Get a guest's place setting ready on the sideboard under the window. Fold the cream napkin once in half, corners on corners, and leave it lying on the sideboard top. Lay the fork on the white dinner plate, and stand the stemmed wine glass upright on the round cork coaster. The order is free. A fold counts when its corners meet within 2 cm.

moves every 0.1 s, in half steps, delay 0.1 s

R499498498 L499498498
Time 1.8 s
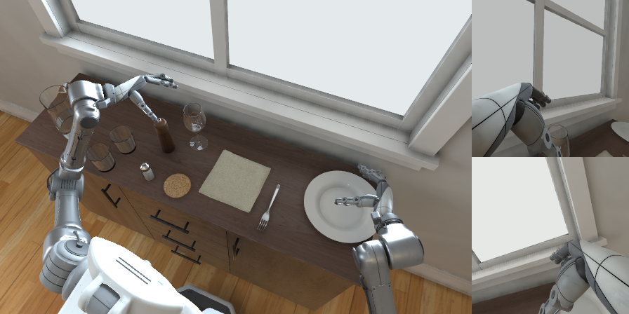C558 R580710359442555561567489574104t509490633i525612635m507613635r489613631e593750246 L441702428575565489451543424104t509510633i525388635m507387635r489387631e355752377

R499496498 L499496498
R499488498e499490503 L499488498e503490501
R499476498e499478503 L499476498e502478499
R498464497e499466503 L498464497e502466499
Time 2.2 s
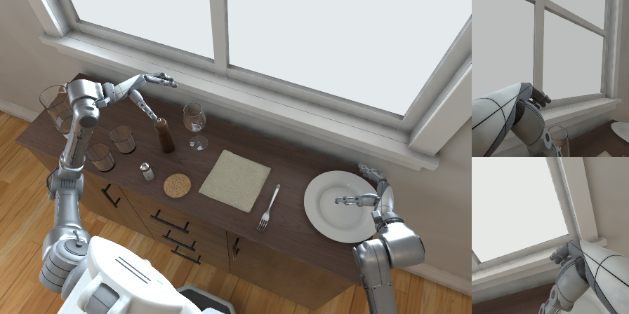C558 R580709359442555561567489574104t509490633i525612635m507613635r489613631e593749246 L441700429575565489451543424104t509510633i525388635m507387635r489387631e355751377

R498456497e501458502 L498456497e501458502
R499446498e503450505 L497448499e502452503
R499444498e503448505 L497446499e503450505
R499448498e503450505 L499448498e502452503
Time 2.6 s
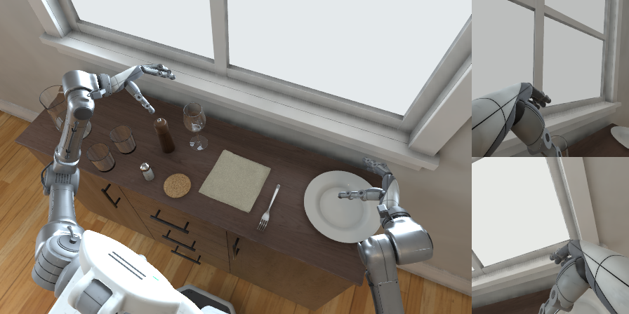C558 R580699359442555561567489574104t509490633i525612635m507613635r489613631e593740246 L441691429575565489451543424104t509510633i525388635m507387635r489387631e355743377

R499452498e502456503 L499452498e501454502
R499458498e499460503 L499458498e502460499
R498458497e498460501 L499458498e502460499
R496456498e499458503 L498456497e503458501
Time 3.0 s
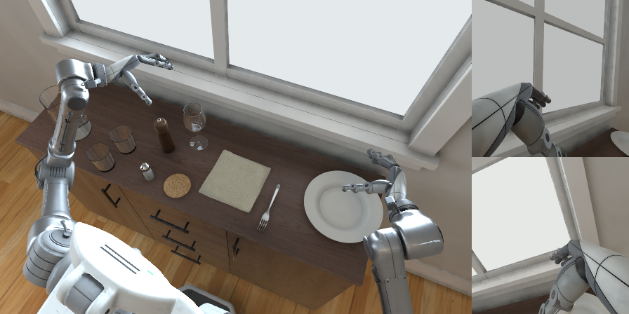C558 R580690359442555561567489574104t509490633i525612635m507613635r489613631e593730247 L441682429575565489451543424104t509510633i525388635m507387635r489387631e355733377

R499454498e500456504 L498454497e501456502
R499454498e502456503 L499454498e501456502
R499456498e501458502 L499456498e503458501
R498458497e499460503 L499458498e503460501
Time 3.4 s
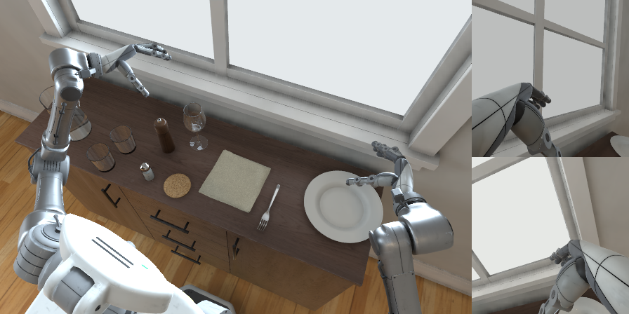C558 R580680359442555561567489574104t509490633i525612635m507613635r489613631e594721246 L441672429575565489451543424104t509510633i525388635m507387635r489387631e354724377

R498458497e499460503 L498458497e503460501
R499458498e499460503 L498458497e503460501
R499458498e499458503 L499458498e503460501
R499456498e499458503 L499456498e503458501
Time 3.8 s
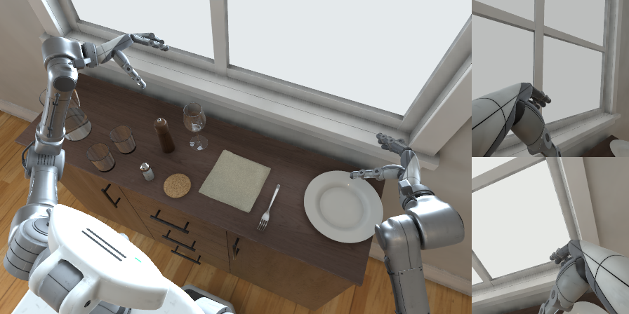C558 R580671359442555561567489574104t509490633i525612635m507613635r489613631e593712246 L441663428575565489451543424104t509510633i525388635m507387635r489387631e355715377

R498452497e500454504 L499454498e501456502
R498456497e499458503 L498456497e503458501
R499464498e498464501 L498464497e502464496
R499474498e496474500 L499474498e502474496
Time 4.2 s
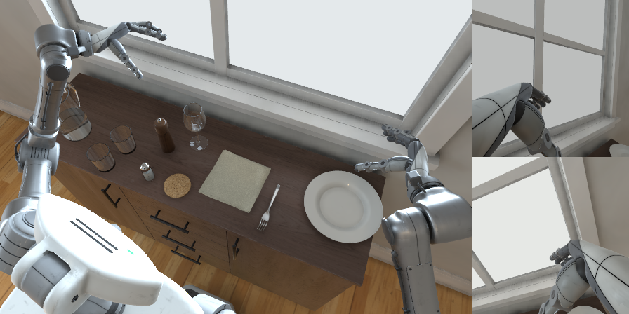C558 R580662359442555561567489574104t509490633i525612635m507613635r489613631e593703246 L441654428575565489451543424104t509510633i525388635m507387635r489387631e355706377

Re498486501
hold
hold
hold
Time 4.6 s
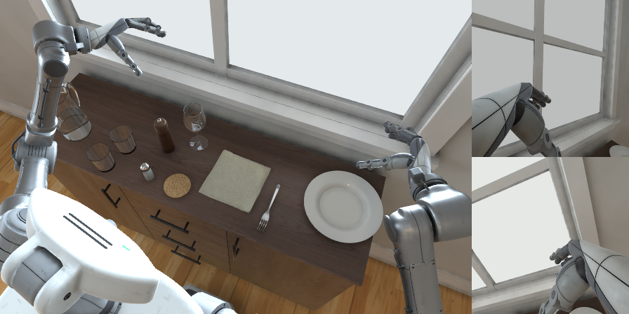C558 R580661359442555561567489574104t509490633i525612635m507613635r489613631e593700246 L441652428575565489451543424104t509510633i525388635m507387635r489387631e355703377

L496496498
hold
Ri499500500m500497500
Ri497500500m499479497r499486501
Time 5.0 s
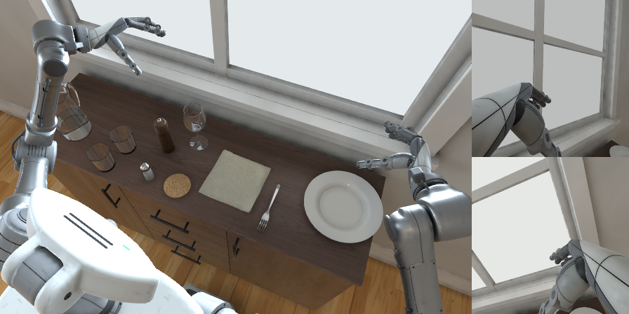C558 R580660359442555561567489574104t509490633i525612635m507613635r489613631e593700246 L441652429575565489451543424104t509510633i525388635m507387635r489387631e355702377

Ri494500500m499449481r499458493
Ri493500499m500441454r500435464
Rm501459451r501448445
Rm501484465r502473453
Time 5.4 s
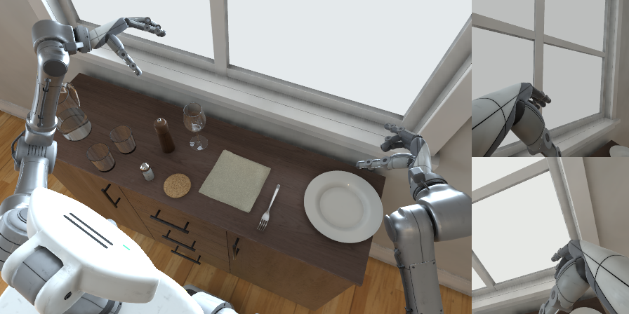C558 R580660359442555561567489574077t509490633i518612634m505554604r488556611e593700246 L441652429575565489451543424104t509510633i525388635m507387635r489387631e355702377

hold
Rm500499496r501499493
Rr500501495
Rr500501496
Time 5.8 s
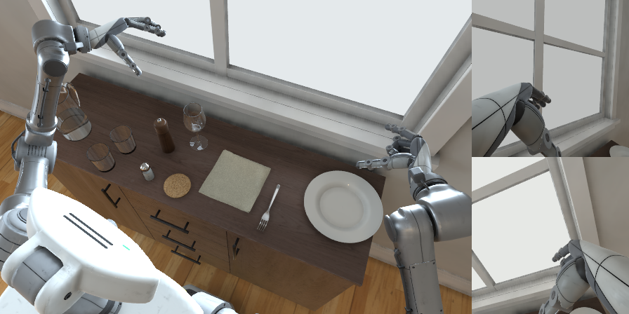C558 R580660359442555561567489574074t509490633i517612634m506547581r489543574e593700246 L441652429575565489451543424104t509510633i525388635m507387635r489387631e355702377

Rt500503501i499497501
R494504502500496500500t501506501i499490502r500500499
R491516504501490497500t501509500i499487501
R484534508500482496500t502510500i500487500
R475550513498474494500t501510500i500489498
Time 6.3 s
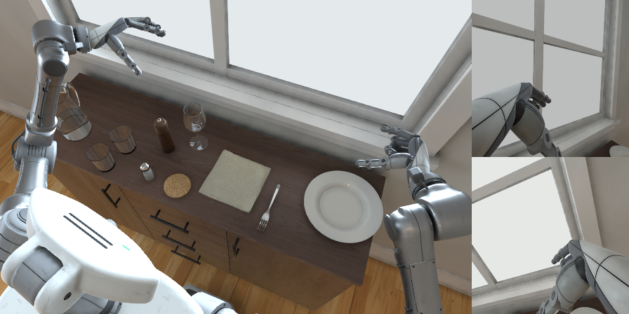C558 R579662360441555559564488576063t510496634i516603636m506547581r489543572e593700246 L441652429575565489451543424104t509510633i525388635m507387635r489387631e355702377

R471560518498466494500t502510498i501490494
R470566520498464494500t502510495i500490492
R470568520498464494500t502510491i500490490
R467568519499464491500t502510490i500491494
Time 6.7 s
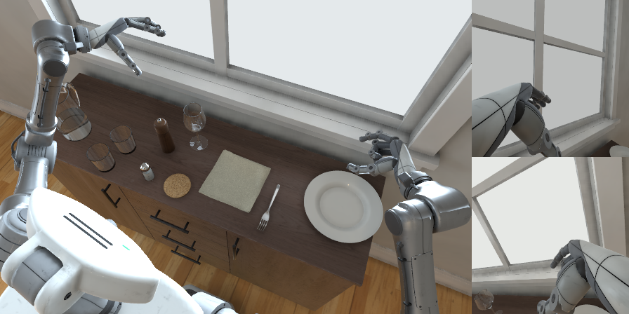C558 R574675363432559543545487588042t512509632i517588630m506547581r489543572e591704248 L441652429575565489451543424104t509510633i525388635m507387635r489387631e355702377

R467568519499462491500t502510493i501490497
R467568519497462492500t502510496i501491499
R466568522497464492500i501494500
R465568520497464492500t501505500i501496500e485520555
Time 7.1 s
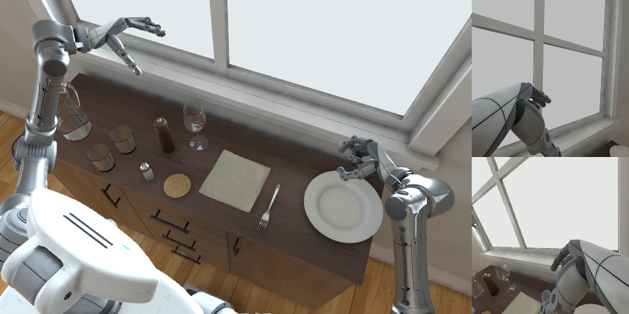C558 R567690367426563523518486597024t515522622i517576624m506547581r489543572e589708255 L441652429575565489451543424104t509510633i525388635m507387635r489387631e355702377

R465568520497464492500t500504500i500498500
R465568520499464491500t500498501
R465568520499464491500t500502499i501493498m500500498r500500498
R465568520499464491500t500502500i500500499m500501500r500500499
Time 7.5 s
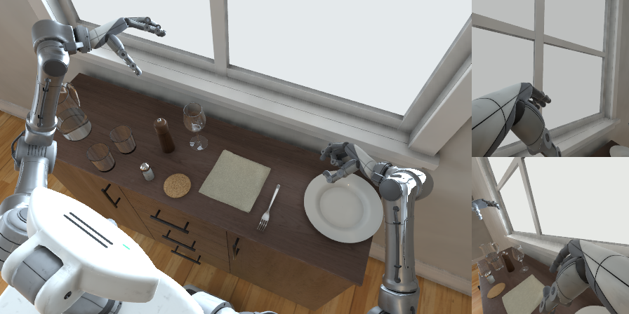C558 R560705370426567502491487599017t516526622i518572624m506547581r489543572e586711265 L441652429575565489451543424104t509510633i525388635m507387635r489387631e354702377

R465568520497462492500t500504499i500498499m500501500
R465568520497462492500t500502500i499503501r500500501
R464568521499464491500
R464568521499464491500
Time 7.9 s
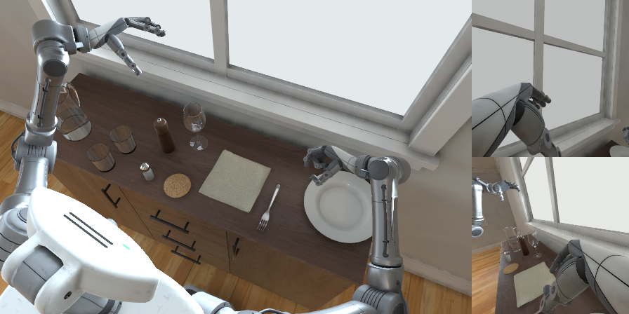C558 R553720374432571481464490593015t516529622i518571623m507547580r489543571e582713278 L441652429575565489451543424104t509510633i525388635m507387635r489387631e354702377

R465568520499464491500
R464568518499464491500
R463568519499464491500
R463568519499464491500
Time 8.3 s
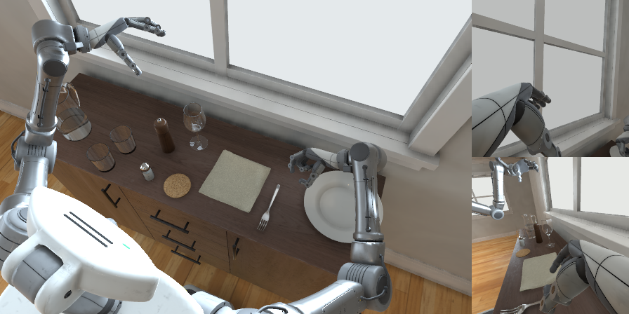C558 R546736378443574464440493580015t516529622i518572624m507547580r489544571e576713293 L441652429575565489451543424104t509510633i525388635m507387635r489387631e354702377

R464566518499464491500
R465562516499466491500
R473550513500474493500
R481534507501482494500
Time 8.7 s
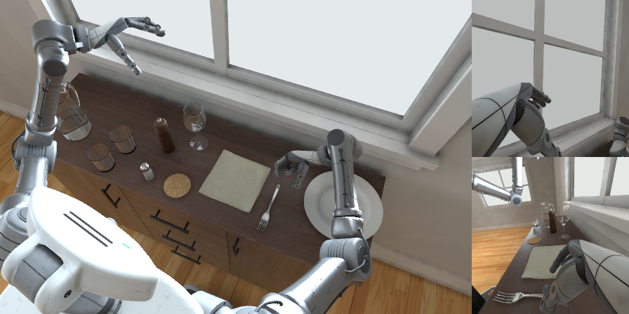C558 R538750382459576449421498561015t516529622i518572624m507547580r489544571e567712308 L440652429575565489451543424104t509510633i525388635m507387635r489387631e354702377

R489518502500490496500
R496506498501496497500
hold
hold
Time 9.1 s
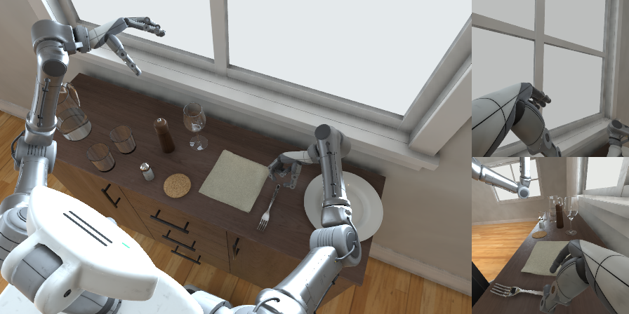C558 R536755383465577446416500554015t516529622i518572624m507547580r489544571e563711314 L440652429575565489451543424104t509510633i525388635m507387635r489387631e354702377

R501496497500500500500 L502498496
hold
R497502495
R492512484
R486522471
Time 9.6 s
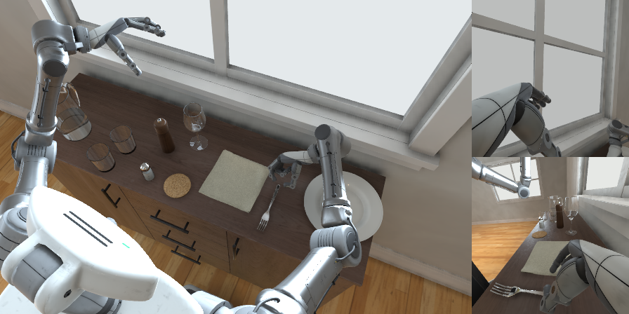C558 R536756383466577446416500554015t516529622i518572624m507547580r489544571e563711313 L440652429575565489451543424104t509510633i525388635m507387635r489387631e354702377

R479536456500498500500
R474546448
R477548453
R483544466
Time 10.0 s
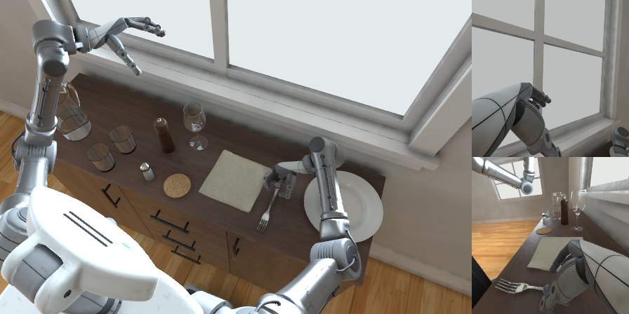C558 R532763375466577446415500553015t516529622i518572624m507547580r489544571e563718305 L440652429575565489451543424104t509510633i525388635m507387635r489387631e354702377

R489538479
R494530487
R498514494
R501504497
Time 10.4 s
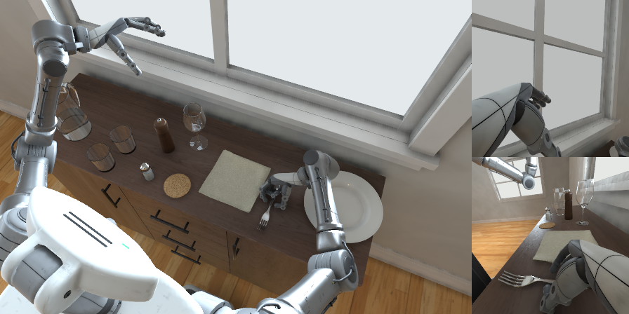C558 R529771371466577445415500553015t516529622i518572624m507547580r489544571e562723301 L440652429575565489451543424104t509510633i525388635m507387635r489387631e354702377

Ri500499500
Rt501503500i501496500
Rt501504500i501495500
Ri501495500
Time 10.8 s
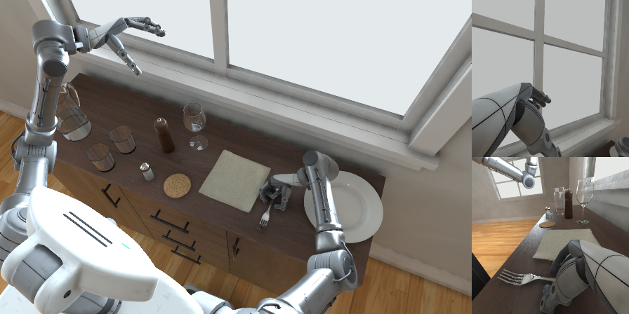C558 R529772370466577445415500553014t516529622i518571624m507547580r489544571e562723301 L441652429575565489451543424104t509510633i525388635m507387635r489387631e354702377

Rt500504501i500495500
Rt500504501i500495500
Rt501504500i500495500
Rt501505500i501495500
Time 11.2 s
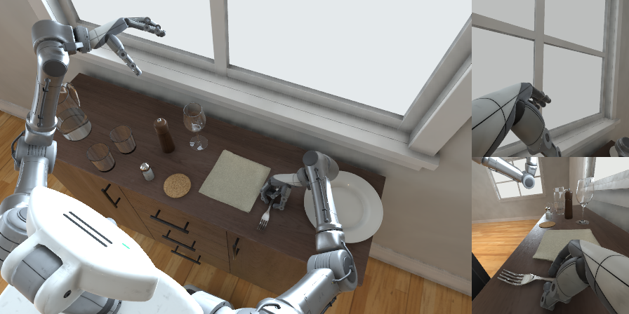C558 R529772370466577445415500553006t517534623i519565624m507547580r489544571e562723301 L440652429575565489451543424104t509510633i525388635m507387635r489387631e354702377

Rt501506500i501495500
Ri501494500
Rt501505500i500494500
Rt500503499i500497498
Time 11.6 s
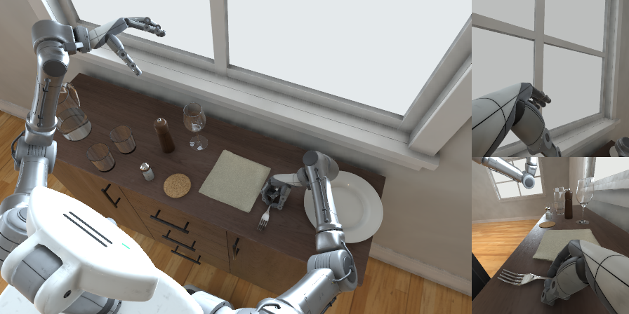C558 R529772370466577445415500553000t518539623i520560625m507547580r489544571e562723301 L440652429575565489451543424104t509510633i525388635m507387635r489387631e354702377

Rt501505497i501495496m500500497r500500497
R501488497t500505497
R501474497t501507498i501493497m500500497r500500497
R501458497t500506499i500495499m500500497r500500497
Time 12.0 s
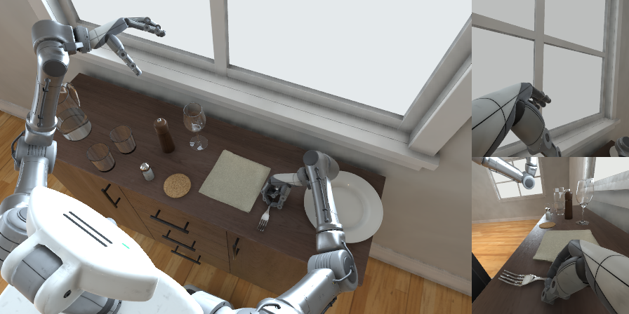C558 R529770371466577445415500553000t518541622i520558623m507547577r489544569e562723301 L441652429575565489451543424104t509510633i525388635m507387635r489387631e354702377

R499446498
R499446498t500506498m500500497r500500497
R501456497t500506498i501495497m500500497r500500497
R501472497
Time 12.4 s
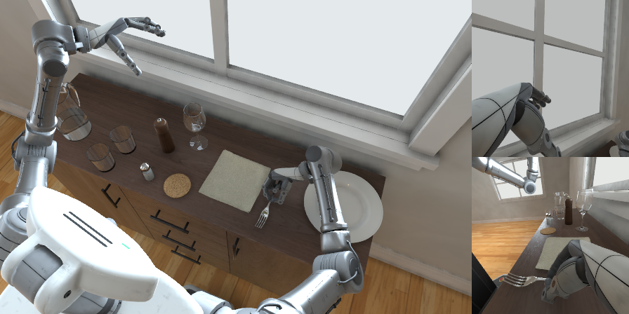C558 R529761371466577446415500553000t518541623i519558624m507548574r489544565e565721300 L440652429575565489451543424104t509510633i525388635m507387635r489387631e354702377

Rt500506498m500500497r500501498
hold
R501498497
Rt500505497m500500498r500501499
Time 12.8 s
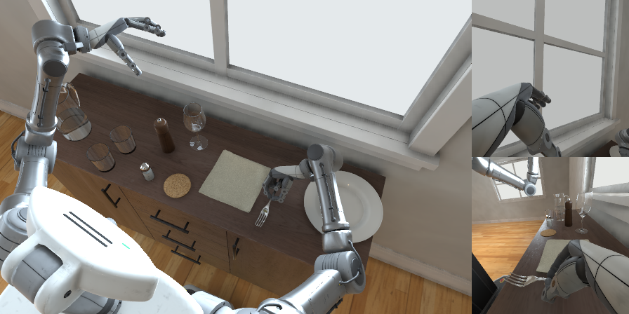C558 R529758371466577446415500553000t518541623i519558624m507548571r489545563e566720300 L441652429575565489451543424104t509510633i525388635m507387635r489387631e354702377

hold
hold
R500498496
R500496496t500506498
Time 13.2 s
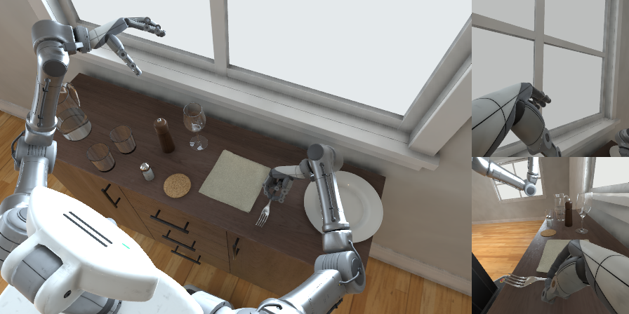C558 R529758370466577446415500553000t518541622i519558624m507548569r489545562e566720300 L441652429575565489451543424104t509510633i525388635m507387635r489387631e354702377

hold
R501498497
hold
R505498497
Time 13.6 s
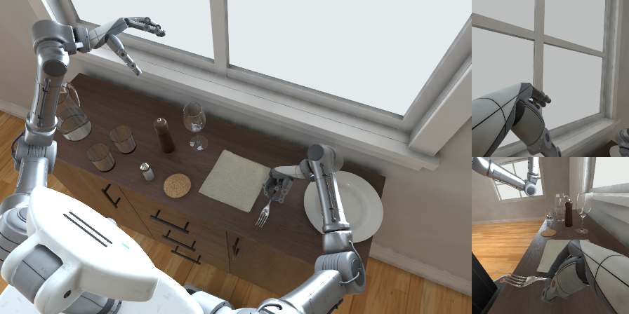C558 R529758370466577446415500553000t518541622i519558624m507548569r489545562e566720299 L440652429575565489451543424104t509510633i525388635m507387635r489387631e354702377

R519498497500504500500
R538496497500510500500t500506498
R564494497500518500500t500506498
R588494496500524500500t500506498
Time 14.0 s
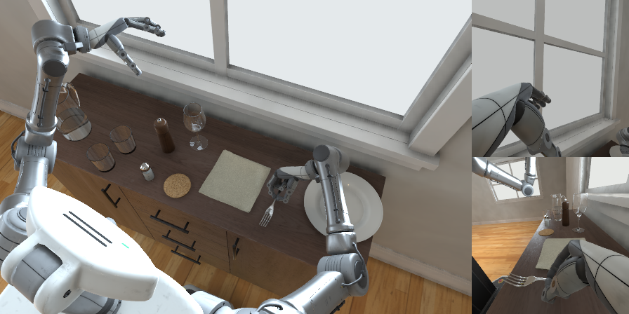C558 R534758370464577447418500557000t518541623i519558624m507548569r489545562e567720298 L440652429575565489451543424104t509510633i525388635m507387635r489387631e354702377

R599494495500528500500t500504498i501496498m500500501
R605494494500528500500t500504499i501497499m500500502r500500501
R605494494502528499500t499504499m500500503r500500502
R605494494502528499500t499504499
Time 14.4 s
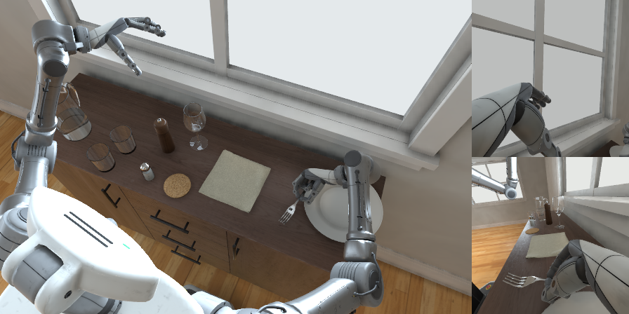C558 R555757370453576455431500572000t518541623i520558624m507548570r489545563e574716293 L441652429575565489451543424104t509510633i525388635m507387635r489387631e354702377

R605494494500528500500t499503498m500500502r500499502
R605492494500530500500t499504498i500496498
R604492495500530500500t499504498
R597496495501526497500t500505498i501494497m500500499r500500499
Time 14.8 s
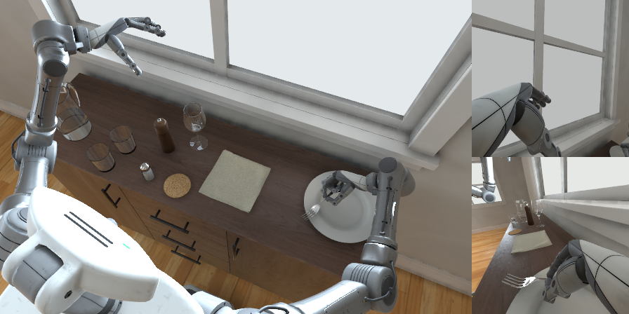C558 R577756370445576467448500585000t518541622i519558624m507547573r489544565e579711290 L441652429575565489451543424104t509510633i525388635m507387635r489387631e354702377

R578510495501520497500t499506498r500501498
R554528496501516497500t499506498m500500498
R528544499t500506498r500501498
R507548500t500506498m500501498
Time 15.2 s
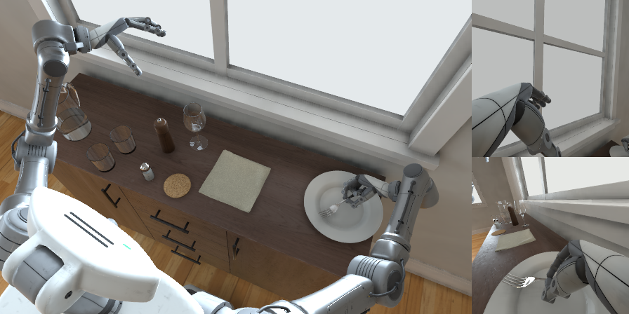C558 R593760369441577475461500592000t518541623i520558624m507547571r489545563e581706293 L441652428575565489451543424104t509510633i525388635m507387635r489387631e354702377

R496538500t500506498
R494524499t500506498
R495510496t499505498
R497502495500500500500t499503498i500497498
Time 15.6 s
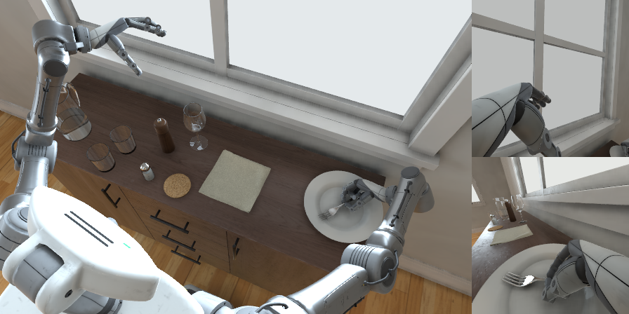C558 R593767370441577475461500592000t518542623i520558624m507548570r489546562e578704299 L441652429575565489451543424104t509510633i525388635m507387635r489387631e354702377

Rt500501500i500499500
Rt500499500i500501500
hold
Rt500499500i500502500
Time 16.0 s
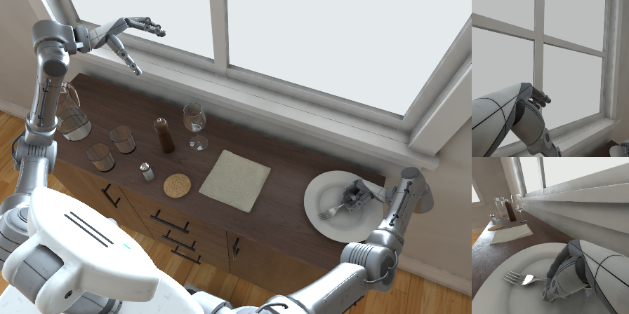C558 R593768370441577475461500592000t518541623i520558624m507548570r489546562e578704300 L441652429575565489451543424104t509510633i525388635m507387635r489387631e354702377

Rt500497500i500504500m500499503r500499503
Rt499494500i499507500m500499506r500499505
Rt499492499i499508499m500500507r500498507
Rt499495499m500500506r500499506
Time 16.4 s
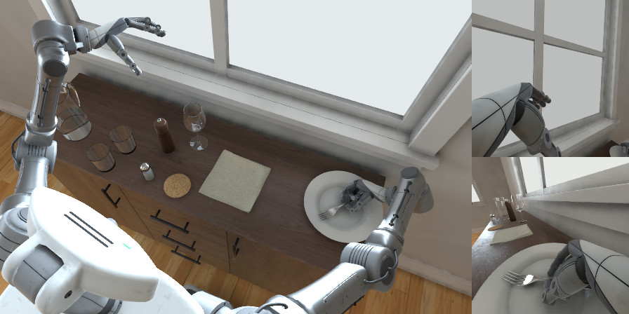C558 R593768370441577475461500592003t517537623i519564624m507547574r489545566e578704300 L441652429575565489451543424104t509510633i525388635m507387635r489387631e354702377

Ri499503500m500500505
Ri499501500r500500502
hold
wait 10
R493496497
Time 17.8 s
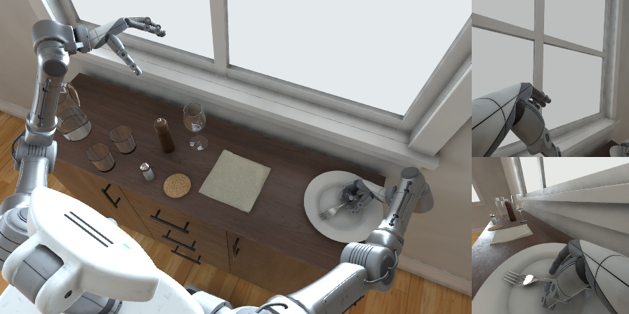C558 R593768370441577475461500592009t517533622i518568624m507547580r489544571e578704300 L441652429575565489451543424104t509510633i525388635m507387635r489387631e354702377

R492494495
hold
hold
hold
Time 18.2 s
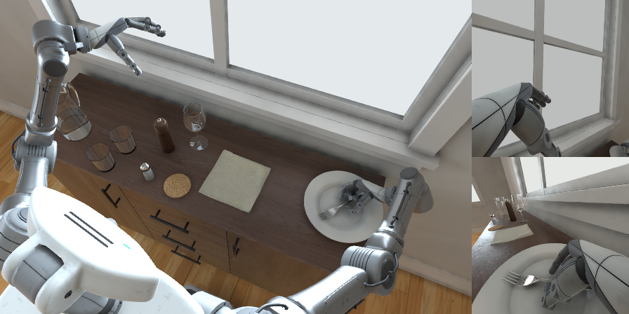C558 R593767369441577475461500592009t517533622i518568624m507547580r489544571e578705298 L441652428575565489451543424104t509510633i525388635m507387635r489387631e354702377

hold
Li499500500m500503500
Li497500500m499521497r499514501
Li494500500m499551481r499542493
Li493500500m500559454r500565465
Lm501541451r501554446
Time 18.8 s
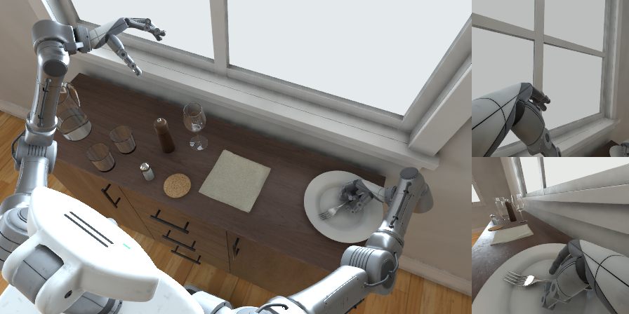C558 R592767370441577475461500592009t517533622i518568624m507547580r489544571e578705299 L441652429575565489451543424094t509510633i522388635m506412631r488404632e354702377

Lm501516465r502527452
Lm501503487
Lm500501496r501501492
Rt500499500i500501500 Lt500497501i499501500r500499495
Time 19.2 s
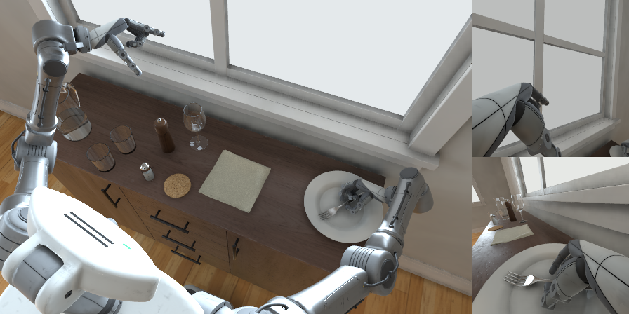C558 R592767370441577475461500592009t517533622i518568624m507547580r489544571e578705299 L441652429575565489451543424073t509510633i517389635m506453583r489457578e354702377

R499490498t499495500i499504500 L506506494t501494501i499504501
R502478499t499492500i499508500 L518518488499498503500t501491500i499507500
R504458500t499491501i499509500 L536536479498494508500t502490500i500508500
R507442500 L553554471496492512500t501490500i500507499
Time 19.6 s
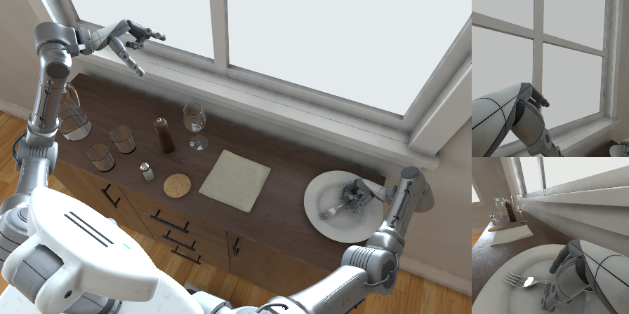C558 R593766370441577475461500592015t516529622i518572624m507547580r489544571e579705298 L442654428574566489451542424064t510504634i516395636m506453581r489456571e355703376

R500436507500506500500e519488478 L564566463494492513500t502490498i500507499
R482440516500514500500t500498500 L570572462494492513500t502490495i500508496
R458462520498520501500 L572574461495492515500t502490492i500510493
R437486524499526503500 L572574461495492515500t502490490i500510490
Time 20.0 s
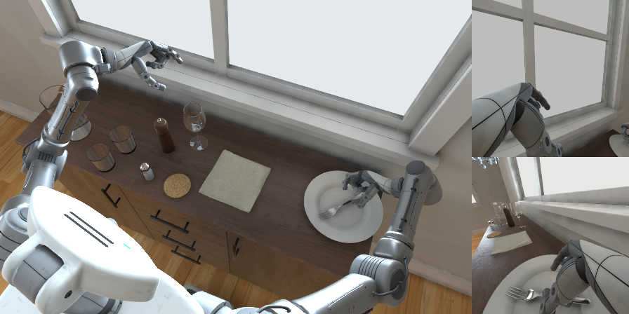C558 R593754372440577477465500594024t515523623i517579624m507547580r489544571e583704291 L455668421569572491452535419045t512491632i516406635m506453581r489456571e359709375

R426500526499532503500 L570576464494490516500t502490493i500510492e556536498
R425504527499534503500 L569580467494490516500t501497496i500504495
R425506527501532502500 L566582469495490515500i500504498
R423506528501532502500 L559586474495490515500i501503499
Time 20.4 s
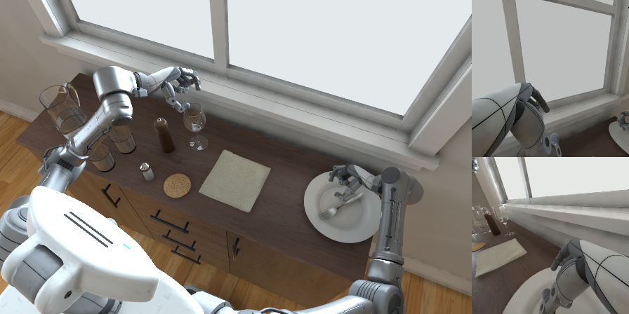C558 R579752379436576489485502599025t515522623i517579624m507547580r489544571e581714279 L470685414561579492455526415028t515480623i516418624m506453581r489456571e370716374

R423506528501532502500 L554590480494490516500t500499500
R423504528501532502500 L551594484494490516500t500497500i500502500
R423506528499530503500 L546598490494490516500t500499500i499500500
R423506528499530503500 L541600493494492516500t500496500i500505499m500500498r500500499
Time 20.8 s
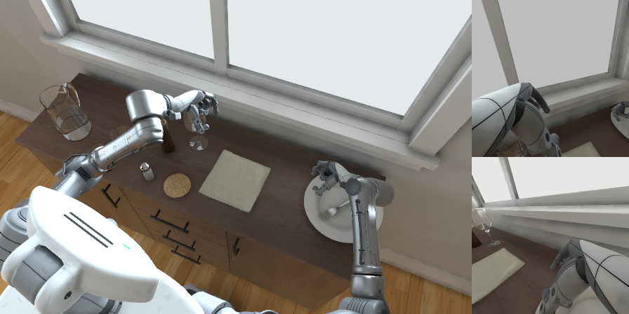C558 R563754385435576504508502600025t515522623i517579624m507547580r489544571e576723272 L482704410552585493459517411027t515480622i517421623m506453581r489456571e380724371

R423504528501532502500 L535602499494492516500t500499500i500501500m500499500r500501500
R422504527501532502500 L528604503495490515500i500501500r500501500
R420504528501532502500 L523606509495490515500t500499500i500498501m500500501r500500501
R421506529498532501500 L519606511495490515500
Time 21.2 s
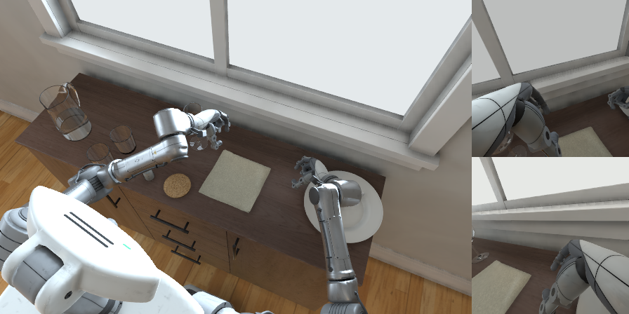C558 R547755392436575518530502595025t515522623i517579624m507547580r489544571e566733271 L490726410542590491463508407024t515478622i517423623m506453580r489457571e387730366

R427504528498530501500 L514602515495490515500i500499500e522516486
R434504523500526500500 L513598516495490515500
R450502518500520500500 L509578513498492511500
R465502513500514500500 L505554508497496507500
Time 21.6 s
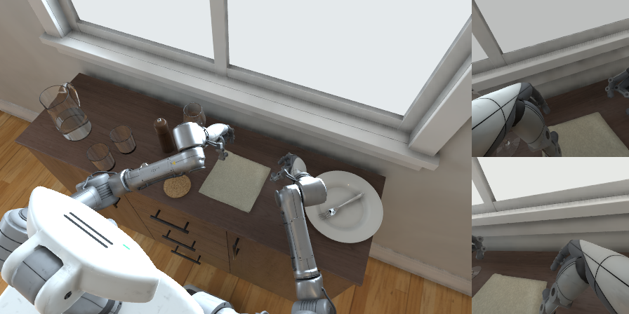C558 R532756399441574531550503587025t515522623i517579624m507547580r489544571e549744275 L493749413532594490469501405024t515477622i517422623m506453581r489457572e392734362

R480502506500508500500 L502528503499498503500
L500508500
L499500498
hold
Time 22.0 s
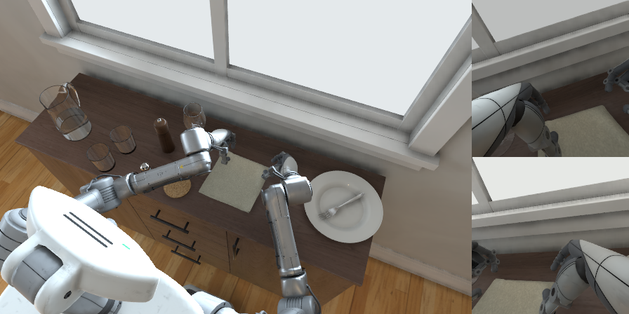C558 R528757401443574535556503583025t515522623i517579624m507547580r489544571e542746277 L494757414530595490471499404024t515477622i517422623m506453581r489457572e394735360

R499498498
hold
L499496498
R500498500
L498496497
hold
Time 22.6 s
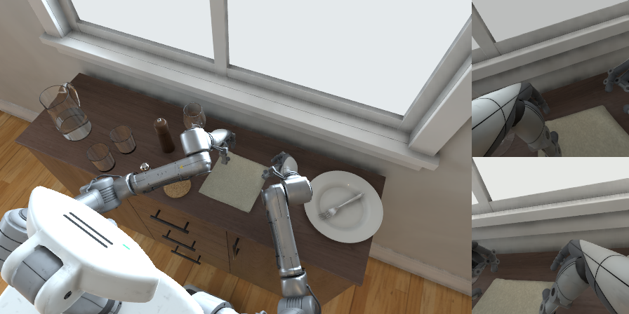C558 R528757401443574535556503583025t515522623i517579624m507547580r489544571e542746277 L494757414530595490471499404024t515477622i517422623m506453581r489457572e394736360

hold
R491510508 L501510509
R482522521 L503524519
R473536532 L504540528
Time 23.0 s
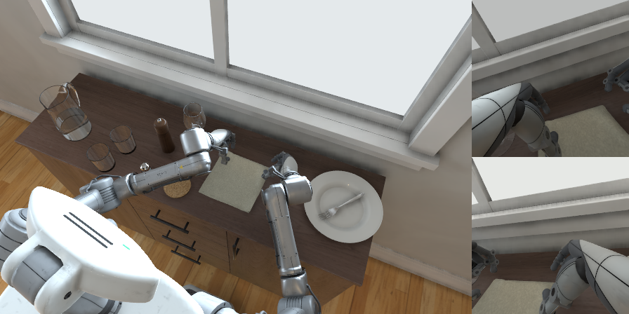C558 R527757402443574535555503583025t515522623i517579624m507547580r489544571e541746278 L494757415530595490471499404024t515477622i517422623m506453581r489457572e394736360

R467544538 L502548532500498500500
R472544530 L501546523
R482538516 L500538512
R493532504 L499530503
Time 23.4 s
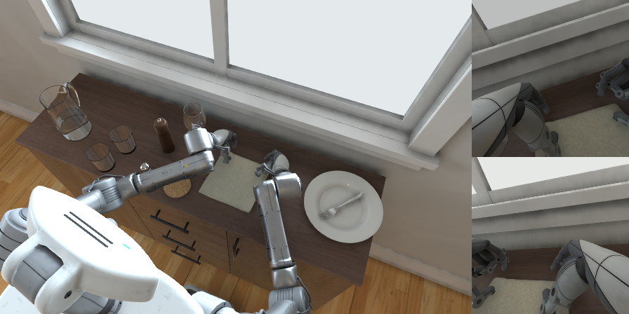C558 R521766409443574535555504583025t515522623i517579624m507547580r489544571e535747283 L495767421529595490472498404024t515477622i517422623m506453581r489457572e396736360

R497526499 L499524498
R499516498 L499514498e501498502
L502504499
hold
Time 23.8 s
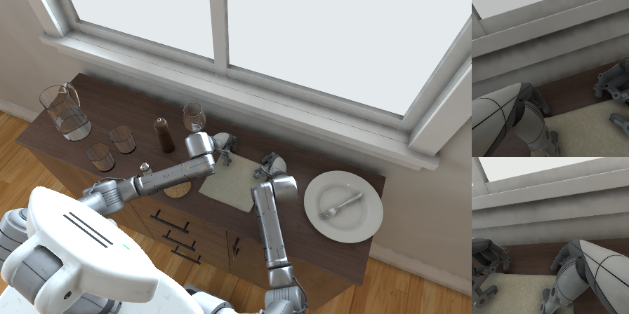C558 R521772410443574535555503583025t515523622i517579624m507547580r489544571e533748283 L495772422530595490472499404023t515477622i517422623m506453581r489457572e396737359

hold
R501504497t500502500i500498500 L498502497t500499500i500501500
R498504494t500503499i500497499 L498504494t500497500i500503500m500500499r500500499
R497504492t501510498i502490497m500500498r500500498 L497504492t500490498i501510497m500500497r500500497
R496504493t501514497i502486495m500500496r500500497 L497502492t501487498i502514496m500500496
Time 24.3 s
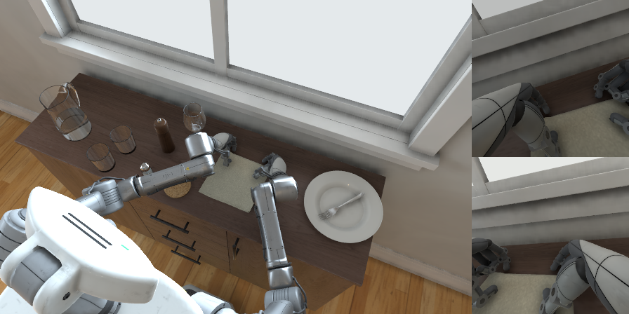C558 R521772409443574535555503583022t515524622i517577623m507547580r489544571e533748283 L495772421530595490472499404022t515476622i517422623m506453580r489457572e395737359

R497502495t501519496i503482494r500500497 L497502492t501481495i503518493r500500497
R496502493t501520494i503482493m500500497r500500497 L497500492t501480495i503518493m500500497r500500497
R496502491t501517495i502486495m500500497r500500497 L497498492t501483495i503515495m500500497r500500497
R496502491t500511498i501492499m500500497r500500497 L497498492t500489498i501509499m500500497r500500497
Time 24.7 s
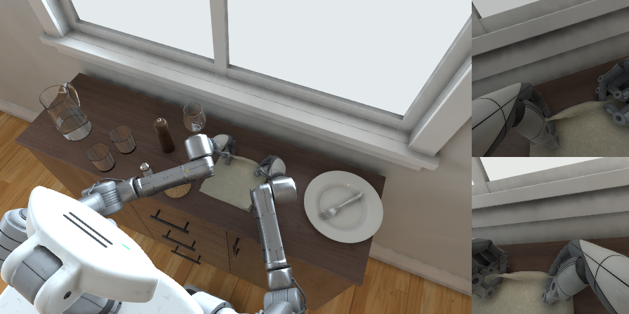C558 R520772409443575535555503583000t519542618i520558617m507547576r489544568e533748282 L494773420530595490472499404000t519458618i520441617m507453576r489457568e395737358

R496500491t500507499i501495500m500500497r500501497 L497498492t500492499i501507499m500500497r500499497
R495500492t500508498i501494499m500500497r500501497 L497498492t500493499i500506499m500500497r500499497
R496500493t500507498i501494499m500500497r500501497 L497500492t500494498i501505499m500500497r500499497
R496500493t500508498i501493499m500500497r500501497 L497500492t500493498i501507498m500500497r500499497
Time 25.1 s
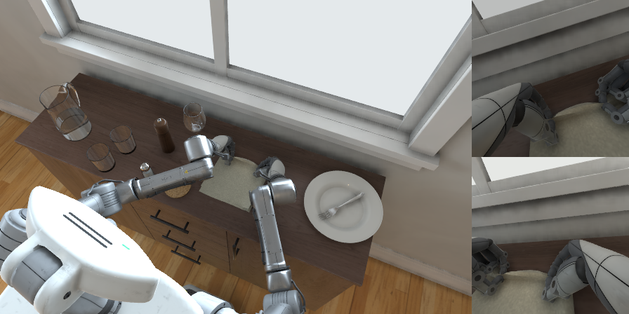C558 R519773407443575535555503583000t519543620i520558619m507548572r489545564e532749281 L494773419530595490472499404000t519457620i520442620m507453572r489456564e394738357

R497500492t500511496i501490497m500501497 L497500492t500491497i501508497m500499497
R496502493t501515494i502488494r500501498 L497500492t501488496i502510496r500499498
R496502493t502519491i503484491r500501499 L497502492t502482492i503515492m500498499r500499499
R496502493t502520491 Lt502481492i503516491
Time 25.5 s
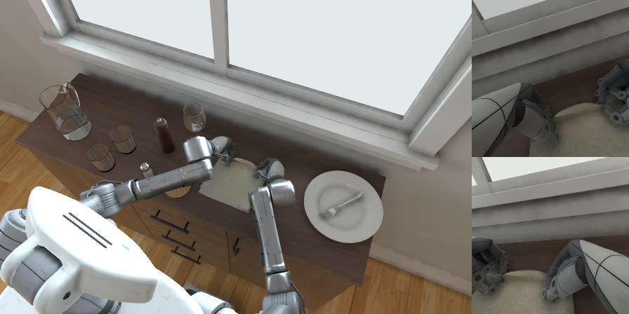C558 R519773406443574535556503583000t518542621i520557621m507548568r489546561e532749280 L494773418530595490472499404000t518457621i520442621m507452568r489455561e394738356

Rt502520491i503484491 L498502497t502481491i503517490r500499500
Rt502519491i503483491 Lt502481491
Rt502519491 Lt502481492
Rt502520491 Lt502481492
Rt502520491 Lt502481492
R498500497t502520490 L499500498t502481492i504517491
R496490493502500499500t502520490i503482490 L497490495502500499500t502481492
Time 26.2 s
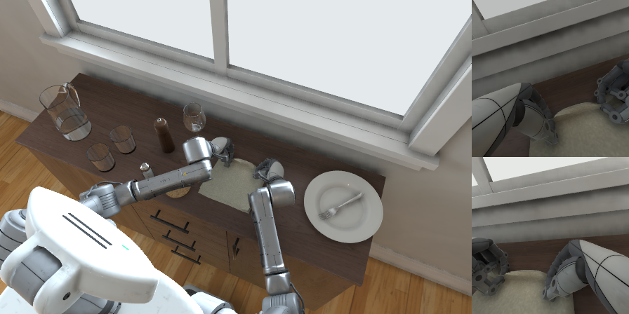C558 R518772406443574535556503583000t519543621i520557621m507549568r489546560e531749279 L493773417530595490472499404000t519457621i520442621m507451568r489453560e393739356

R495478489506500498500t502520490 L495478489506500498500t502481491
R493466485509500496500t502518491i503484491m500500499 L493464485508500497500t502479491i504518490
R494458483509500496500t501513495i502489495r500501499 L492456484509500496500t502479490
R492460484509500496500t501509496i501493497 L493460485508500495500t502479490
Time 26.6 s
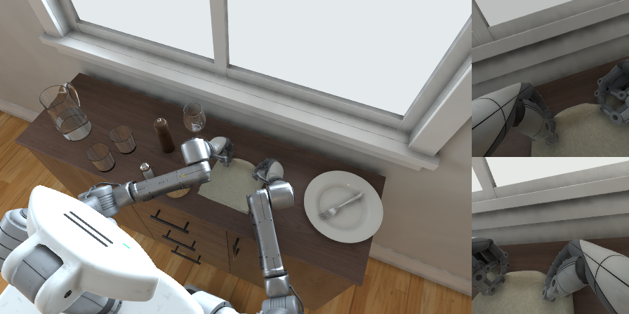C558 R518769404444574538556499583000t518543622i520557621m507549568r489546560e531750277 L493769415531595493472502404000t518457621i520443621m507451568r489453560e391739355

R494470487507500496500t501509496 L494470487507500496500t502479490i504518489
R496484493t501509496i499492497 L496482493t502479490
Rt501510496 Lt502479490
Rt501510496r500499501 Lt502479490
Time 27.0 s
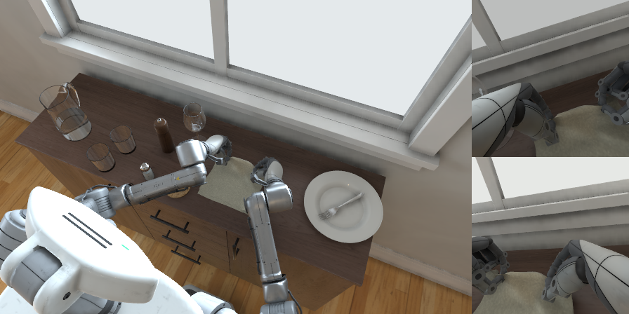C558 R516763402446574541556494583000t518542622i520557622m507548567r489547559e530751274 L491762413533594498472508404000t518458622i520443622m507451568r489453560e389740354

Rt501511496 Lt502479490
Rt501511495 Lt502479490
R500496496503500501500t501511495 L500496496t502479490
R494488487508500497500t501511495 L493490485508500497500t502479490
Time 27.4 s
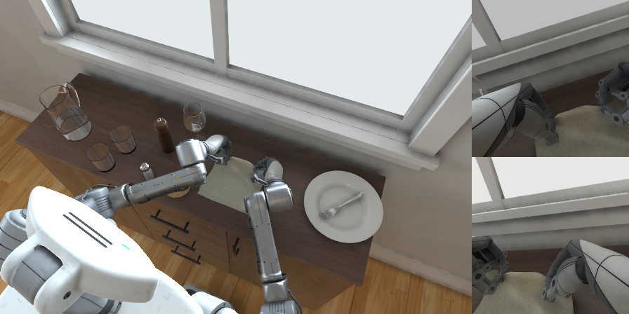C558 R516763402446573541555494583000t518542622i520557622m507548567r489546560e530751274 L491762414533594498472508404000t518458622i520443622m507451568r489453560e389740354

R488480474515500493500t501511495e494508468 L486482471515500493500t502479490e474512479
R480472458524500489500t501511495e503510446 L478472455522500490500t502479490
R474468445529500486500t501512495i502491495e494512428 L473468444527500487500t502479490
R470476436532498487500t501515494i502489494 L470476436531500485500t502479490
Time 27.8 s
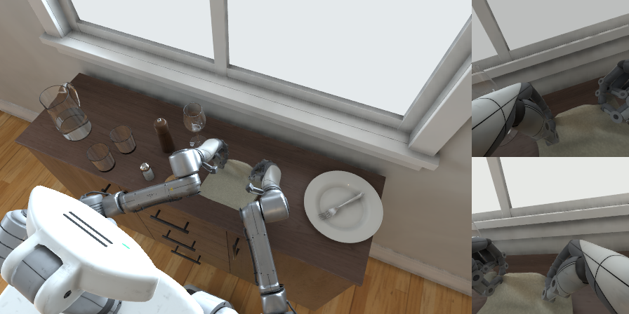C558 R514758396451571550555480581000t518542622i520557622m507548567r489546560e529753267 L488758407538592509473521406000t518458622i520443622m507451568r489453560e384742349

R469486434532498487500t502517493i503487493 L468486432531500485500t502479490
R469500434530500488500t502519491i503485491 L467498433529500486500t502479490
R469510437527500487500t503521490i504483490 L468510435527500487500t502479490
R473520444522500490500t503523488i504481488 L471520440521502489500t502479490e459518407
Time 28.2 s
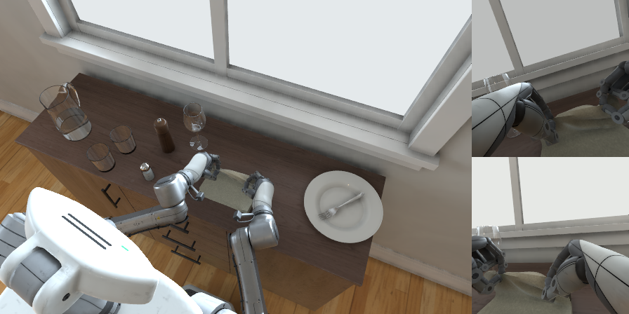C558 R508756383457563565551458575000t518543622i520556622m507548567r489546560e520756249 L482755395547584528476543413000t518458622i520443622m507451568r489453560e374749331

R477524450516500495500t503523488 L474526445516502492500t502479490e464510418
R481530455509500496500t503523489 L479530452511500495500t502479490e472506427
R483530459508498497500t503523489 L480530458508500495500t502479490
R484528465506498498500t502520490i503483489 L484528465t502479490
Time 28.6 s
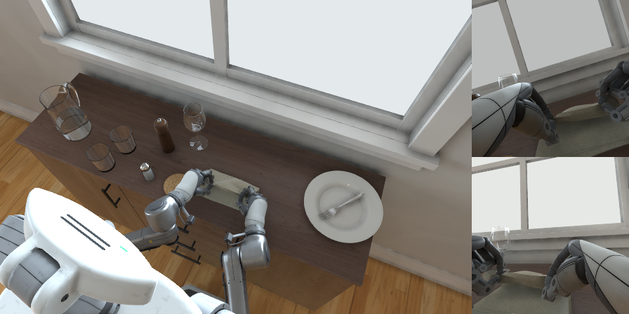C558 R503761373460558571549448570000t519544622i520556622m507548567r489546560e507756235 L477760384551578537478553418000t518457622i520443622m507451568r489453560e367752313

R487522473504500500500t501515493i502488493r500501499 L487524473503500498500t502479490
R493512485t501510496i501492496 L492514484t502479490
R498504494t501510496 Lt502479490
Rt501511496 Lt502479490
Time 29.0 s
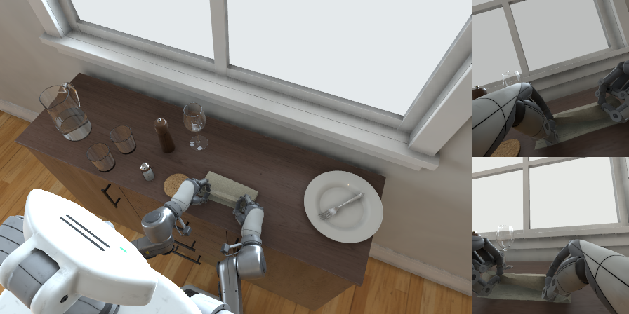C558 R501765369461557572549446569000t518544622i520556623m507548567r489547560e502754229 L474765379552576539479555419000t518457622i520443622m507451568r489453560e365752303

Rt501511495i502491495 L502498499t502479490
Rt501511495r500499501 Lt502479490
Rt501511495 Lt502479490
Rt501511495 Lt502479490
Rt501511495i501490495 Lt502479490
Rt501509496i501492496m500500501 Lt502482492i503516491
Rt499500498i499501498m500499506r500498504 Lt500494497i501504497m500499503r500502504
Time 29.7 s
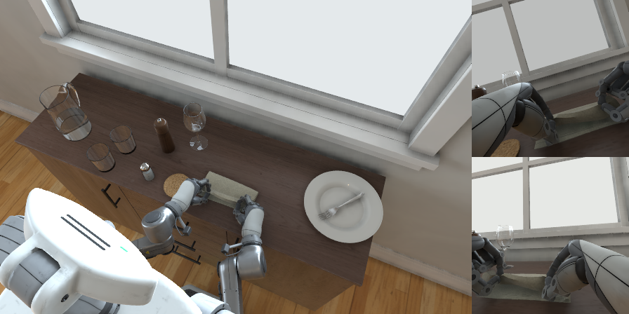C558 R501765369461557572549446569000t519544622i520557623m507548567r489546560e502754229 L475765380552576539479555419000t518457622i520443622m507451568r489453560e365752303

Rt498489499i498512500m500498509r500497507 Lt498508500i498491501m500503507r500503507
Rt498486500i498515501m499499507r500499506 Lt498513501i498486502m500502511r500502507
Rt498486501i498513502r500499506 Lt497514501i497484502r500501506
Rt499493501m500500502r500500505 Lt499508501i499492501r500500505
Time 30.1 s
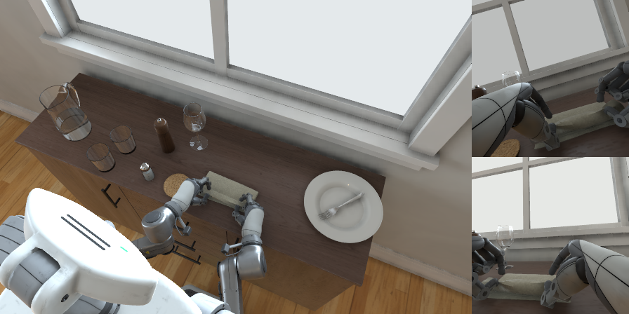C558 R501765369461557572549446569008t517534622i518569624m507547575r489544567e502754229 L475765380552576539479555419007t517466622i518433623m507454577r489456567e365752303

Rm500500505r500499504 Lm500500502
Li500501500m500500501
hold
hold
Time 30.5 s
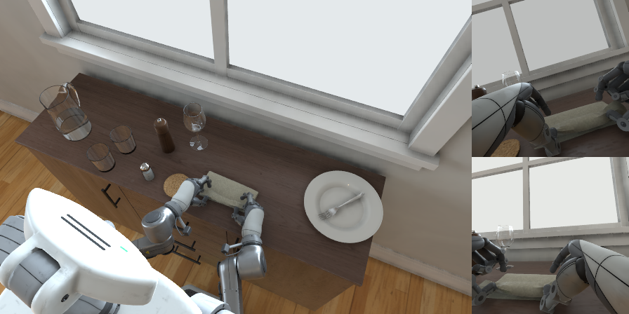C558 R501765369461557572549446569014t516529622i517573624m507547580r489543571e502754229 L475765380552576539479555419014t516471622i518428624m507453580r489456571e365752303

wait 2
R498494494 L497492495
R494482487 L494482487
R493466478 L488466482
R499450472497500502500 L481450481497500502500e476492518
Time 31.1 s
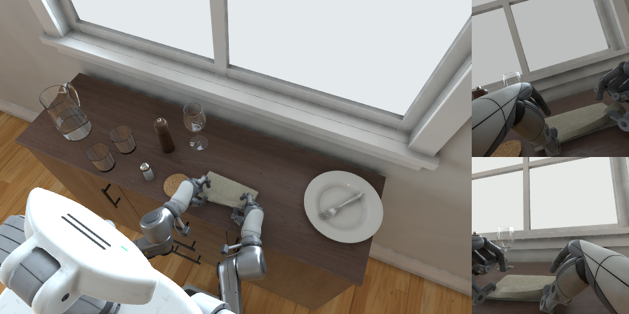C558 R501763367461557572549446569015t516529622i517573624m507547580r489543571e502754228 L474762378552576538479555419014t516471622i518428624m507453580r489456572e364752303

R510438472491500504500 L473436491491500504500e471488540
R524430478487500506500 L468430506487500506500e476484558
R528436484487500506500 L472438511488502508500
R521452489491498504500 L479452509490502507500
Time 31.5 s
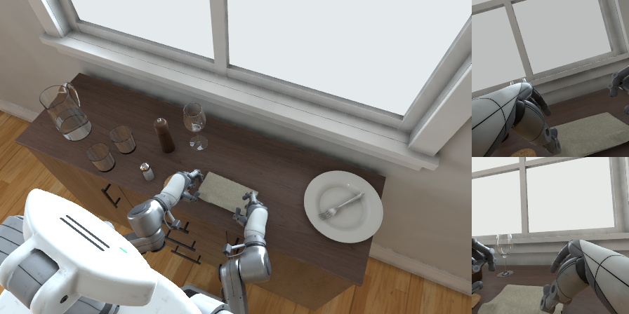C558 R503751362459560569550451572015t516529622i517573624m507547580r489543571e510753225 L469751377551579534478550416014t516471622i518428624m507453580r489456572e359749309

R512472492495498503500 L488470503493500504500
R504486495
hold
hold
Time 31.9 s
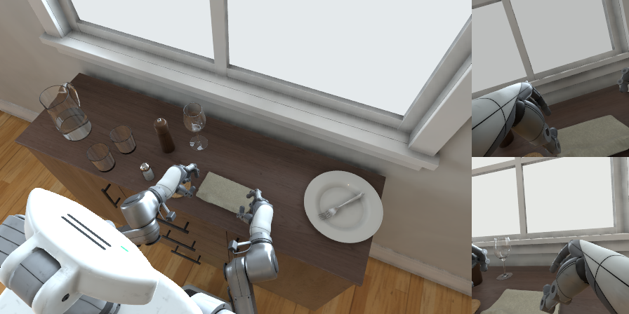C558 R506745361457562566551456574015t516529622i517573624m507547580r489543571e518753226 L466745378548582530476545414014t516471622i518428624m507453580r489456572e358748316

hold
hold
hold
R502500499 L500498500
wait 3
R500504500493500500500t501504500i501496500 L503506501496500500500t501496500i501503500
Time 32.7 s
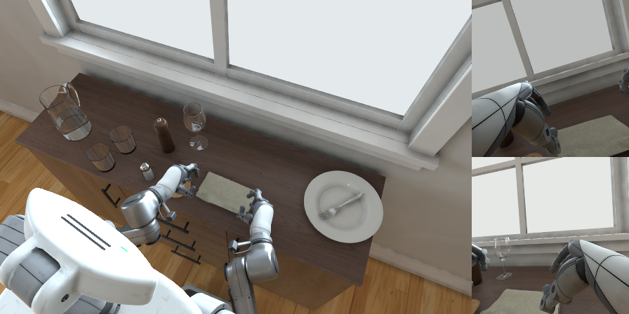C558 R506745361457562566551456574015t516529622i517573624m507547580r489543571e518753226 L466745379548582530476545414014t516471622i518428624m507453580r489456572e358748316

R500510504486500500500t501507500i501492500 L503512505489502502500t501493500i501507500
R500520512478500500500t501507500i501494500 L505522511479506504500t502490500i501510500
R500528514469498501500t501506500i501494500e542504551 L508530516471508507500t501494500i500505500
R499534517464498499500t500502499i500497499e550502563 L510536520468508509500t501495500i500505500
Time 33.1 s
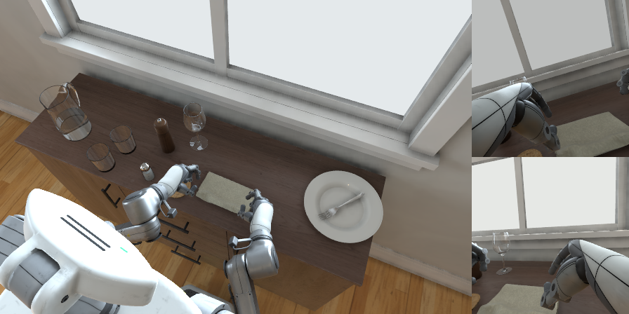C558 R506748362457568560551463578006t517535623i518567624m507547580r489543571e521753230 L467748379547585522474538411005t517465623i519434624m507453580r489456572e358747320

R500534519461498499500t501506498i501493497m500500499r500500499 L510538520468508509500t501495498i501505498m500500499r500500499
R499534517461498499500t500502500i500498500m500501500r500501500 L510538520467508507500t500499500i500501500m500500501r500501500
R500536514463498498500t500503499i500496499 L508538516468508509500i500501500m500500501
R499540510470498498500t500509497i501491496m500500497r500500498 L505542508475506506500t500501501e502482539
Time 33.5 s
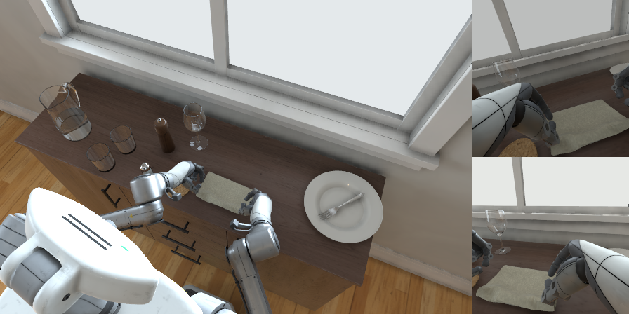C558 R506756365456581539550486586000t518540621i519561623m507547580r489543571e530753244 L469756383543590498467514407000t518459622i519439623m507453579r489456571e359744332

R498544504478500500500t500501500i500499500m500500501r500499500 L501546502486504504500
R497544495488500500500t500505499i501495498m500500499r500500498 L496542493494502502500
R495540489t499496502i499504502m500500502r500500501 L494536487
R494530487r500500501 L496528486
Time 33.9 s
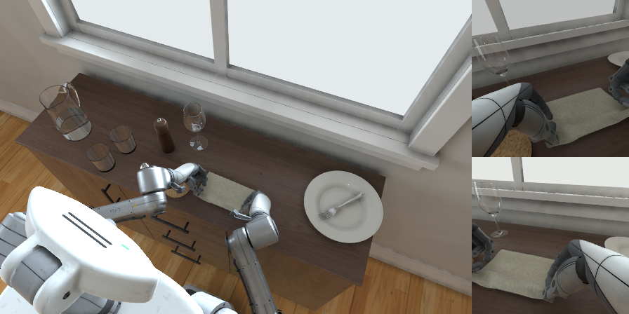C558 R506765366456586525549499587000t519543621i520558622m507547579r489543570e532753250 L469765384540591485463501407000t518460622i519438624m507454580r489457572e359742336

R493520490 L496520491
R497510495
R501500497 L499500498
R502484499 L501484497
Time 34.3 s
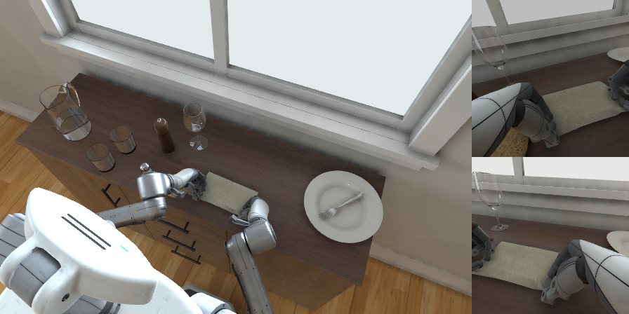C558 R505771364456586525549500587000t518540622i519561623m507547580r489543571e530754246 L468771382540591485463501407000t518460622i519438624m507454580r489457572e358743333

R501468497t500498500i500502500 L501468497t500502500i500499500
R502450499t499494500i499506500 L498450501t499505500i499495500
R505438497t499491500i499509500 L495438503t499509500i499492500
R512426497t499491500i499509500e529492534 L490426507t499509500i499491500
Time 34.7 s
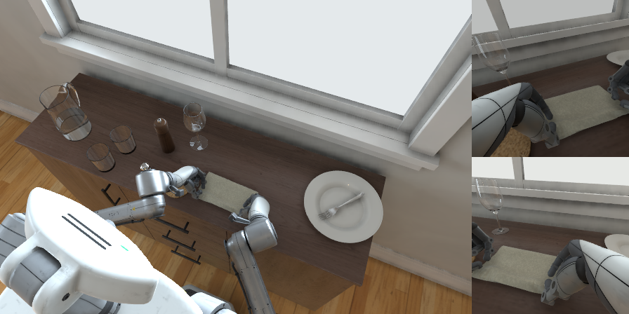C558 R505765364456586525549500587001t518538622i519563623m507547580r489543571e531753248 L468765382540591485463501407000t518462622i519437624m507453581r489457572e358742335

R517422496e536490537 L488420510
R517434496 L489434509
R511454498 L492454505
R505476497 L497476502
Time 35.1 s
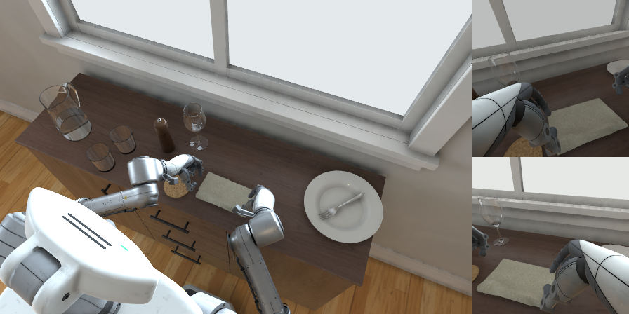C558 R508750364456586525549500587014t516530622i518572623m507547580r489543571e537752255 L466750384540591485464501407013t516470622i518428624m507453581r489457572e358738343

hold
R501498497 L499498498
hold
R499500498 L500500496
R492510491 L499510487
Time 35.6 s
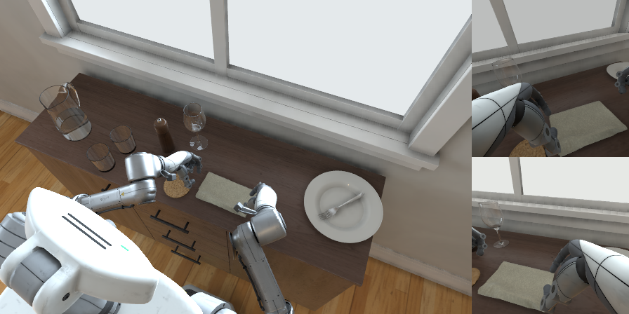C558 R509747364456586525549500587014t516529622i518572623m507547580r489543571e538751256 L465747384540591485463501407014t516470622i518428624m507453581r489457572e358737344

R484522482 L498522475e493508481
R473538470 L495538456e488514460
R465554461 L492552443
R458564453 L491562434
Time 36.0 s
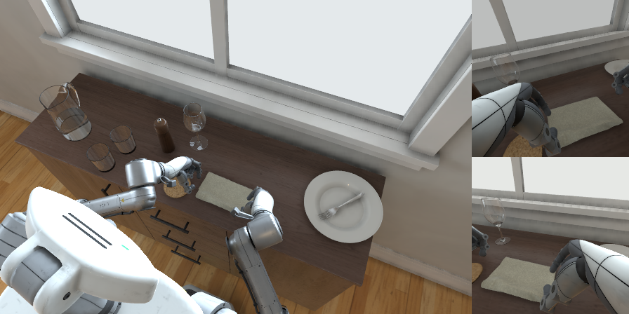C558 R506752361456587525549500587014t516529622i518572623m507547580r489543571e535752251 L465752380540591485463501407014t516470622i518428624m507453581r489457572e356739340

R458566453 L491566434
R468562466 L495562451
R483556480 L499556472
R496542498 L504544495
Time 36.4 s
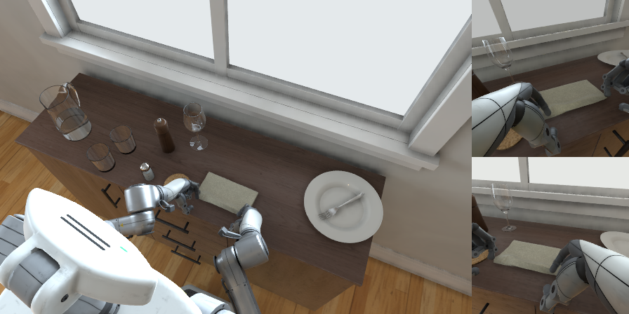C558 R498766352456587525549500587014t516529622i518572623m507547580r489543571e526754237 L463765367540591485463501407014t516470622i518428624m507453581r489457572e353744324

R504528509 L507528510
R507514515 L508512516
R508502516e514500517 L508502516e507498522
R508500516 L508498516
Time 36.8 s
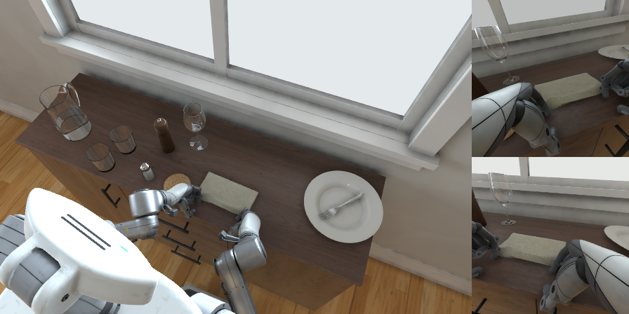C558 R498772353456586525549500587014t516529622i518572623m507547580r489543571e524754235 L465772369540591485463501407014t516470622i518428624m507453581r489457572e354745322

R508500516t500501500 L508496516
R509500513 L507496515
R507500510 L506498513
R503498505
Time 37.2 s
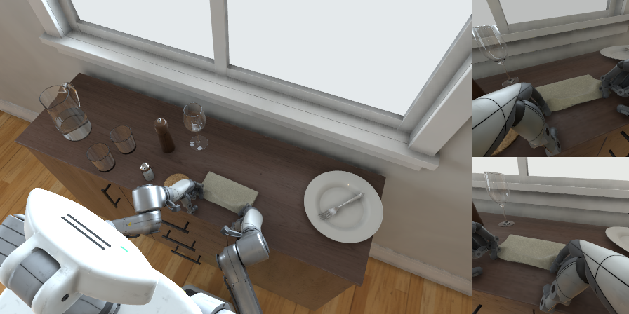C558 R499772357456586525549500587014t516529622i518572623m507547580r489543571e527754239 L466772372540591485463501407014t516470622i518428624m507453581r489457572e355744326

Rt500500501
R497492492 L496492491
R493484485 L495482484
R493466485 L494466487
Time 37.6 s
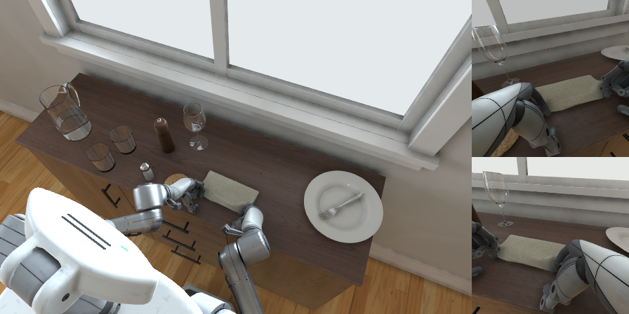C558 R500772358456587524549500587014t516530622i518572623m507547580r489543571e527754240 L467772373540591485463501407014t516470622i518428624m507453581r489457572e355744326

R497448492 L497448492
R500434500 L500434500
R500430504 L502430503
R501442502 L501442502498500501500e511490538
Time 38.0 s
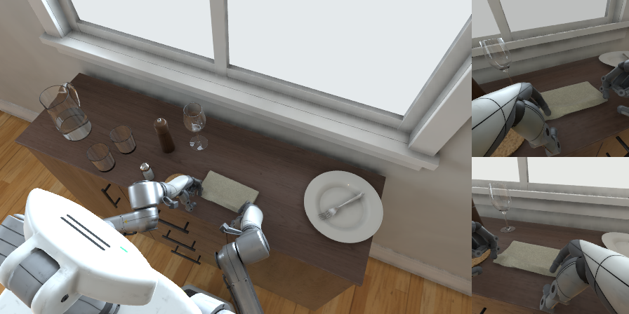C558 R499762356456586525549500587014t516530623i518572623m507547580r489543571e527754242 L466761371540590485464501407014t516470622i518428624m507453581r489457572e356743329

R500458500 L502460499e508490531
R500478500 L502478499
hold
L499498498
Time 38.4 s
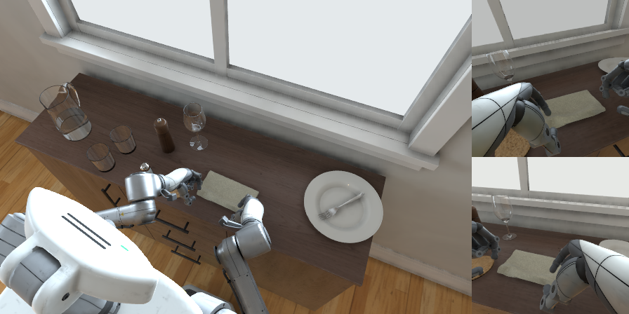C558 R499753357456586525549500587014t516530623i518572623m507547580r489543571e528754247 L466753372540591485464500407014t516470622i518428624m507453581r489457572e358742335

R501500497
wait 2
Lt500501501i500499502
Lt498507506i499490508m499499512r500501505
Lt496521512i502475512m498490533r499497527
Lt494533510i504466509m499460550r498476552
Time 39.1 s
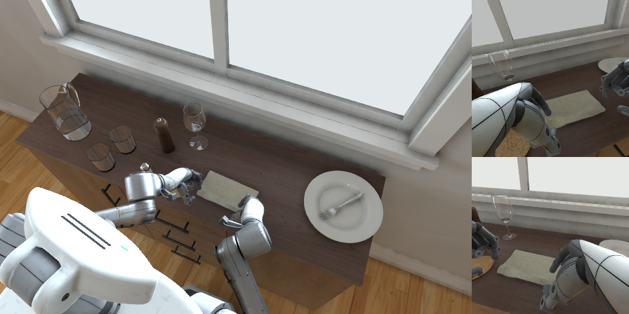C558 R499753356456586525549500587014t516530623i518572623m507547580r489543571e529754247 L466753372540591485464500407015t516471623i518427625m507453581r489457572e358742335

Lt495531504i506475503m500438541r499438553
Li506489500m501445521r500438532
Li504494499r501454508
Lt499504499m501490499r501481498
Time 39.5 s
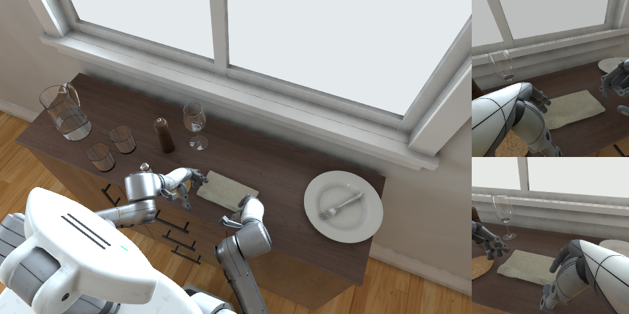C558 R499753356456586525549500587014t516530623i518572623m507547580r489543571e529754247 L466753372540591485463500407096t509506634i523392636m506398636r488407633e358742335

Lr501492499
R508494497t499497499i499503500 L501492502t500500501i500500499m500501500r500498499
R519486497t499493499i499507500 L504478509501498497500m500501500
R541476497t498490499i498510500e540490507 L510458522500494496500r500501500
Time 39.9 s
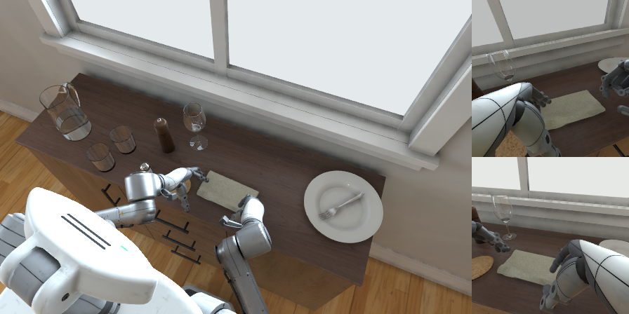C558 R500753356456586525549500587015t516529623i518573623m507547580r489543571e529754247 L466752372540591485464500407104t509510633i525390636m507388635r489388631e358742335

R564466497t498489503i499511503 L516438535498490494500i500497499
R582456495t498490506i500510507 L519422545498490494500
R591452494t497488509i500511509 L521414548500488493500
R594450491t497490509i500507508 L521410551500488493500
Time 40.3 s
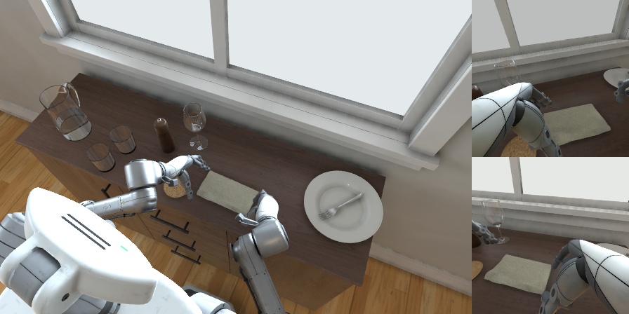C558 R512746356456586525549500587034t514517625i516586627m507547580r489543571e539751248 L469740379544589486469501405101t509509633i525393637m506389635r489389631e364740343

R594450491t497487506i500509505 L521408551499488491500e550470570
R592454491t498488502i500510502 L515410552499488491500
R587456491t498489500i500512501 L506412558499486491500
R573462491t498490500i500508501 L491416563501486490500
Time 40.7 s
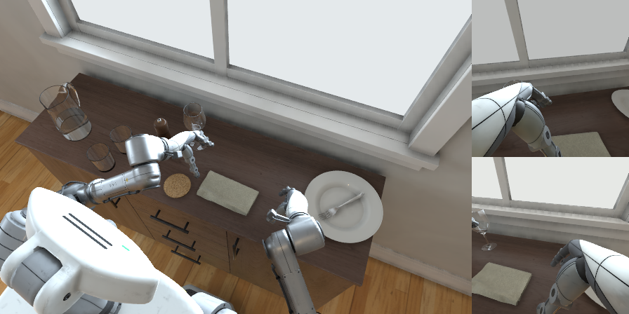C558 R532737355456586524549500587055t511502634i516598635m507547580r489543571e555743247 L473722391550586490478501403101t509508633i524393636m506389635r489389631e374735357

R552472492t499493500i500510499 L474424567501486490500
R530484495t499495499 L453436568499486491500
R511492498 L438446571499486491500
L428462570501486490500
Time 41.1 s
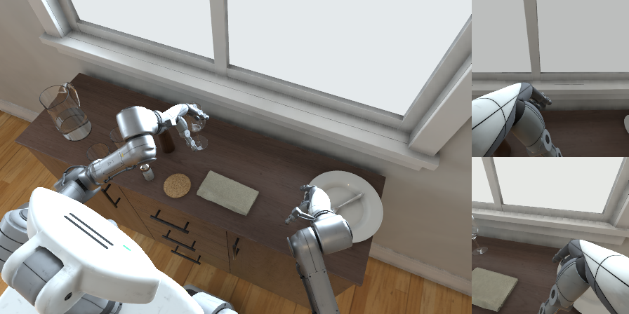C558 R544731353456586525549500587071t509492634i516611635m507547580r489543571e563737245 L469706405557582494488501401101t509508633i524393636m506389635r489389631e376728366

L424478570501486490500
L425500572499486491500
L430522572499484491500
L439544563501484490500
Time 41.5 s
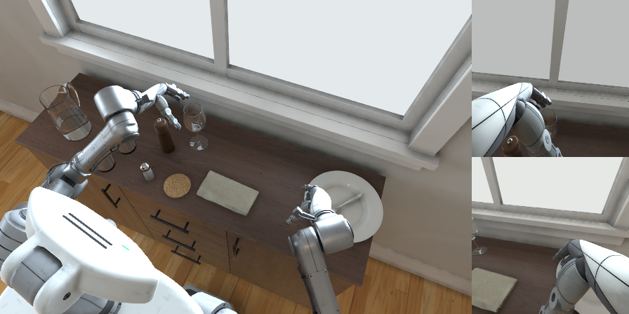C558 R544731353456586525549500587073t509490633i516612634m507547580r489543571e563737245 L454701421563578499497501400101t509508633i524393636m506389635r489389631e367725365

L448558555501486490500
L461558542500490493500
L475546528500492496500e488516474
L486528516
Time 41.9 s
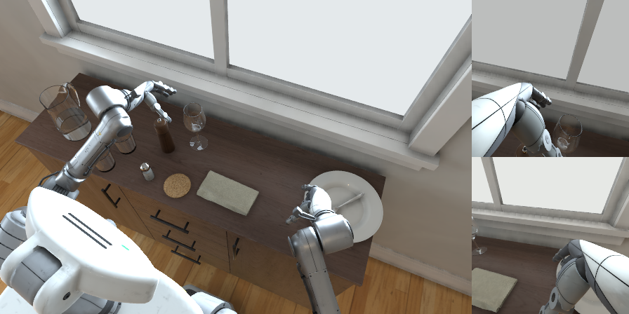C558 R544731354456586525549500587073t509490633i516612634m507547580r489543571e563737245 L443711433568574504506500400101t509508633i524393636m506389635r489389631e361731356

R501498497
hold
hold
hold
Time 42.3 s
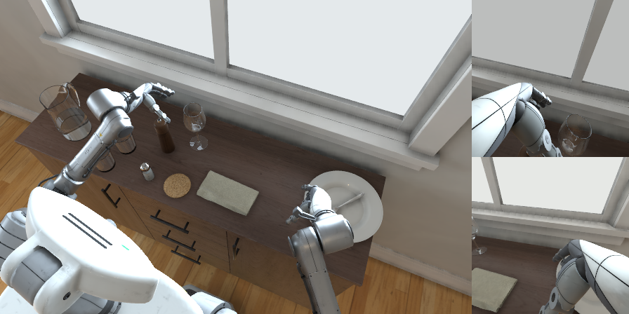C558 R544731353456586525549500587073t509490633i516612634m507547580r489543571e563737245 L442715436568573505508500400101t509508633i524393636m506389635r489389631e360731355

hold
L509508499
L519520500
L533536500
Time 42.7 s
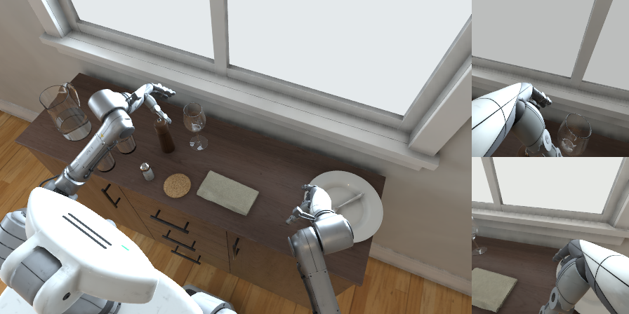C558 R544731353456586525549500587073t509490633i516612634m507547580r489543571e563737245 L442716436568573506508500400101t509508633i524393636m506389635r489389631e361732355

L543546501
L549552502
L549550502502498499500
L546542501
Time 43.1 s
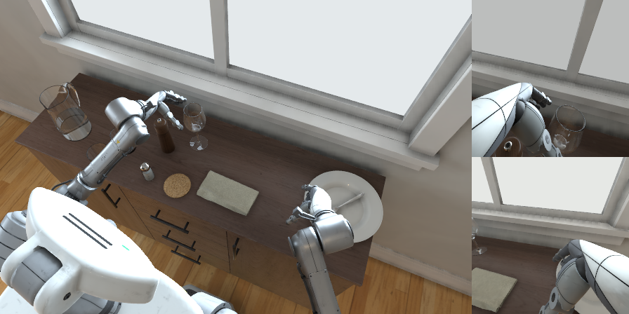C558 R545731353456586525549500587073t509490633i516612634m507547580r489543571e563737245 L452726437568573505508500400101t509508633i524393636m506389635r489389631e367736353

L540532500
L533524500500500500500
L524516501
L513508501
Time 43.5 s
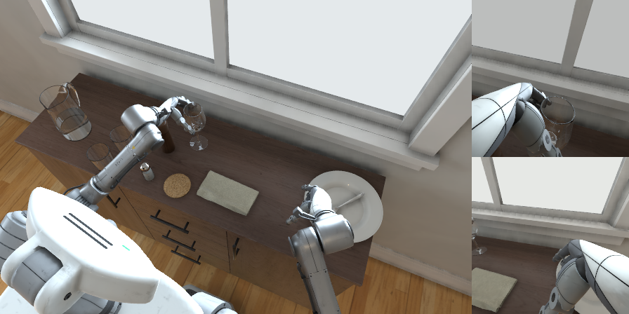C558 R545731353456586525549500587073t509490633i516612634m507547580r489543571e563737245 L461733437568573506509500400101t509508633i524393636m506389635r489389631e375740351

hold
hold
Lt500497500m500502500r500502500
Lt501494500i500500499m500505500r500505500
Lt501494500i500500499m500505500
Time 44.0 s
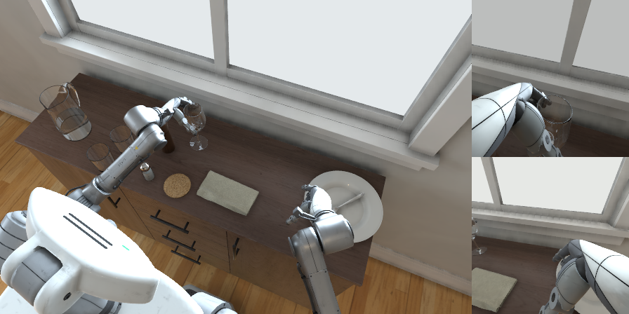C558 R545731353456586525549500587073t509490633i516612634m507547580r489543571e563737245 L462734437568573506509500400099t509507633i524393636m506390635r489390631e376740351

Lt501494500i500499499m500505500r500505500
Lt501494500m500505500r500505500
Lt501493500m500505500r500505500
Lt501493500i501491497m500505500r500505500
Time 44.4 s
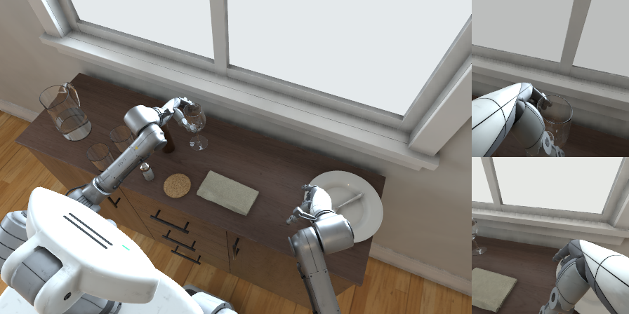C558 R545731353456586525549500587073t509490633i516612634m507547580r489543571e563737245 L462734437568573506509500400086t511499633i524397637m506397635r489396631e376740351

Lt501494500m500505500r500505500
Lt501494500m500505500r500505500
Lt500499500m500505500r500505500
Lt500496501i500496499m500501500r500498500
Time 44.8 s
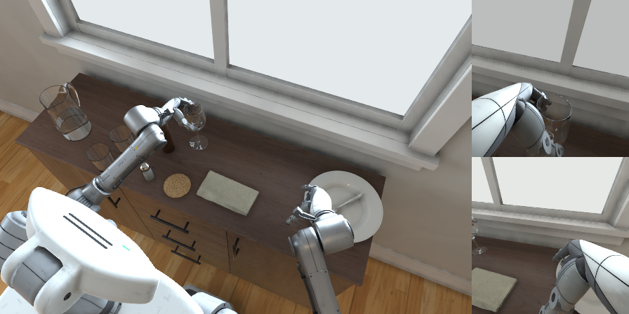C558 R545731353456586525549500587073t509490633i516612634m507547580r489543571e563737245 L462734437568573506509500400080t511493633i525393636m506401635r489403631e376740351

Lt500489500i500501500m500502500
Lt501481499i500505501m500504500
Lt501481499i500507502m500506500
L499496498t500484499i500506501m500511499
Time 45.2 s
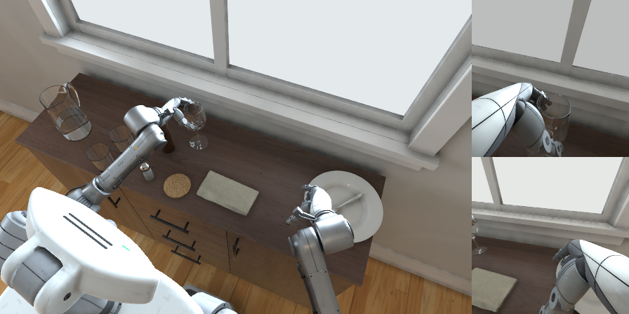C558 R545731353456586525549500587073t509490633i516612634m507547580r489543571e563737245 L462734437568573506509500400075t512489634i525395637m506399635r489400631e376740351

L499484498t500485499m500513499r500502500
L499470498t500485499
L499462498t500484498
L499462498t500484498m500513499
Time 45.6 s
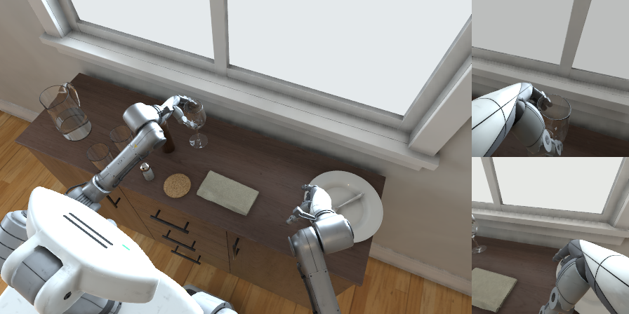C558 R545731353456586525549500587073t509490633i516612634m507547580r489543571e563737245 L462730437568573506509500400072t512488634i525399637m506400635r489401631e376739352

L499474498t500484498
Lt499485498
Lt499485498r500502500
Lt499485498
L497498495t499485498r500503500
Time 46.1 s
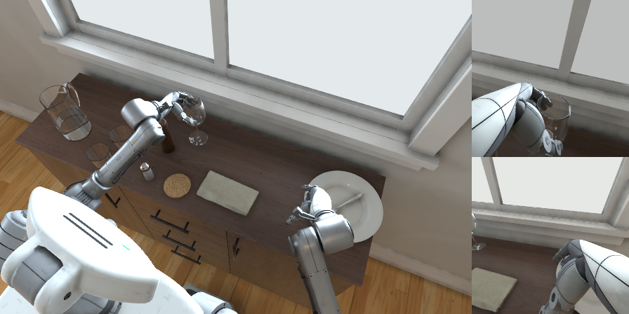C558 R545731353456586525549500587073t509490633i516612634m507547580r489543571e563737245 L462726437568573506509500400072t512488634i525399637m506400635r489402631e377738355

L493498481500506500500t499484498
L487496465500512500500t499484498
L476496441500522500500t499484498r500503500
L467494419500530500500t498484498e425492472
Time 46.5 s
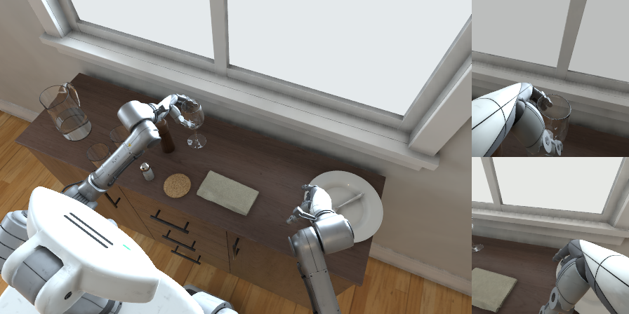C558 R545731353456586525549500587073t509490633i516612634m507547580r489543571e563737245 L460726432568573502503500400072t512488634i525399637m506400635r489402631e374738353

L462496403500536500500t498484498e412486466
L463496398500540500500t498484498
L464496397500540500500t498484498
L463494398499540498500t498484498r500502500
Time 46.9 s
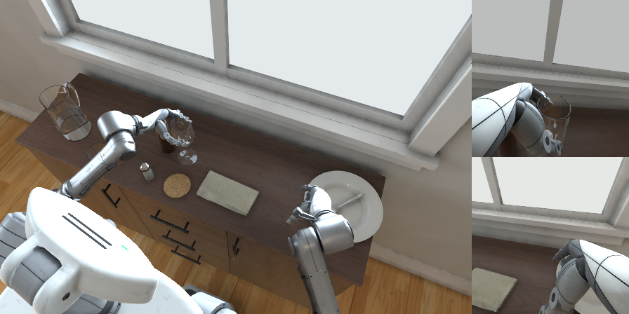C558 R544731353456586525549500587073t509490633i516612634m507547580r489543571e563737245 L453726412566573485478501403072t512488634i525399637m506400635r489402631e357736346

L464494400499538498500t498484498
L466500407498536501500t498484498
L477516434498526501500t497484498
L488532463500514500500t497484498
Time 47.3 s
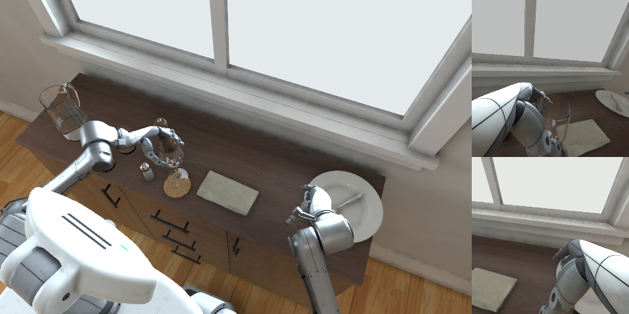C558 R544731353456586525549500587073t509490633i516612634m507547580r489543571e563737245 L445726392560573469454501411072t512488634i525399637m506400635r489402631e341731337

L496534486499506498500t497484498
L498526494t497484498
L499514498t497484498
Lt497488499m500509500
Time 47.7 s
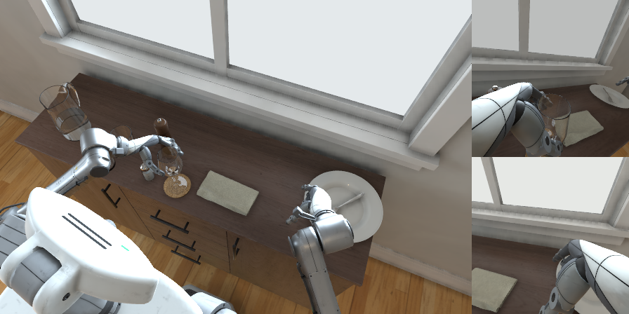C558 R544731354456586525549500587073t509490633i516612634m507547580r489543571e563737245 L445732389560573466450501413072t512488634i525399637m507401635r489402631e338731332

Lt499496500i500501500m500503500r500501500
Lt500500501i500499500m499500500r500499500
Lt500501500m499499500
Li500498500m499499500r500498500
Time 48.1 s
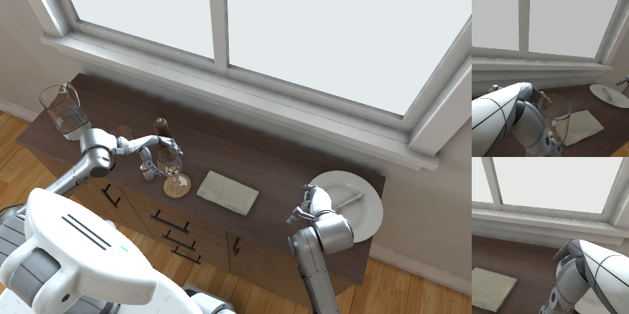C558 R544731353456586525549500587073t509490633i516612634m507547580r489543571e563737245 L444732389560573466450501413075t512490634i525399637m507400635r489402631e338731332

Li500498500m500499500r500498500
Lt500502500i500498500m500497500r500496500
Lt499508500i500496499m500493500r500494500
Lt498514499i500494498m500493500r500493500
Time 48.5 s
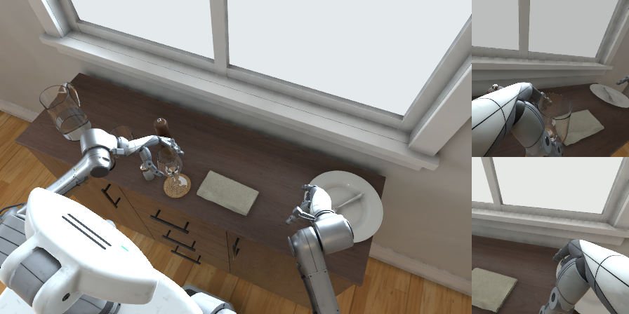C558 R544731353456586525549500587073t509490633i516612634m507547580r489543571e563737245 L444733389560573466450500413079t512492634i525395637m506397635r489399631e338731332

Lt498513499i500492497m500496500
Lt499507500i500491497
Lm500501500
Li500495498
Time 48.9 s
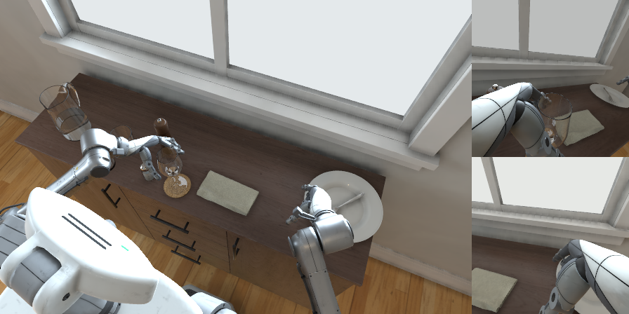C558 R544731353456586525549500587073t509490633i516612634m507547580r489543571e563737245 L444733389560573466450500413098t510505633i525391636m506392635r489393631e338731332

Li500497499
Lm500501500
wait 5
L491488504t499504499m500495500r500495500
L479474509t499505499m500494500r500494500
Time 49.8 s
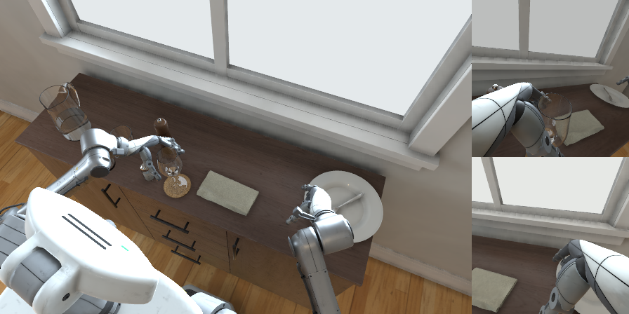C558 R544731353456586525549500587073t509490633i516612634m507547580r489543571e563737245 L444733389560573466450500413098t510505634i525390635m506393635r489393631e338731332

L469458515
L464446518
L461432520e473456529
L460422519e473452532
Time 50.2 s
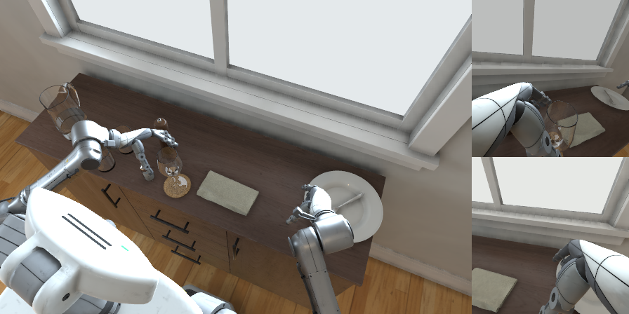C558 R544731353456586525549500587073t509490633i516612634m507547580r489543571e563737245 L440727392560573466450500413104t509510633i524389635m506388635r489387631e333725335

L453416516e467446526
L444418510e461442513
L430426502e456444495
L420434497e455448482
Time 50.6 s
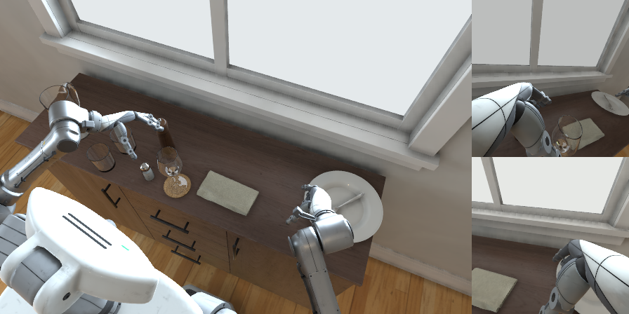C558 R544731354456586525549500587073t509490633i516612634m507547580r489543571e563737245 L429708396560573466450501413104t509510633i524389635m506387635r489387631e326714339

L417440497e462456477
L424444497
L442458499
L463472498
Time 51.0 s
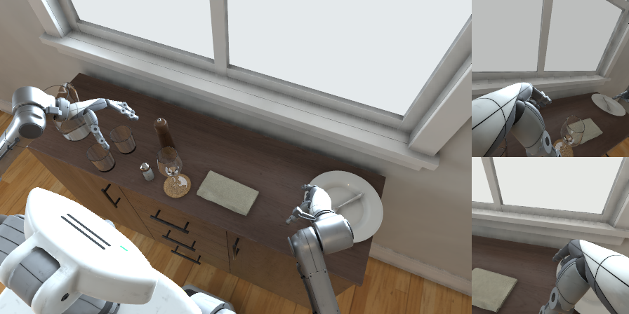C558 R544731353456586525549500587073t509490633i516612634m507547580r489543571e563737245 L412696396560573467450501413104t509510633i524389635m506387635r489387631e317705334

L482486498
hold
hold
hold
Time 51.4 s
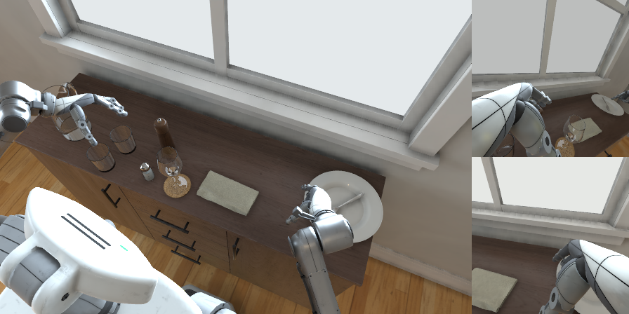C558 R544731354456586525549500587073t509490633i516612634m507547580r489543571e563737245 L407692396560573466450501413104t509510633i524389635m506387635r489387631e315702333

hold
hold
hold
hold
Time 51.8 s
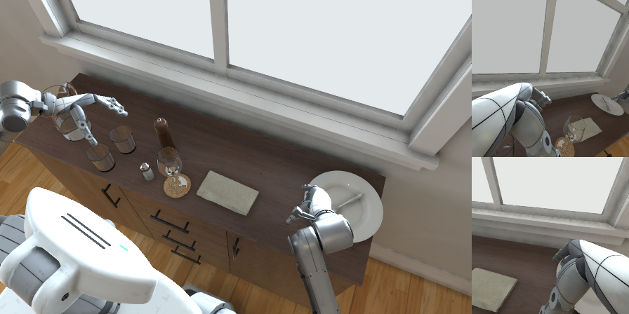C558 R544731354456586525549500587073t509490633i516612634m507547580r489543571e563737245 L407692396560573466450500413104t509510633i524389635m506387635r489387631e315702333

hold
hold
hold
hold
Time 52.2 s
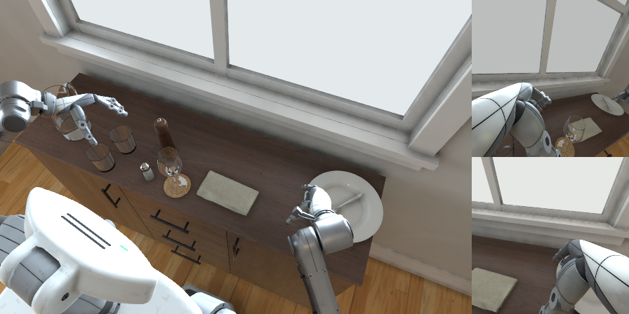C558 R544731354456586525549500587073t509490633i516612634m507547580r489543571e563737245 L407692396560573466450500413104t509510633i524389635m506387635r489387631e315702333

done
